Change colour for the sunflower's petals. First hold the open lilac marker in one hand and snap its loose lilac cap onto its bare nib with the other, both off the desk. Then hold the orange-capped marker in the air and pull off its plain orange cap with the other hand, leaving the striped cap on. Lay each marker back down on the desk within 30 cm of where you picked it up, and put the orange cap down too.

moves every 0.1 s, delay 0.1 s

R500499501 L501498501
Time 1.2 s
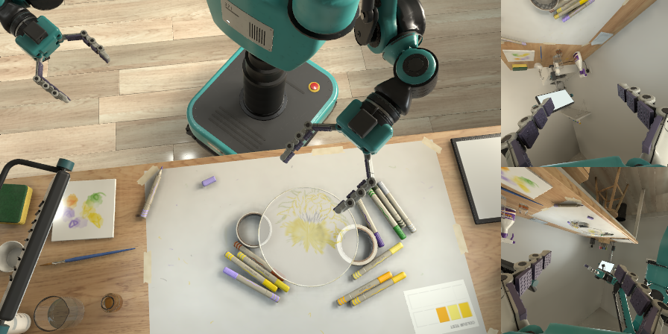C571 R404700368576529441562496578116e406606435 L520669298433536435568493427116e545572397

R500500501 L501500501
R500506501e499508499 L500506501e500508498
R501513501e500516499 L500514501e500516499
R501521500e500524499 L500521501e500524499
R501527500e499529499 L501527501e501527495
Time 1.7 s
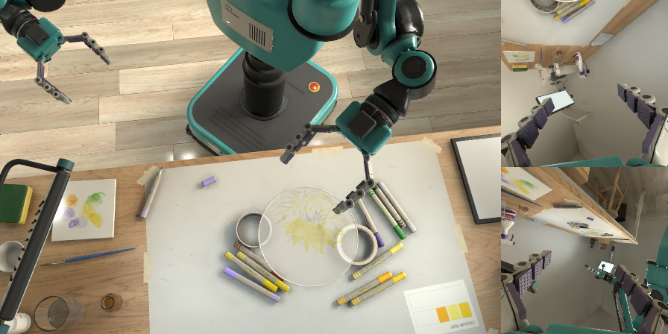C571 R404704368576529441562496578116e406611435 L520672298433536435568493427116e545576397

R500529501e497531498 L501529501e503527491
R500527501e497529498 L501527500e502526492
R500524501e499526499 L500524501e500525497
R501522501e500525499 L500522501e500524500
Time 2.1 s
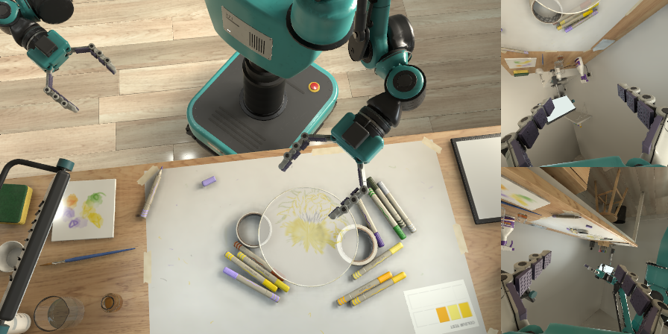C571 R404715368576529441562495578116e406621435 L520683297433536435568493427116e545586395

R501522501e500525500 L500522501e499524501
R501523501e500525499 L501523501e500525499
R500523501e499525499 L501522501e500525499
R500523501e500525500 L501522501e500525500
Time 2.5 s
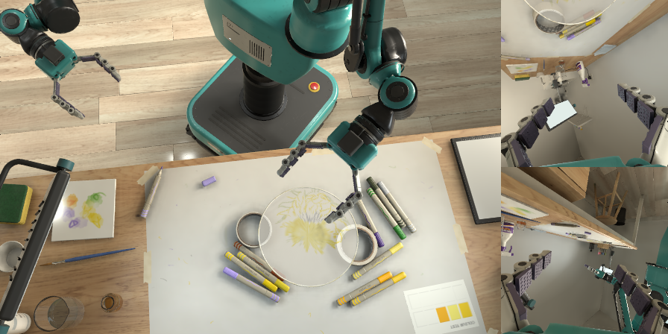C571 R405723368576529441562496578116e406630435 L520692298433536435568493427116e545595395

R500522501e500525500 L500522501e500524500
R500519501e501522500 L500519501e499523503
R500513501e503517501 L500513501e497520508
hold
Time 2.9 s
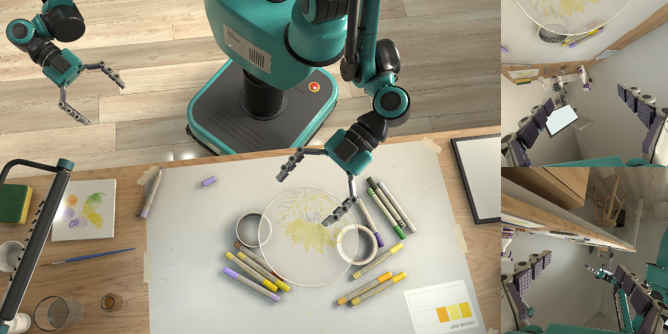C571 R404732368576529441562495578116e406638435 L520700297433536435568493427116e545603396

hold
hold
R501499500
hold
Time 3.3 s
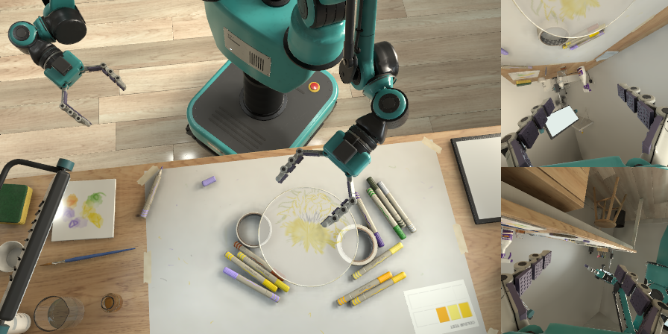C571 R404732368576529441562496578116e407639435 L520701298433536435568493427116e544604398

hold
R501499499499499502460 L499500502499502498460
R502499498499497503460 L498501503497504496460
R505499495498495506460 L495503504495507492460
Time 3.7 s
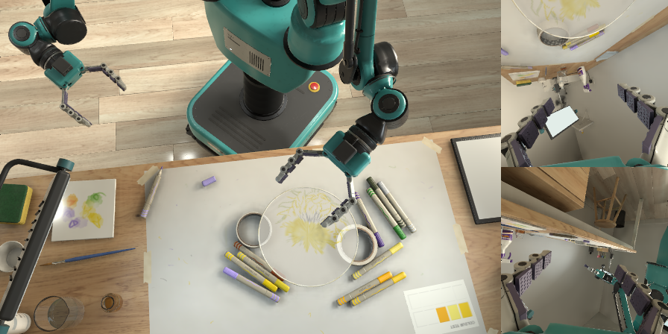C571 R405733368576530442562497579115e407639435 L520701298433536436566492426110e544604397

R507499494497493509460 L492504506493509488460
R508498492496491511460 L490505507492511486460
R508498491496491512460 L489505508492512485474
R508498491496490512500 L489506508491513485500
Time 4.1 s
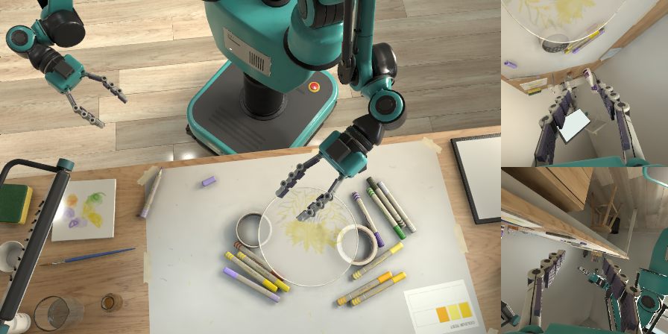C571 R407732365577536448554506584064e410636433 L517703300431541440555476420038e543604399

R508498491496490512500 L489505508491513485500
R508498491496490512500 L490506508491514485500
R508498491496491512500 L489505508491514485500
R508498491496491512500 L489505508490514485500
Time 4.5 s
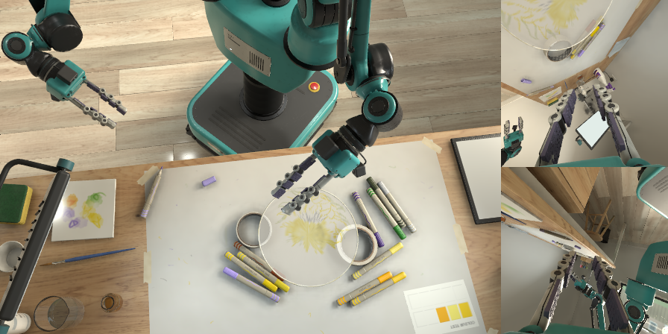C571 R410732361577545456541518590035e415633431 L512706302430548447535458416036e542604400

R508498491496491512500 L489505508490514486500
R508498491496491512500 L489505508490514486500
R508498491496490512500 L490505508491514487500
R508498490495490512500 L490505508491515487500
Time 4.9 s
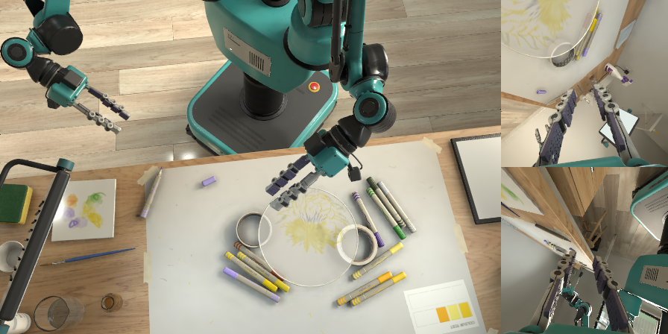C571 R413732358574555462527527592035e420629429 L508708305431555453511443418036e541603402

R508498491495490512500 L490505508490515487500
R508498491496491512500 L489506508490516487500
R508498491496491512500 L489505508490515487500
R508498491496491512500 L489505508490516488500
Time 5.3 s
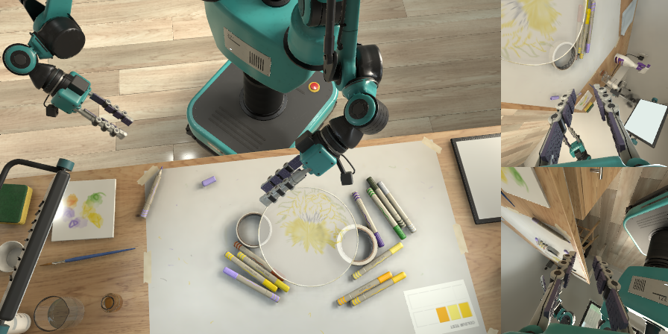C571 R415732354570564468510535593035e426626428 L504711307432561459485434427036e540603403

R507498490496491512500 L490505508490516488500
R507498491496490512500 L490505507490516488500
R507498490496490513500 L490505507490516488500
R508498491495490512500 L489505508490516489500
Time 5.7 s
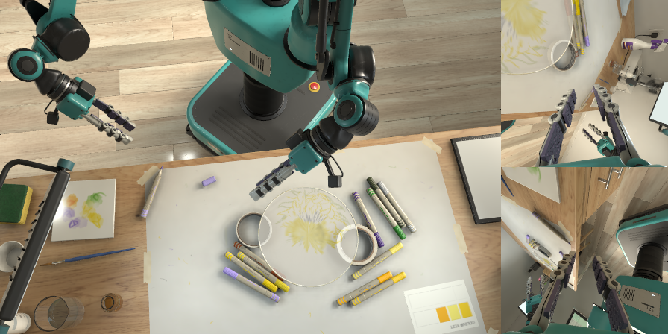C571 R418732350563573473493540591035e431623428 L500713310434566465461430441036e539603404

R508498491495491512500 L490505508491516489500
R508498491496491512500 L490505508491516489500
R507498491496491512500 L490504507491517489500
R507497490496490512500 L489505508490517489500
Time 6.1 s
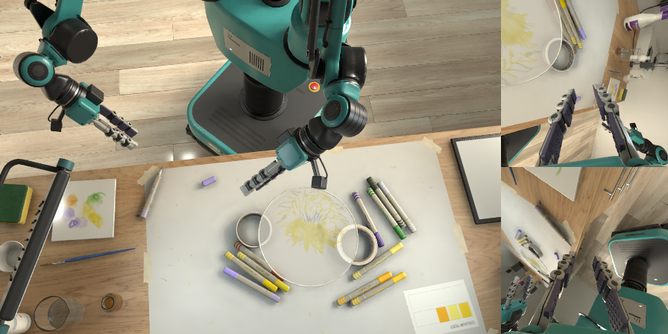C571 R421732347554581476475542587035e436621428 L496716312437572470440431459036e538603404

R507498490496490512500 L490505508490517489500
R507498491496490512500 L490505508490517490500
R508498491495491512500 L490504508491517490500
R508497491495491512500 L490505507491517490500
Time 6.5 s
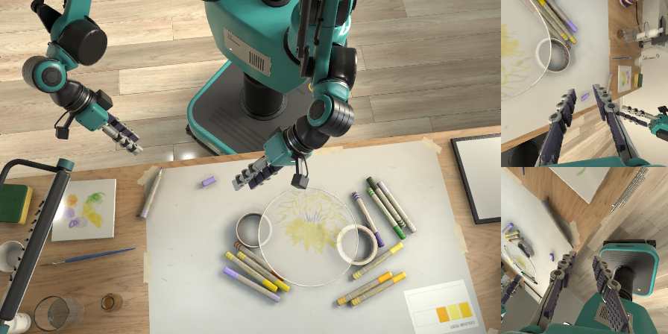C571 R423732343544587478458541581035e441619428 L493718315441576474425436483036e537603405

R508497491495491512500 L489505508491518490500
R507498490496490512500 L489504507491518491500
R507498490496490512500 L490504507491518491500
R507497490496490512500 L490504507491518491500
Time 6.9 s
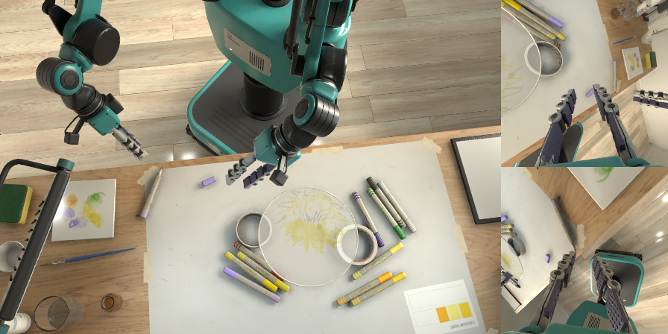C571 R426731339533592478443538573035e446617428 L489721317445581478416446508036e536603404

R507497491496491512500 L490505508491518491500
R507497491496491512500 L490505508491518491500
R507498490495491512500 L489505508491518491500
R507498490495490512500 L490504507491518491500
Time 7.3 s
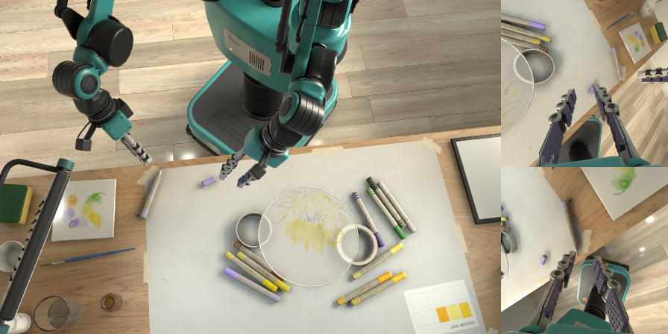C571 R428731335522595477429532563035e450615429 L485723319450585480415458533036e535603404

R507498491496490512500 L490504507492518491500
R507497491496490512500 L490504507492519491500
R507497490496491512500 L490505507492519491500
R508497490495490512500 L490505508492519491500
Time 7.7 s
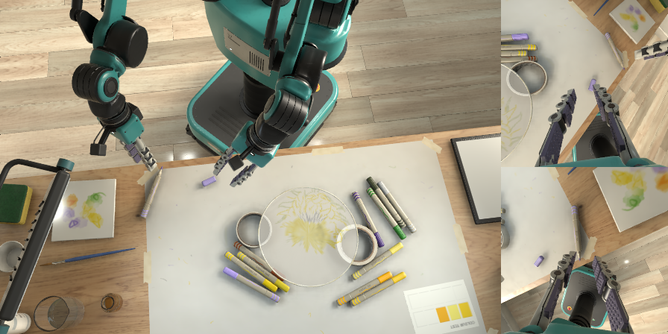C571 R431731331510596474418523552035e454614429 L481725322456588482422472556036e534603403

R508497490495490512500 L489505508492519492500
R507497491496490512500 L489504508492519492500
R507497490496491512500 L490504507492519492500
R507498491496491512500 L490504507493518492500
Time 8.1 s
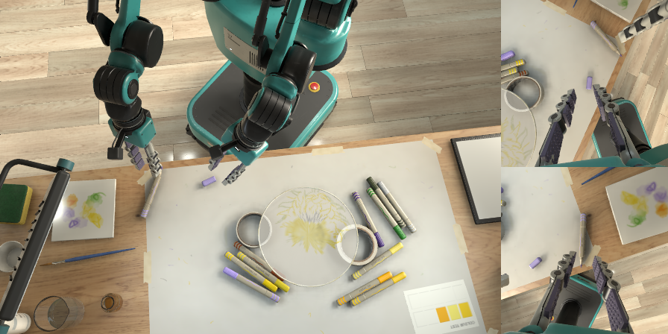C571 R434730327499595470409512540035e457614429 L477728324461591483436487575036e532603402

R507497491496492511500 L491504506493517493500
R505497493497493509500 L493503505495513494500
R504498496498495506500 L495501505496510496500
L497500503
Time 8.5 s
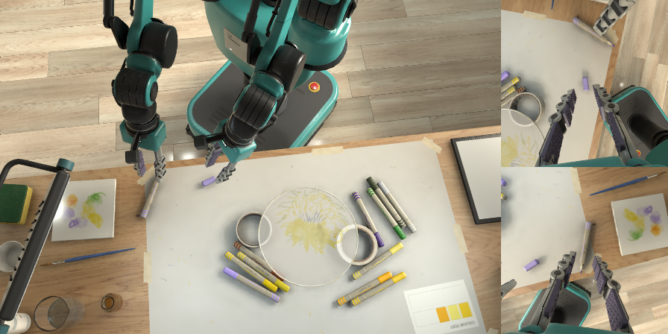C571 R436730324490593465405501531035e460613429 L474730326466593483451498587036e530604401

R501498500499499501500
hold
hold
hold
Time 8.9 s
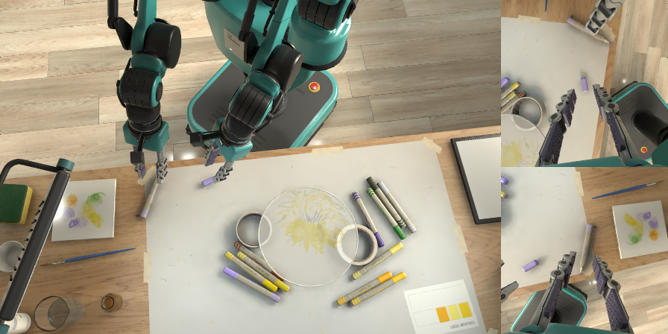C571 R436730323489593464404500529035e460613429 L474730326467593483454500589036e530604401

hold
hold
R500498502 L500497502
hold
R500497502 L500497502
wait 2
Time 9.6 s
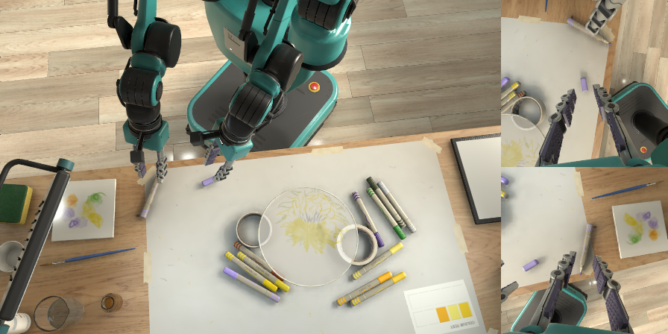C571 R436729323489593464404500529035e460613429 L474729326467593483454500589036e530604402

hold
R499504499500500500496 L498503500500500500496
R497510496 L495509499500501500500
R495518491500499500500 L491518496
R495523488 L489523494500502499500
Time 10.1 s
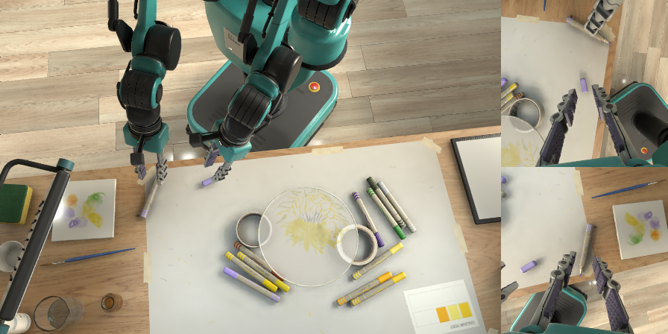C571 R435733322489593464404500529031e459615426 L472733326466593483454500589032e528605397

R495524488 L490523494
R496521491500499500500 L492520496
R498515495 L495515498
R499511498 L497511500
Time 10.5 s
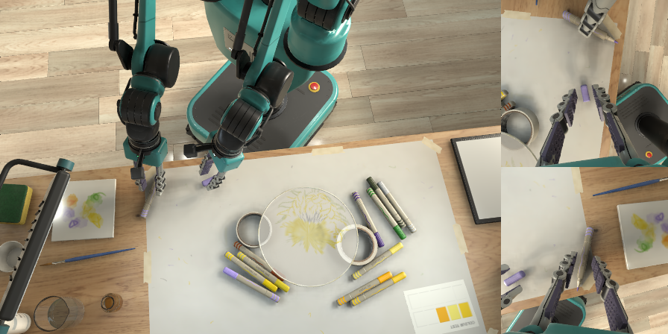C571 R434741318490593464404500528031e457620419 L469741323467593483455500590032e522608388

R500507500 L499507500
R500505501 L499504501
L500502501
hold
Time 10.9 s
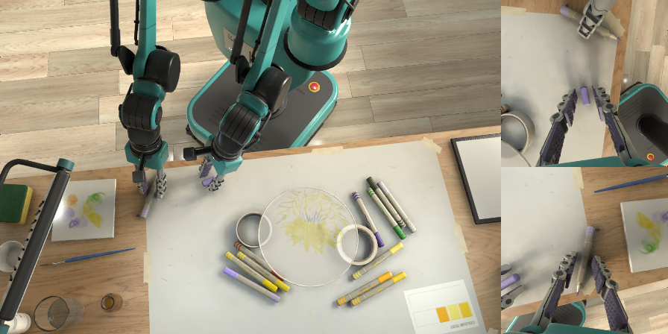C571 R434744318490593464404500527031e457622417 L468744323467593483455500590032e520610385

L500500501
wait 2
R499500501500500500490 L500500501500500500490
R499500501500500500490 L500499501500500500490
R500499501500500500490 L500499501500500500490
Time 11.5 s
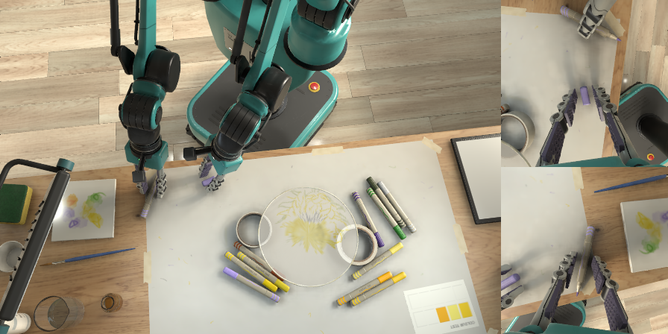C571 R434744318490593464404500527031e457622417 L469744323467593483455500590026e520610385

L500499501500500500477
hold
hold
hold
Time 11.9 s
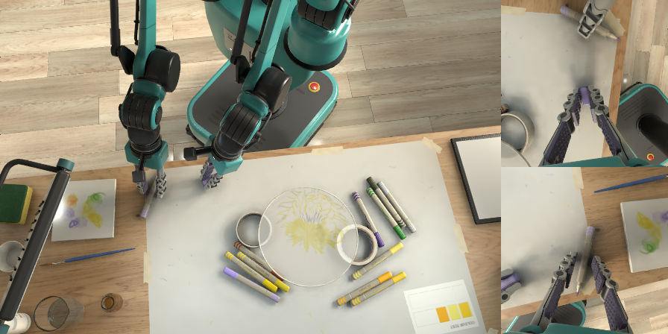C571 R434744318490593464404500527026e457622417 L469744323467593483455500590014e520610385

R499499500500500500478
hold
hold
R500499501
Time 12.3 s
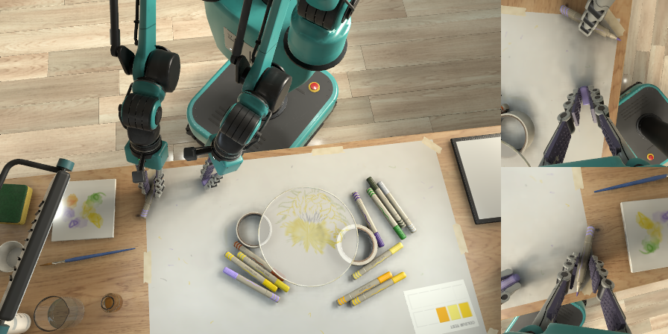C571 R434744317490593464404500527014e457622417 L469744323467593484455500590014e520610385

hold
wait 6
R500492502 L500491501
R500484503 L501483502
R501472504499500499500 L502470503499501501500
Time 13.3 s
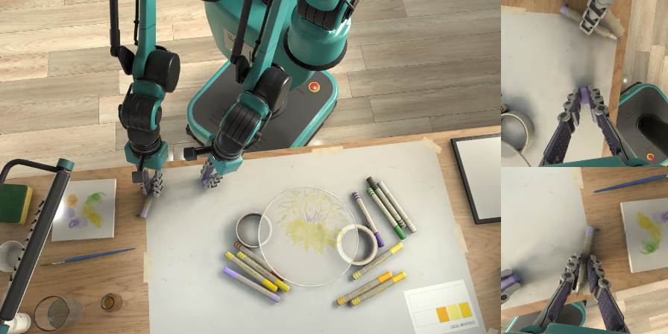C571 R434743318490593464404500527014e457621418 L469742323467593484455500590014e521609388

R501465504499501497500 L502463502498503503500
R498467501499502493500 L498464500496506507500
R496475496499503488500 L493471497494508510500
R494485492498504484500 L488479493492511514500
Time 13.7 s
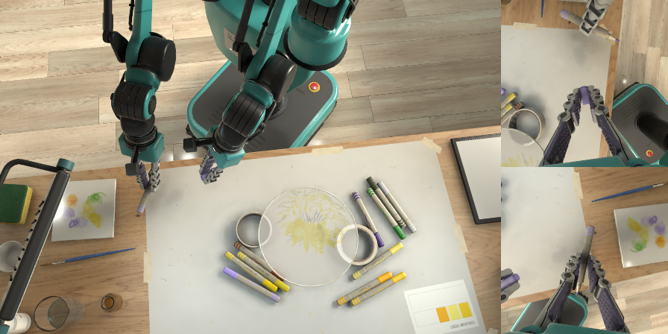C571 R434732318494593464404505529014e457616425 L469731324461591483460500592014e528605398

R493491489498505481500 L486483492491512515500
R493494488498505480500 L486485492491513516500
R493494488498505479500 L486485493491513516500
R492493487498505479500 L486486493491514516500
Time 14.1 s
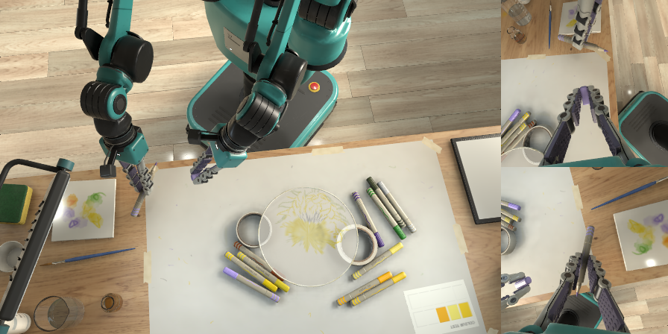C571 R431729314514591462410528534014e451619422 L464725321443580481474504596014e529605396

R492493488499505479500 L485485493491514516500
R492493488499504480500 L485485493491513516500
R492493488499504480500 L485485493491513516500
R492493488500504480500 L486486494491513516500
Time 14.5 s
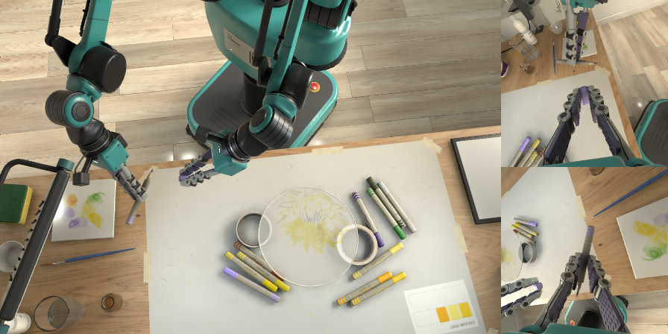C571 R428727309534585459423550539014e443625418 L458720318425565484489511599014e528607388

R492493488500504479500 L486486494491514516500
R493493487501504479500 L486486493491514517500
R492493488501505479500 L486485493492514517500
R492493487501505479500 L486485494492513516500
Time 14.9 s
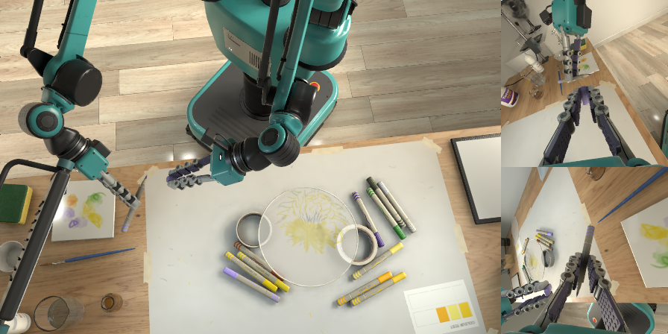C571 R426725304553574458440568543014e436633413 L453715315412547492503522598014e527612377

R492492487502505479500 L487485494491513516500
R492492487502504480500 L486485494491514516500
R492493488503504480500 L487485494491514516500
R492493487504505480500 L487485494491514516500
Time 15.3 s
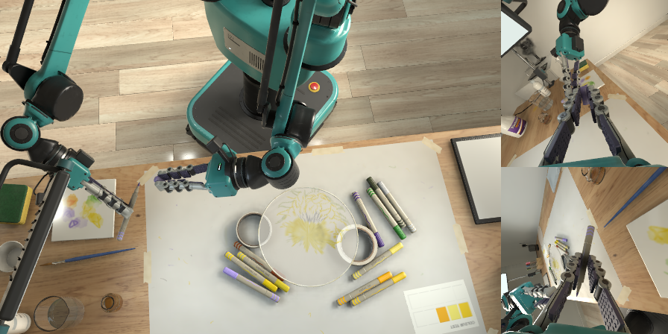C571 R423723299568559456462579548014e429643408 L448710312404528504514534593014e525619366

R491492487504506480500 L487485494491513516500
R491491487504506480500 L487486494492513516500
R492492488505506480500 L486486494492513516500
R492492487506506480500 L487486494491513517500
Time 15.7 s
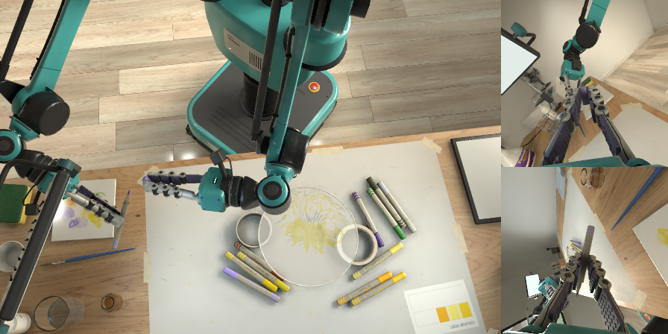C571 R420720294578543454487582555014e424655404 L443706310402510519521547586014e522627357

R491492487506506481500 L487485494491514517500
R492491488506506482500 L487485494491514516500
R494490490505506483500 L487485494492514516500
R499489495504506487500 L487486494492513516500
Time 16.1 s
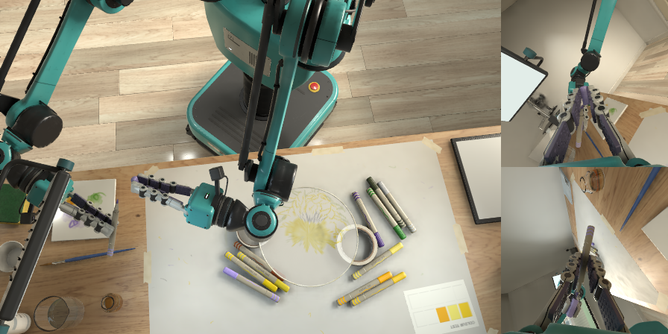C571 R417718289582528451510578562014e420665402 L438701307407493535524561575014e518636350

R504488499503504491500 L487488494492512515500
R507489503501502495500 L486492494493510513500
R506491504 L486497493495507510500
R504495504 L487501493497504506500
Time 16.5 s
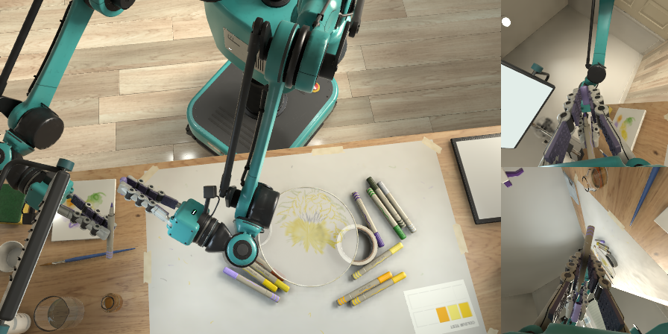C571 R418715288583521448521574563014e421662402 L433698304415481550523572565014e513646344

R502497502500500500500 L490503495
L494502498
hold
hold
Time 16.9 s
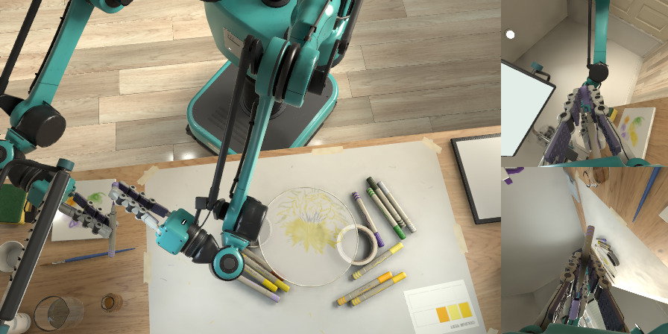C571 R418714288583521448522574563014e421661403 L430699302417479552522574564014e511649343

hold
R500499503502502498500 L500500499498499502500
R500499504503503496500 L500502498497497504500
R501498506505505494500 L500504498495496506500
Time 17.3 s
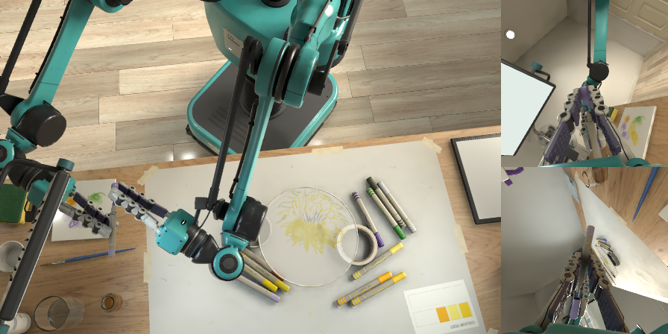C571 R418714289582520446524572564014e421661403 L430699302417478552519576563014e511650343

R501497508506505494500 L499505498494495507500
R502496509506505494500 L499504498494495507500
R501496508506505495500 L499504498494495506500
R501495507504503496500 L499503497
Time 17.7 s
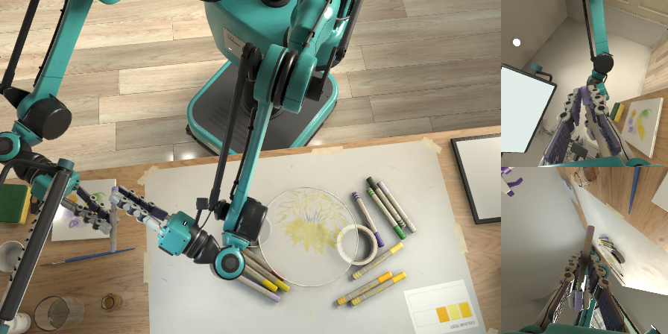C571 R419714291580518442534566568014e422656405 L430702300416474548508581558014e510653341

R501495505 L499502498
hold
hold
R501494503500496500500 L500501498499501496500
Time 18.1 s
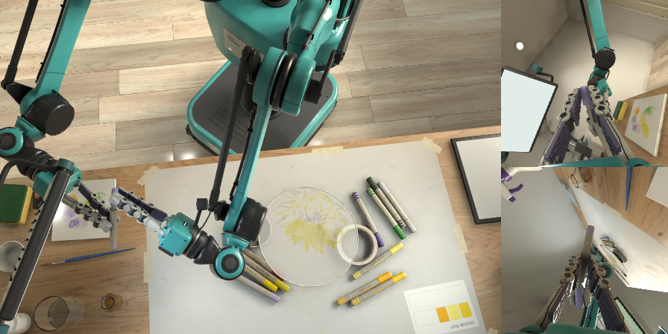C571 R419714292579519441536564568014e422654405 L429702300417473548507582557014e510654341

R501493502500493502500 L500501498498503493500
R501493502500490503500 L500501497498505491500
R502493503501489504500 L500501497498506491500
R502493503501489504500 L500501496498506491500
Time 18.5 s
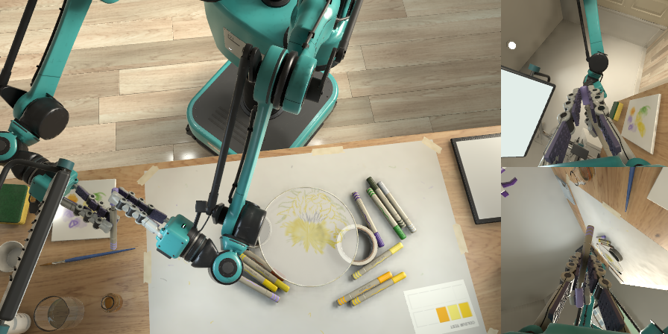C571 R419714291582523448527565572014e422658404 L429701300418480554516582555014e510653342

R502493503501489504500 L500501496497506490500
R501493503501489504500 L499501496497506490500
R501493503500491504500 L499501497498504492500
R501494504499498500500 L500501498499499498500
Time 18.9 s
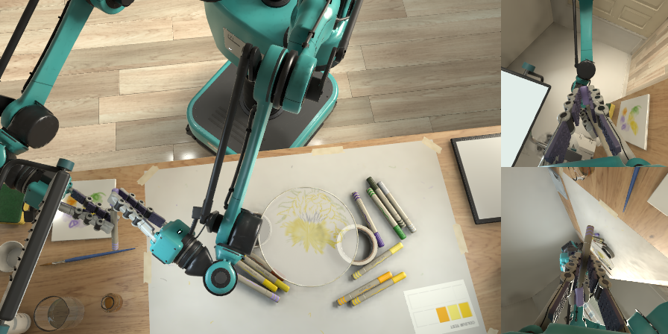C571 R419713291586530458514565575014e421663402 L429701299422489561528582551014e510653342

R501495505499505495500 L501502499501493504500
R501495506498511491500 L501503500502489508500
R500495506498512490500 L501503500502489510500
R500495506498509492500 L500503500502492507500
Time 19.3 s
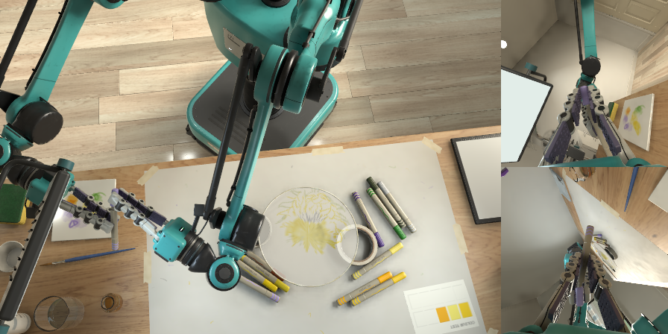C571 R419713291582523448527565571014e422657404 L429702300418480553516582555014e510653341

L500502499501495503500
hold
hold
R500494502499494502500 L500501497500502494500
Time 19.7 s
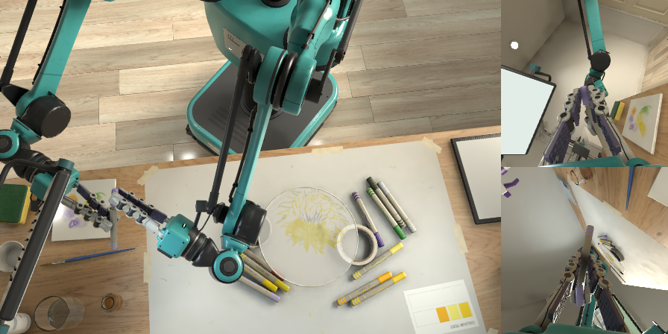C571 R419713292581520444532564570014e422655405 L429702300417477550511582556014e510653341

R500493501498489506500 L500500496501506490500
R500492501497487508500 L500499496502508487500
R500492501496490508500 L500500496503507488500
R500493503494496503500 L500500497504502493500
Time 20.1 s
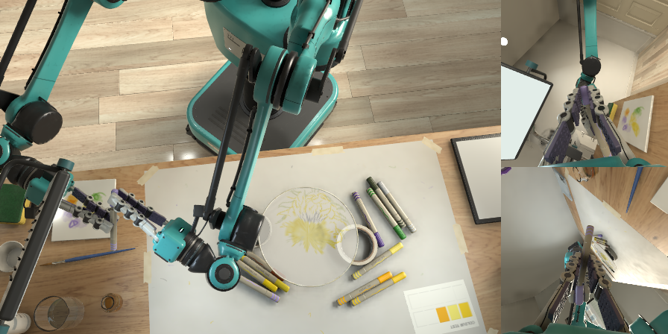C571 R419713291584527453517568571014e422660403 L429701299420485557525579556014e510653341

R501493504493501499500 L500501498506497499500
R500494504493503496500 L500502498506495502500
R501494505495503496500 L500502497505495501500
R501493505496501497500 L500502497503496500500
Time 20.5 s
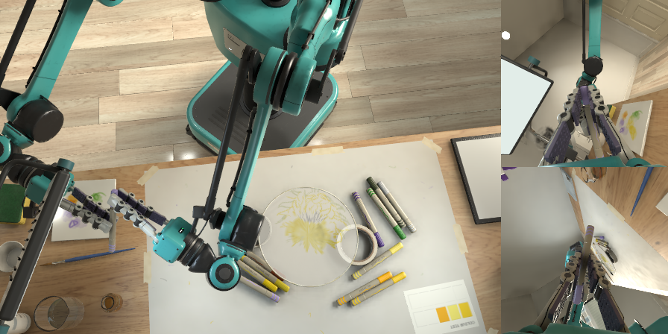C571 R419712291582523448521573565014e422657404 L429702299418480554523575562014e510654341

L500502496
R502492506 L499503495
L499504494
R502492507499497498500
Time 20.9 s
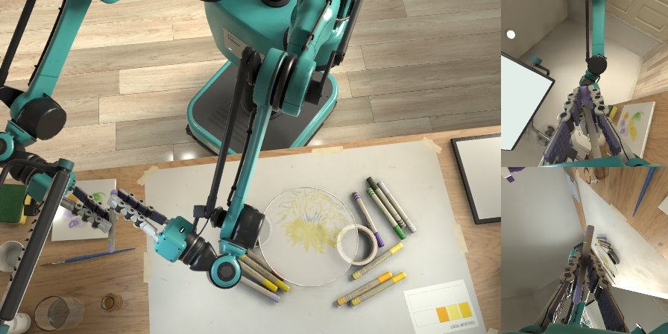C571 R419712291582522447522574564014e422656405 L429702299418478553522574564014e510654341

L499504494
R502492507
L500504495
L500504495499497497500
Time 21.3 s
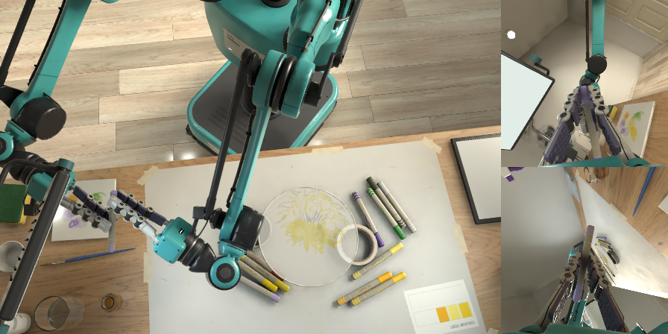C571 R419712291582522447522574564014e422656405 L429702299418478553522574564014e510655341

hold
hold
hold
R501493507499498497500 L500503495500497499500
R501492507499499496500 L500503495500496499500
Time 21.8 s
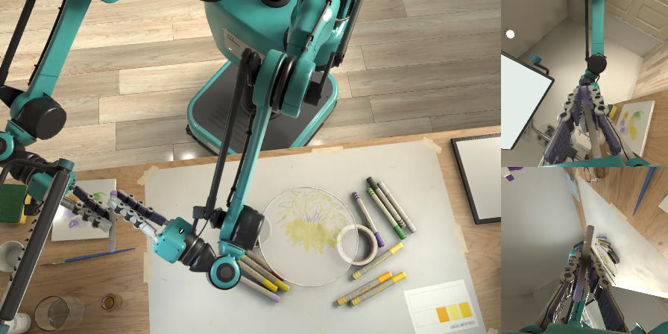C571 R419712291582521447522574564014e422656405 L429702299418478553522574563014e510655341

R501492507499498498500 L500503495499497498500
R501492507500496500500 L500503494499499496500
hold
R502492506499497498500 L500504494500498497500
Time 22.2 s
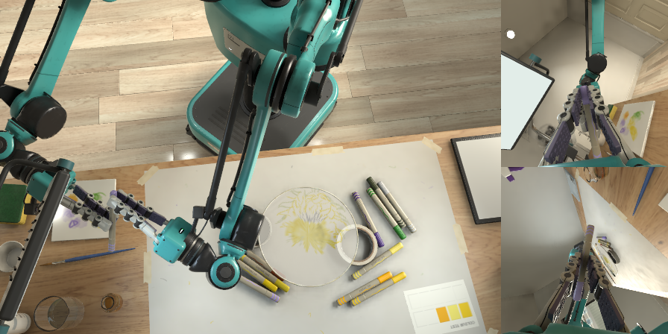C571 R419711292583522448521574564014e422656405 L429702298418479553522574563015e510655341

R501494505
hold
hold
R500495504499499499500 L501501498499498499500
R500496502500499500500 L501500499499499500500
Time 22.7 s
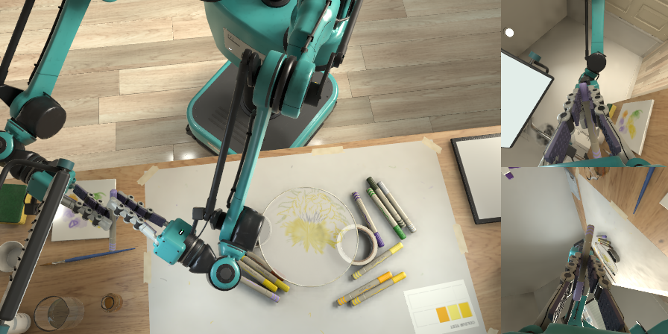C571 R419711292583521448522574564014e422656405 L429703298418479553522574564014e510655341

R500497501 L501499500
R499498500500500500500 L501498501500500500500
hold
hold
hold
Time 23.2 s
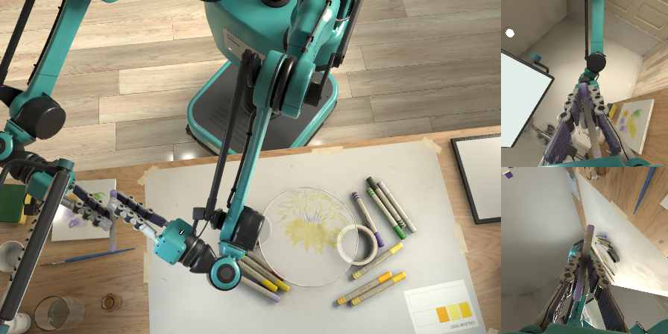C571 R419711292583521448521574564014e422656405 L429703298418479553522574563014e510655341

hold
R499498502 L501499501500500500518
hold
hold
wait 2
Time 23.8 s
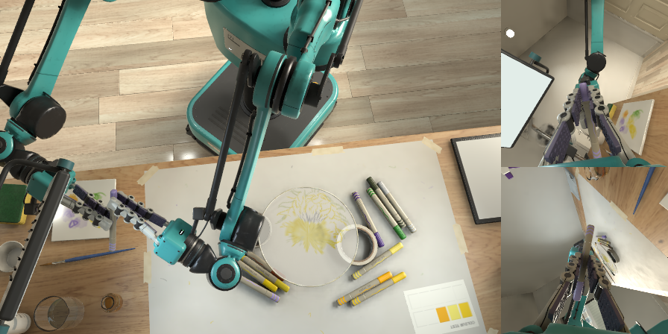C571 R419711292582522448521574564014e422656405 L429703298418479553522574563017e510655340

hold
hold
hold
L501498501
R499498502 L507499497
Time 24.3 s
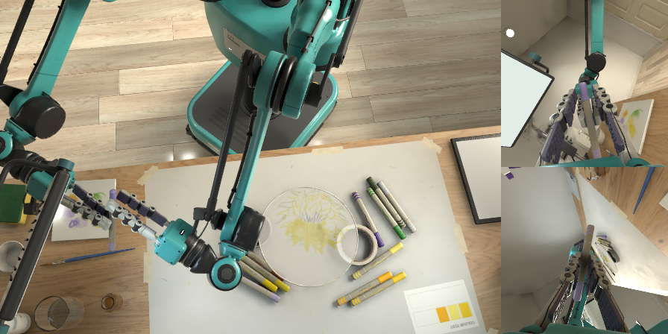C571 R419711292583521448521574564014e422656405 L429703298418479553522574563032e510655340

R497497503 L515501492500499499500
R495497504 L527500485501498497500
R493496505 L538497480503496495500
R494497506 L546490477505493491500
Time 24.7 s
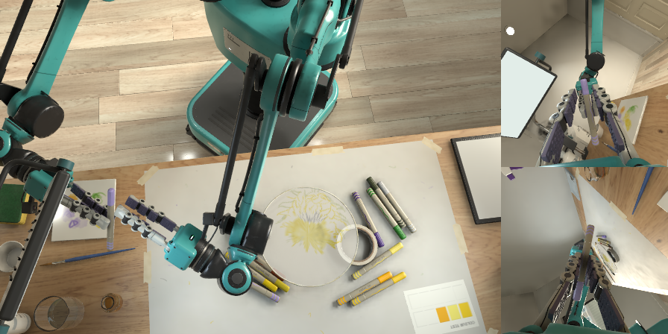C571 R417710293583521448521574564014e421656405 L438703293416481550523572565032e515655339

R496498506499499502500 L549484477506491488500
R500502506497498506500 L550479478507489486500
R503506507495497511500 L549478478508488484500
R507510508494495515500 L549478479509488484500
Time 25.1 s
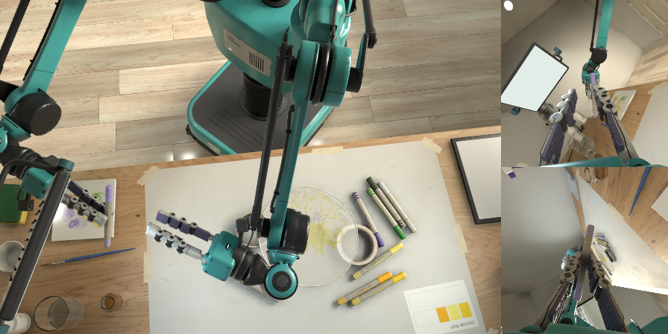C571 R417711295582525449515577562014e421654406 L456697284408492537525562574032e527643342

R509512508493494518500 L549480480509487484500
R509513508493494520500 L548481480509487484500
R509513509493495521500 L548483481508487484500
R509513509493495521500 L547485481508488484500
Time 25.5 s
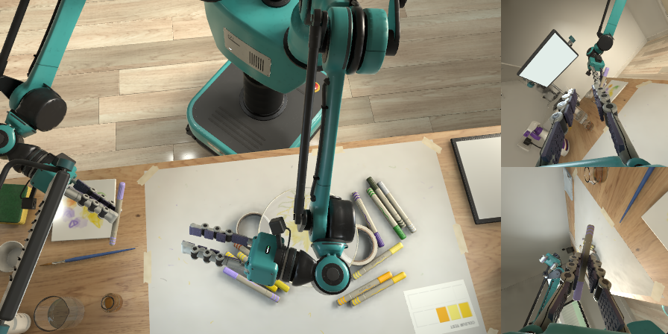C571 R420717297578540451492583555014e424648407 L474691276403508522523548585032e537632350

R509513509493495521500 L547488482508487484500
R508513508494495521500 L546491482508487484500
R508512508494496521500 L546493483508487483500
R509512508494496521500 L545496484508487483500
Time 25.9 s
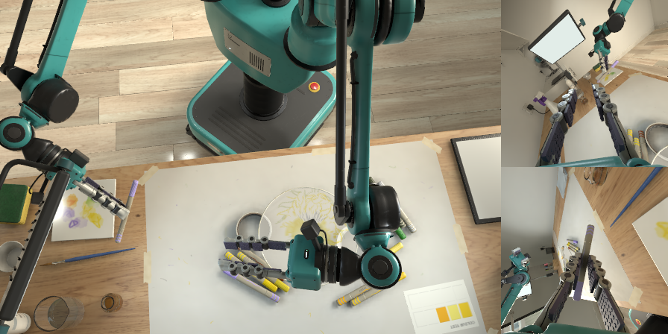C571 R423722300568555452467582547014e429641410 L491688269404527508517534592032e544625357

R508511508494496521500 L544500485508487484500
R508511508495496522500 L543504486508487484500
R508510507496497522500 L542507487508486484500
R508509507497497522500 L542511488508486484500
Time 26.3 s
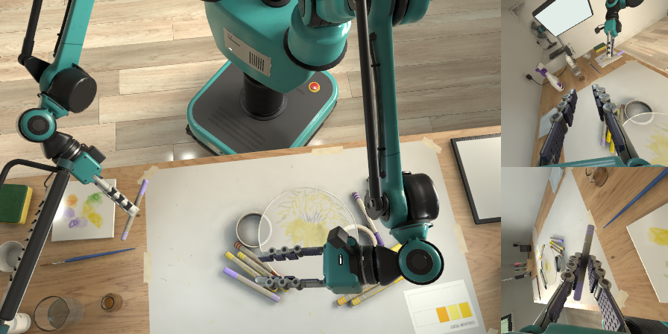C571 R426727302554568451444573539014e436633413 L507690263411546497507522597032e548621362

R508508506497497522500 L541514489508486484500
R507507506498497522500 L540519490508487483500
R507506505499497522500 L539522491507487483500
R507504505501497522500 L539526492507486484500
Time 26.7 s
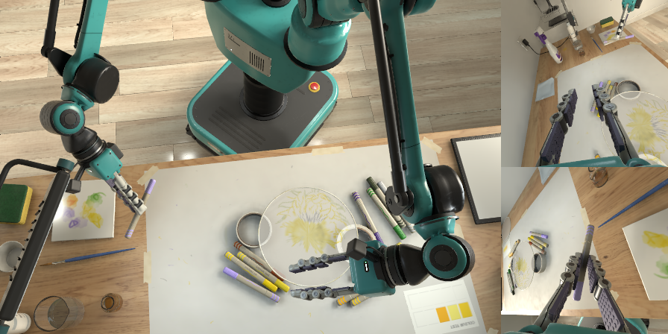C571 R429730304535579450424555535014e443626416 L522697259424563488494511599032e550620364

R507503505502497522500 L538529493507486484500
R507501504503497522500 L537533493508486484500
R506500503504497521500 L536535494508486484500
R506498503505496521500 L535538495508486484500
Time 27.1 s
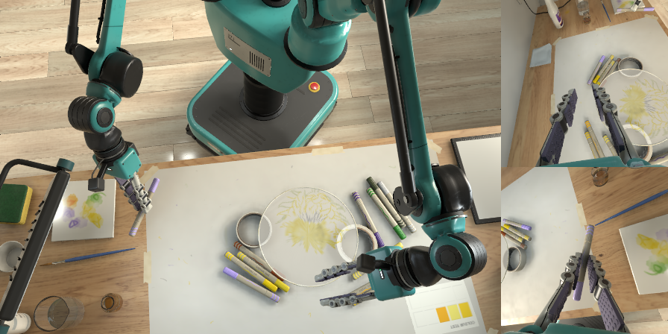C571 R432732305514588454411531533014e451622418 L536709256440578483478504597032e551621363

R505498502506496520500 L535539496508486484500
R505501502507496519500 L533540497508486484500
R504506501507496516500 L530537497507487485500
R502515500505497511500 L523529498505490488500
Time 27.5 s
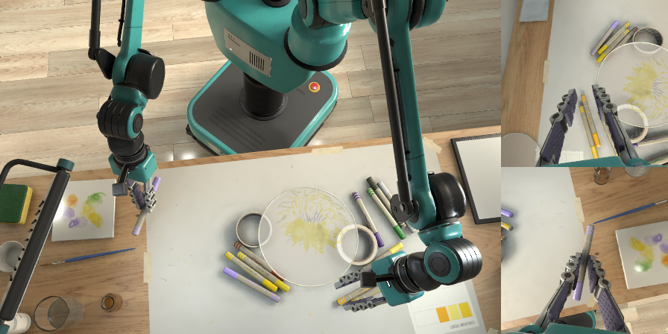C571 R434733305494592462405506529014e456622417 L549724254459590483462500592032e552625359

R500522499503498506500 L516519499503493492500
R500524499501499503500 L508509500
R500521499 L503502501501499498500
R500514500
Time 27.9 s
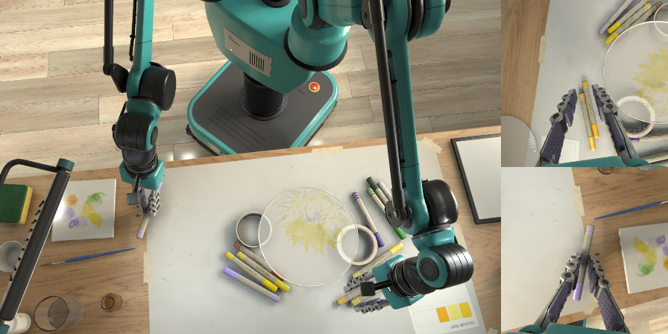C571 R434741305489593464404500528014e457626412 L553730253466593483456500590032e552626357

R500508501
hold
R500500501
hold
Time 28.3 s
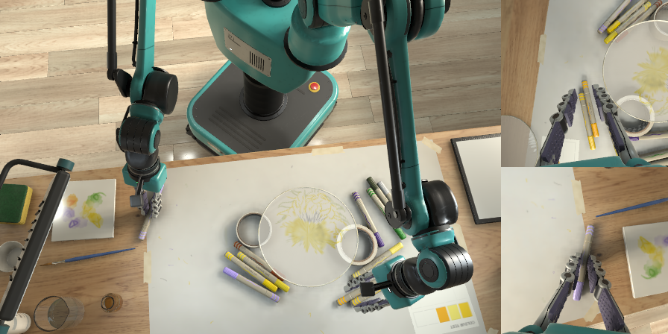C571 R434744305489593464404500528014e457627411 L553730254467593484456500590032e552626357

hold
R500499501501500500514
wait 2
R500499501500500499500
hold
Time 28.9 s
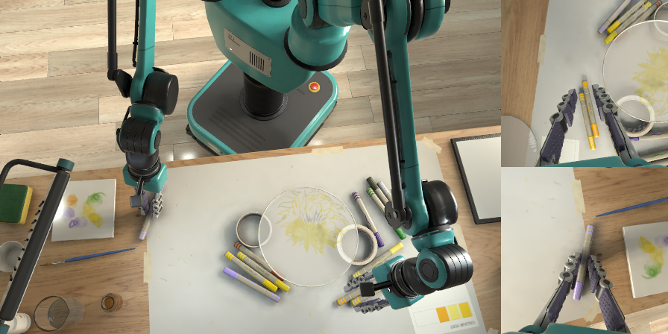C571 R434744305489593464404499528027e457627411 L553730254467593484456500590032e552627357

R499499501
R499495501 L500498501500500500496
R500488503
R504476505500499500500
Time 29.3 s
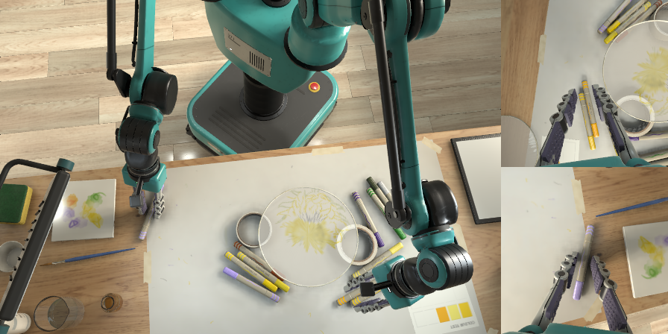C571 R434743305490593464404500528028e457627411 L553730254467593484456500590031e552627357

R510464508500498500500
R520459509499496500500
R533463510499494500500
R545469510499491500500
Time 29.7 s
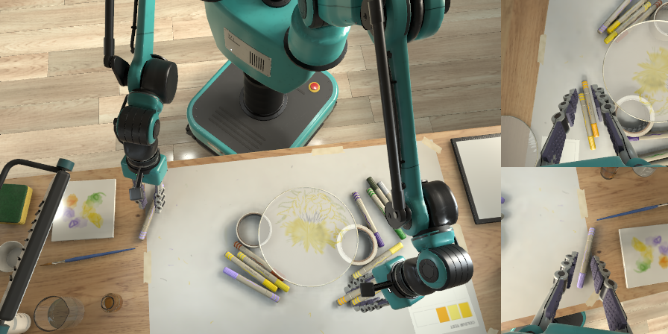C571 R438731307491593464403500524028e460619419 L553730254466593484456500590028e552627357

R554474509499489500500
R557476509498488500500
R558477509498488500500
R558478510498487500500
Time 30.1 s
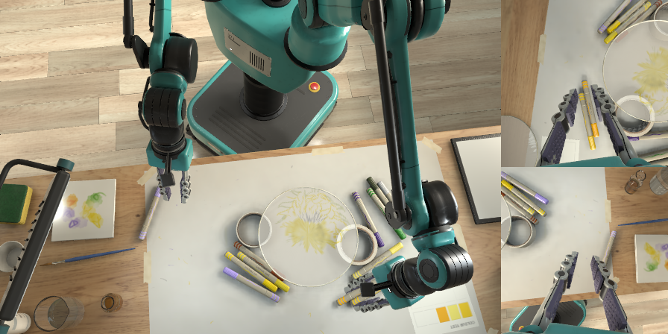C571 R458722310496592461401500511028e467614427 L553730254466593484456500590028e552627357

R558478510499487500500
R559478510499487499500
R559477510498488499500
R557478510498488499500
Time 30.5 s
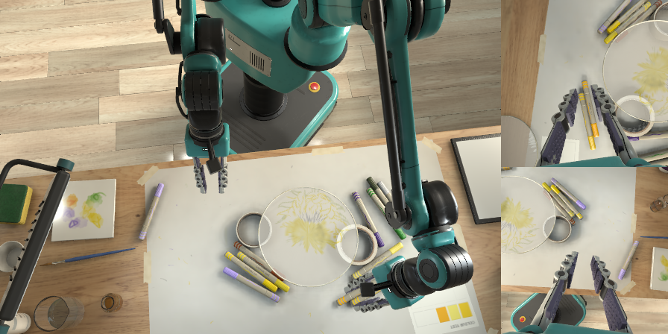C571 R479714313502592460400500495028e472611434 L553730254466593484456500590028e552627357

R555479509498488499500
R547481508499490499500
R536485506499492500500
R522490504
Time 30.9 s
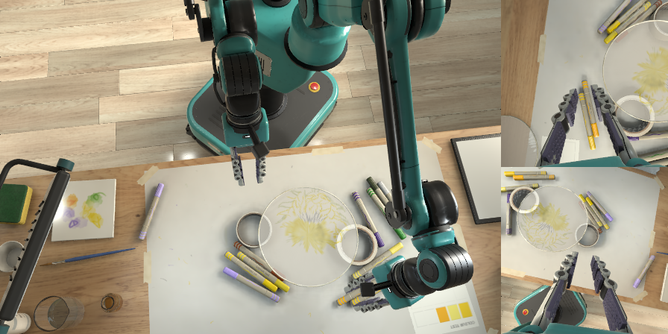C571 R498708316507591459402500482028e475609438 L553730254466593484456500590028e552627357

R510495502
R503498502500499499500
hold
hold
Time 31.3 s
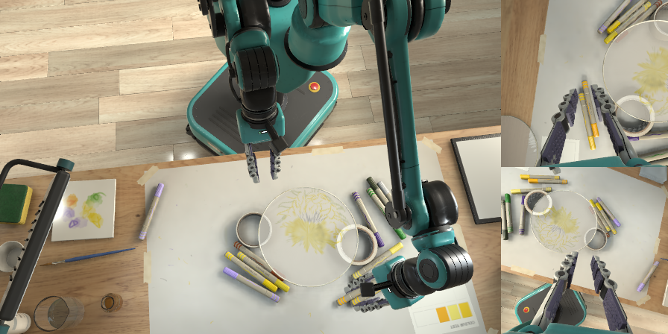C571 R502706317509591459402500479028e476609438 L553730254467593484456500590028e552627357

R500498501
L498501501
L495507500500499500500
L491516498
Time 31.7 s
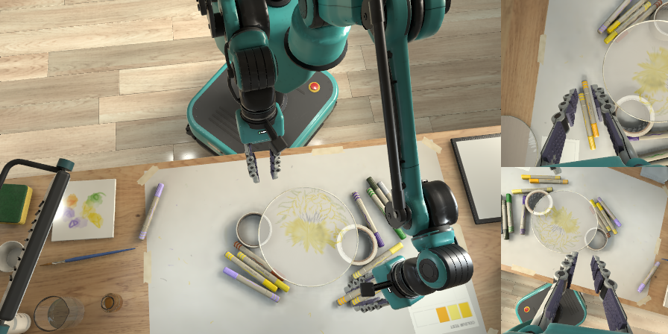C571 R502706317509591459402500479028e476609438 L552730254466593484456500590028e552627356

L487524496500499500500
L487526495500499500500
L489523496
L494517498499499500500
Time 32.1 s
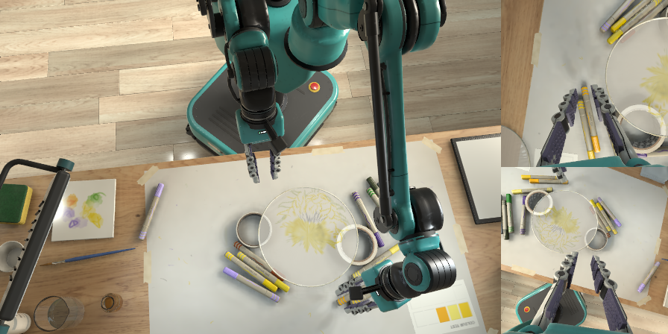C571 R502706316509591459402500479028e476609438 L548739252467593483455500589028e551631352

L497511500
L499505501
L499500501500500500500
hold
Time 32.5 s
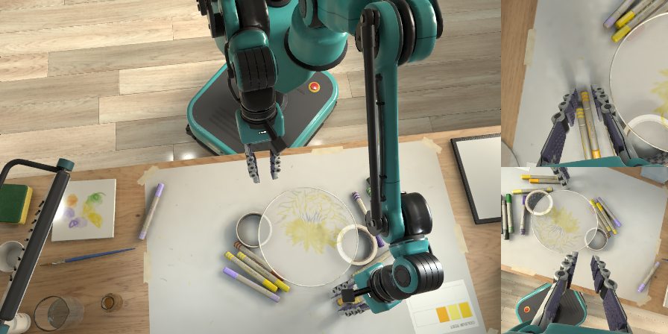C571 R502706317509591459402500479028e476609438 L547743251467593482454501589028e551633351

L499499501500500500472
hold
hold
hold
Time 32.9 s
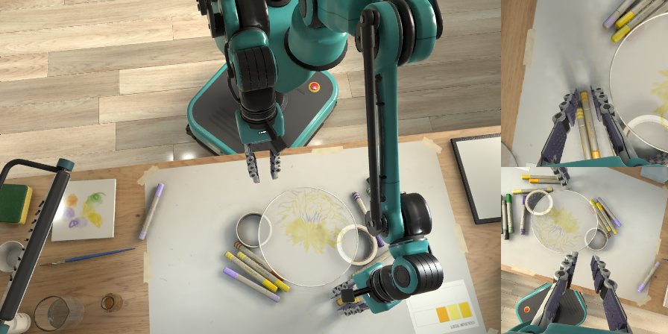C571 R502706317509591459402500479028e476609438 L547744251467593483454500589014e551633350

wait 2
L497498499
L492498496
L485498493
L481498491
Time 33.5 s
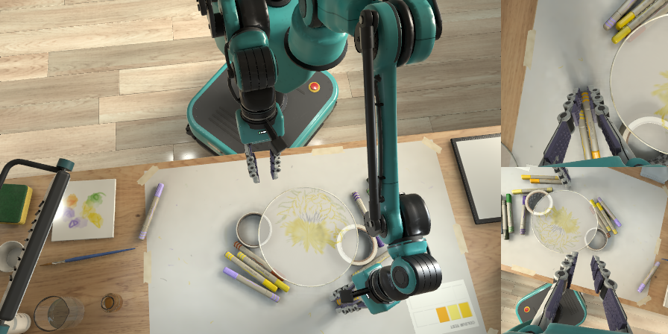C571 R502706316509591459402500479028e476609438 L545744250467593483454500589014e550633350

L480497491
L481497492
L485497494
hold
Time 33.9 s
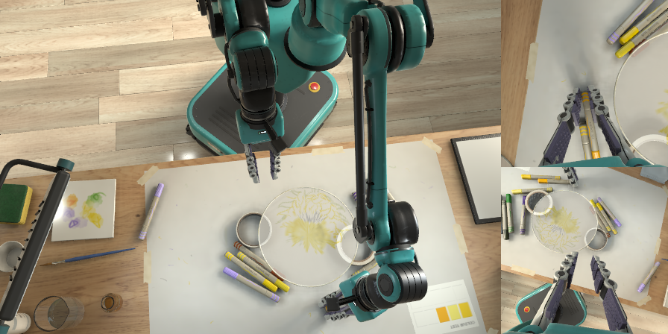C571 R502706316509591459402500479028e476609438 L538743247467593483454500589014e547635348

L497498500500500500510
hold
hold
hold
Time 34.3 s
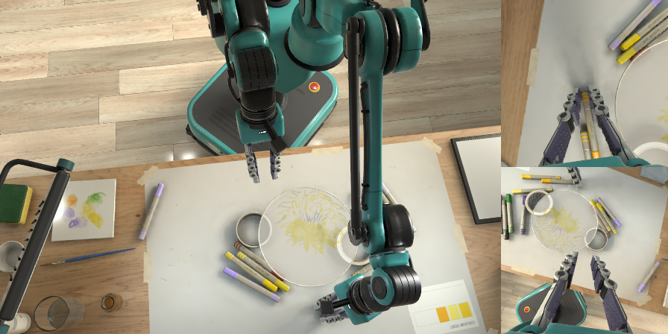C571 R502706316509591459402500479028e476609438 L537743246467593483454500589022e547635348

hold
hold
L503498503
L509498505
L515498509
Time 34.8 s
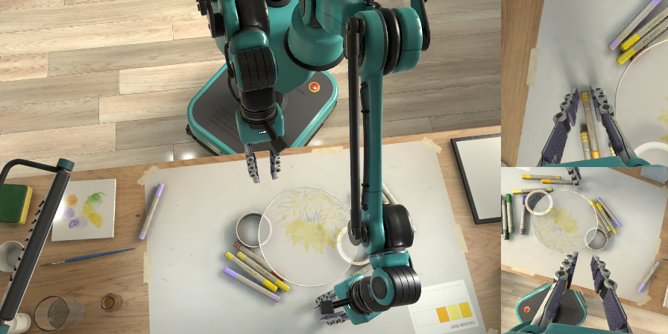C571 R502706316509591459402500479028e476609438 L537744246467593483454500589025e547635348

L519498511
L520499512
L519499510
L514499508
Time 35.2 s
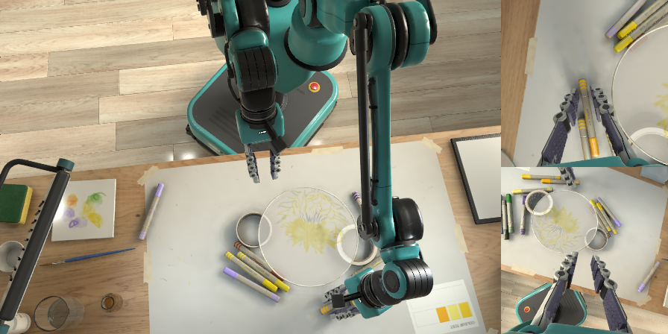C571 R502706317509591459402500479028e476609438 L544744250466593483454500589025e550633350

L509499505
hold
hold
L500499501500500500490
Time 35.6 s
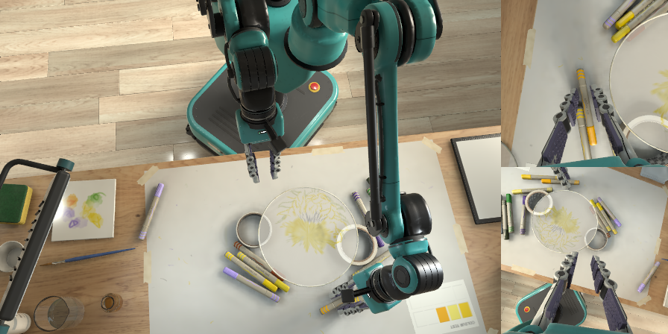C571 R502706316509591459402500479028e476609438 L547744251467593483454500589025e551633350

L500499501500500500490
L500499501500500500490
L499499501500500500485
hold
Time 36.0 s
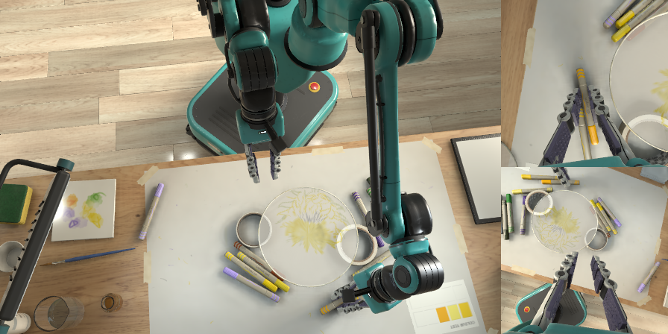C571 R502706316509591459402500479028e476609438 L547744251466593483454500589015e551633350

hold
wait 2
R500499500499502498504 L499492501
R501500499499504496500 L499485501
R501501498498506492500 L498474502
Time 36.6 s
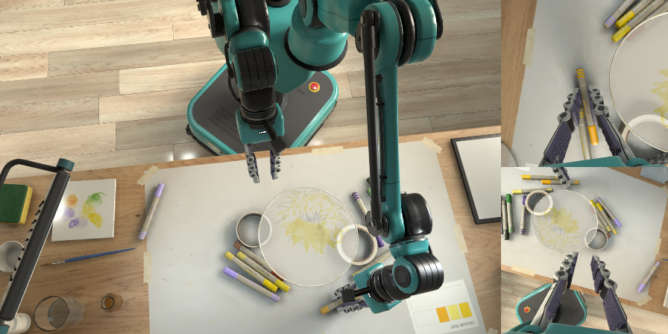C571 R502706316510590458402501480028e476609438 L547743251466593483454500589014e551632351

R502501497497509489500 L496467504501499501500
R503502496496511487500 L490467509503496504500
R503503495496512486500 L483472513506494508500
R503503494496512486500 L476480517508492511500
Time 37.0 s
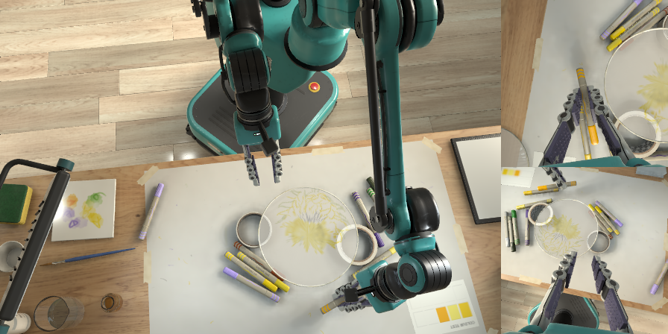C571 R503708315517587454401514491032e475609438 L545732253465592484452496587014e550627356

R503503494497512485500 L471485519510491513500
R503503494497512485500 L468487521511490513500
R503503494496512485500 L467488522511490514500
R503503494496512486500 L468488522511490514500
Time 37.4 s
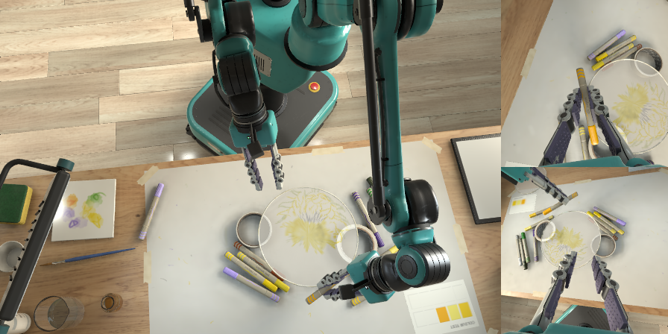C571 R505709312525581447405532505032e474609436 L534727260452587490444478580014e548625358

R503503495496512486500 L468488522511490514500
R503503495496512486500 L468488521512490514500
R503503495496513485500 L468488521512490514500
R503503494496513485500 L468488521511490514500
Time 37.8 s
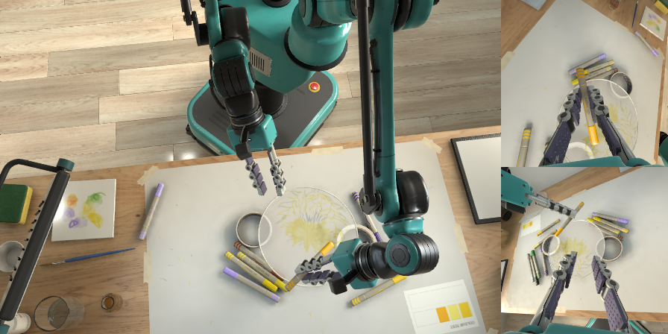C571 R506711309530573439415549517032e474610434 L522724267439579495440457567014e547623360

R503502494497512485500 L468487521511490514500
R503502494497511486500 L469487521511491513500
R503502495497511487500 L471488519510491512500
R502502496497509490500 L477491515508493510500
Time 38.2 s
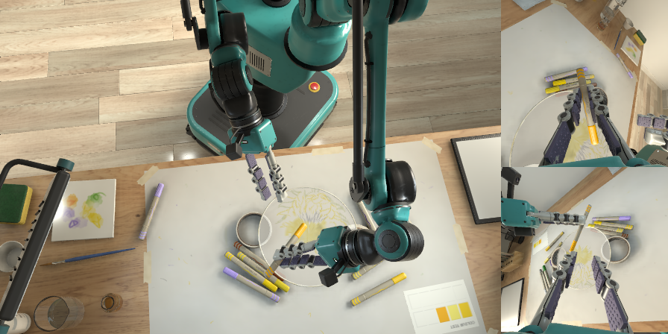C571 R507713307533565431429565527032e474612431 L511720274427568497441439552014e546621362

R502501498498506493500 L484493512506495507500
R501499500499503496500 L492495507503498504500
L496497503501499502500
L499498501
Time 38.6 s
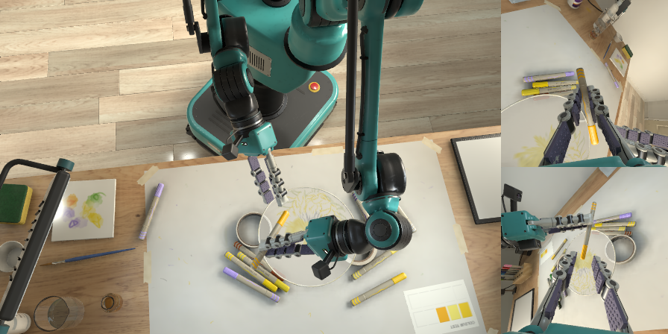C571 R507714306533560427437571530032e475613430 L505718278422562496443431544014e545620363

hold
hold
R501502497
R503506492
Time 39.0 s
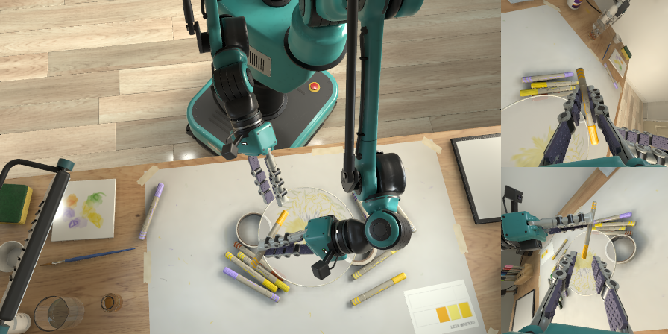C571 R507714305533560427437571531032e475613430 L505718278421562496443431544014e545620363

R507511486
R508514483
R508513484
R506510488
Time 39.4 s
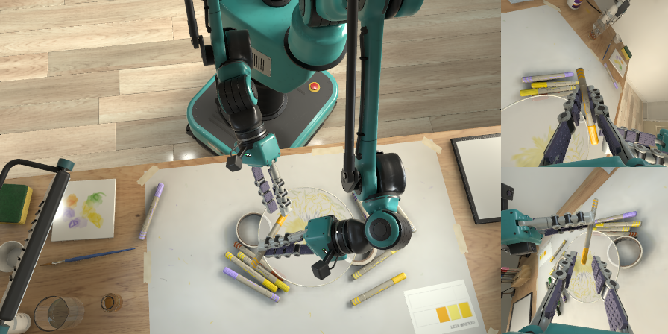C571 R510719299533560427437571530032e476617423 L505718278422562496443431544014e545620363

R503505494
hold
hold
R500498501500500501468
hold
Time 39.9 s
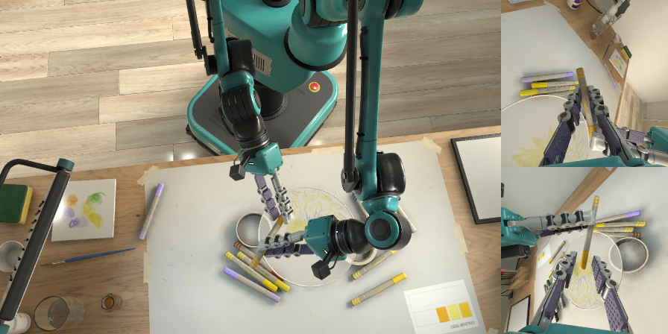C571 R511721297533560427437571530032e477619421 L505718278422562496443431544014e545620363

hold
hold
hold
hold
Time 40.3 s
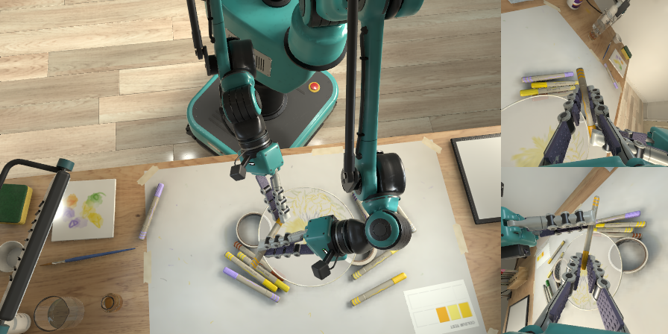C571 R511721297532561427436571531011e477619421 L505718278422562496443431544014e545620363

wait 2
R501498503 L499498500
R501498504 L499498499
R502499505 L498497498
R503499506 L498497496
R504499508 L497497495
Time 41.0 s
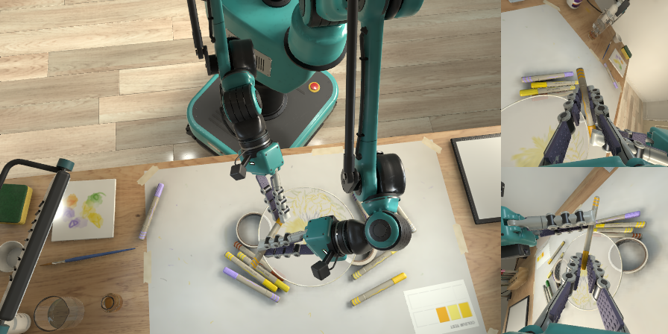C571 R511721298532560427436571530011e477619421 L505718277422562497443431544014e545620363

hold
L498498499
L499498500
R500498502
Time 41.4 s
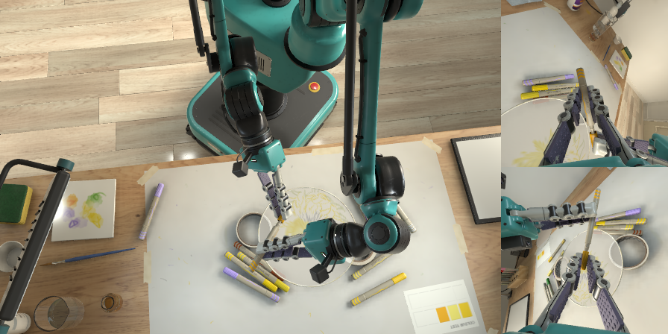C571 R512721299532561427436571531011e478618421 L504718276422562496443431544014e545621362

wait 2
R501499503 L499497499
R502499506 L498498496500501500500
R501500510500499502500 L498499491498502498500
R496501514501497504500 L501501486496504496500
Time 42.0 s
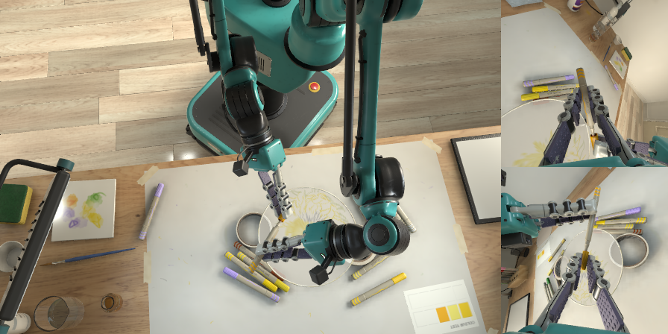C571 R513721300532561427436571530011e478618422 L504718275422562497443431545014e544622361

R487503516503495508500 L508504480493506492500
R477505518505493511500 L514506477490509489500
R470506518507491514500 L519509475488510487500
R466506519507490516500 L521510474488511486500
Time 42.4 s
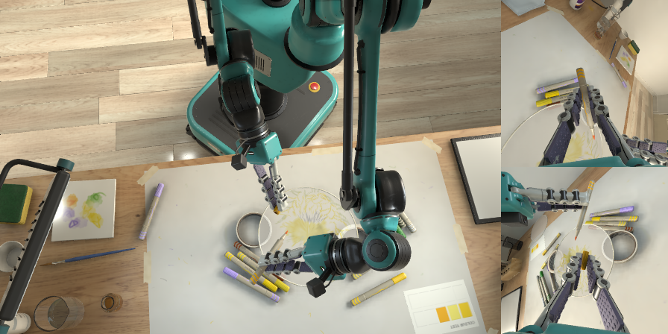C571 R507723306531567432427562528011e475615425 L507720267428569498441441556014e544625358

R464506519507489516500 L522510474487511485500
R464507519507489517500 L522510474487511484500
R464507519508490517500 L522510475487511485500
R464507519508490517500 L523510474487512485500
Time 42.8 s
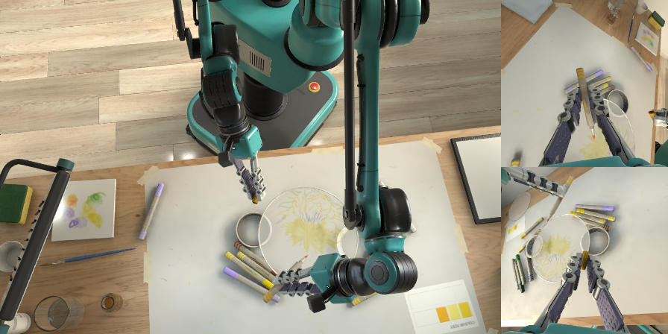C571 R494726312524578443413543522011e472613428 L515725257442581495442462572014e544628354

R465507518507490517500 L523511474487512485500
R464506518507490517500 L523511474487512485500
R464506519507490517500 L521512476487511485500
R464507519507490516500 L519514477488510487500
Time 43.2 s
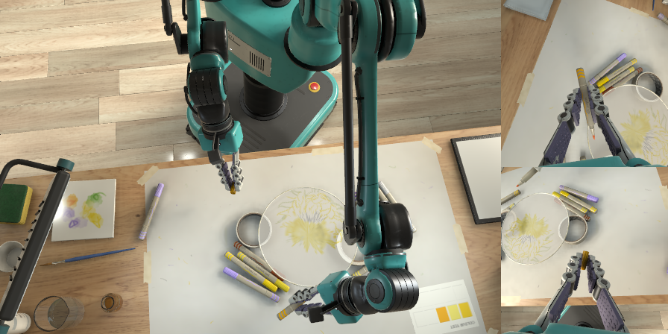C571 R481729319514587453403522513011e470612430 L524729247456589490449485585014e544632350

R467510517507491515500 L513520482491507490500
R472513514506492513500 L508525488494505493500
R480519508504494510500 L503525494
R487524504503496506500 L500521498
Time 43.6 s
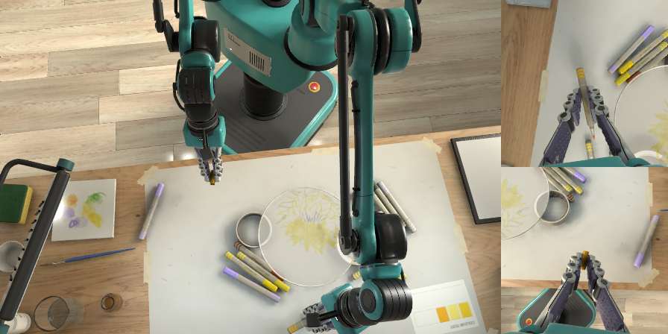C571 R470734324502592461400504503011e468613428 L528738241466593484456499590014e543637346

R494523501 L499514500
R498519500 L499508501
R500512500
R501507501
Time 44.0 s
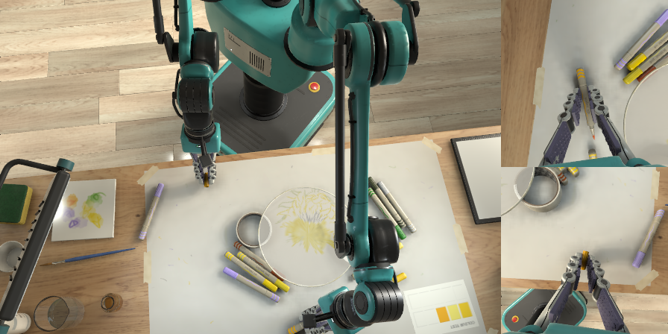C571 R467742324500593463400500500011e468617422 L528743240466593484456500590014e543639345

hold
R500500501
L500498501
hold
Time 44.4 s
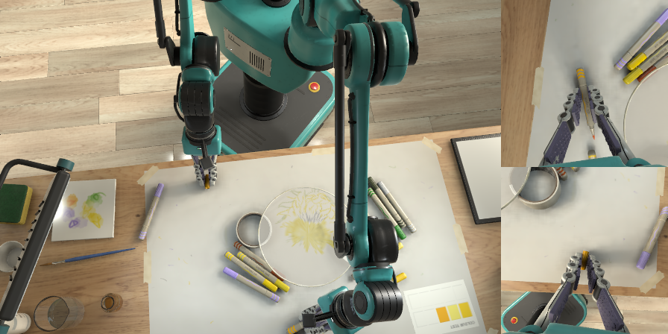C571 R468744324500593463400500500011e468618421 L528744240466593484456500590014e543639345

hold
R500498501500500500521 L500498501500500500518
hold
hold
hold
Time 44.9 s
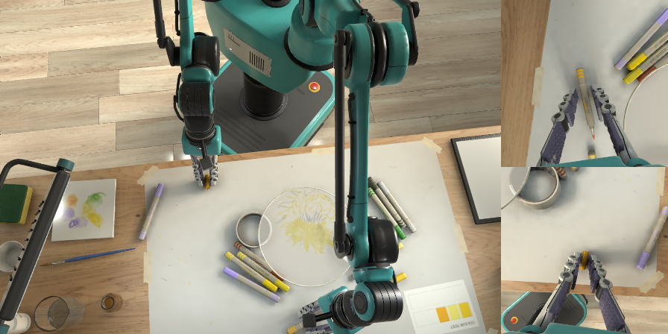C571 R468744324500593463400500500031e468618421 L528743240466593484456500590032e543639345

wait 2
R500496502 L500496501
R500493502 L500492501
R500486503 L501485502
R500478504 L502477503
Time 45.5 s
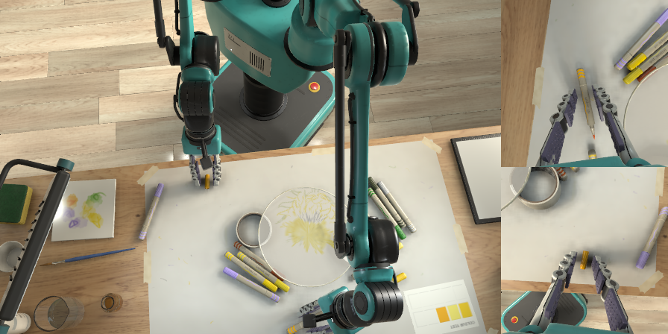C571 R468742324500593463400500500032e468616423 L528742240466593484456500590032e543638345

R500469506499500500528 L505469504499500500528
R500462509 L507462505
R500458512 L509458506
R500456514 L511456507
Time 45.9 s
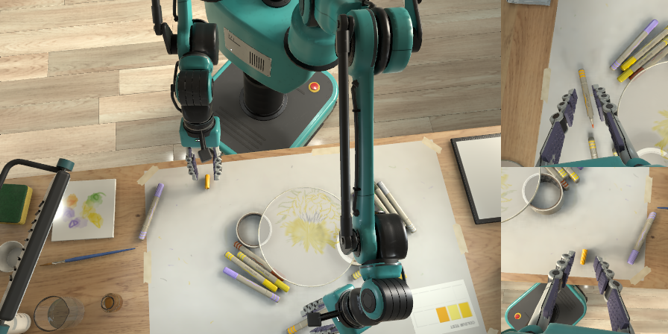C571 R468731327500593462400500500058e468611433 L530731241466593483456500590032e544632350

R500461513 L511460506
R500470510 L508469505
R500481507 L504480503
R500490503 L502490502
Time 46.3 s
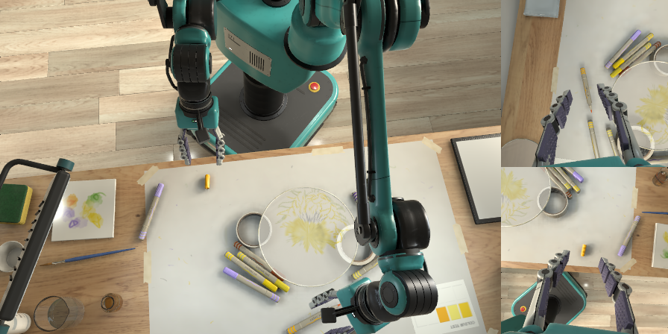C571 R468719331500593462400500500060e468607444 L534719243466593483456500590060e545627355

hold
hold
hold
hold
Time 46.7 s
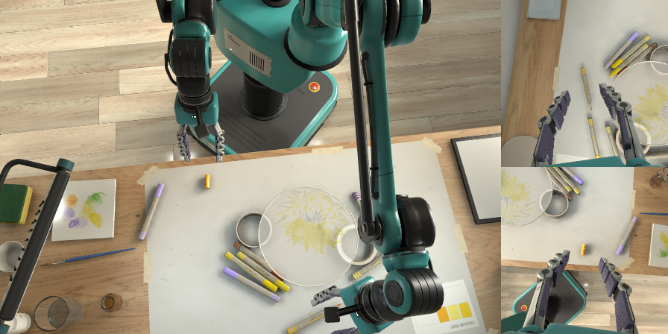C571 R468717331500593462400500500060e468606444 L534717243466593483456500590060e545627355

hold
hold
hold
hold
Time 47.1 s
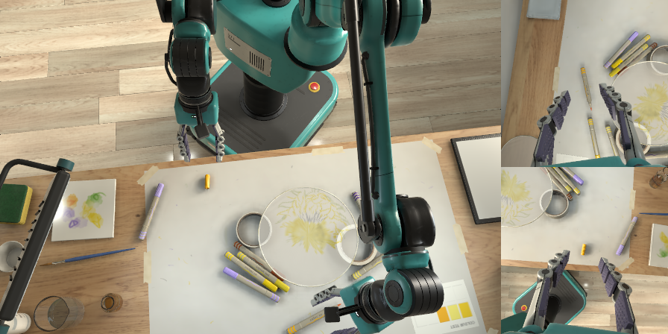C571 R468717331500593462400500500060e468606444 L534717243466593483456500590060e545627355

hold
hold
hold
hold
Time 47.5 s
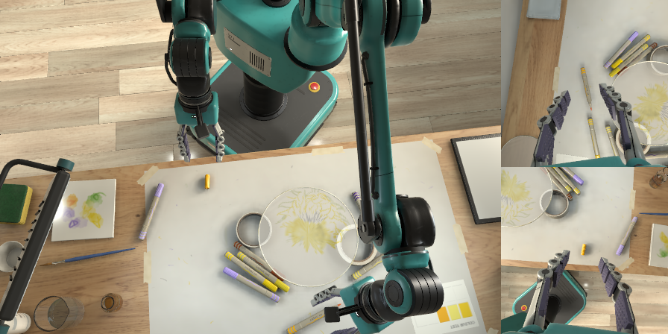C571 R468717331500593462400500500060e468606444 L534717243466593483456500590060e545627355

done
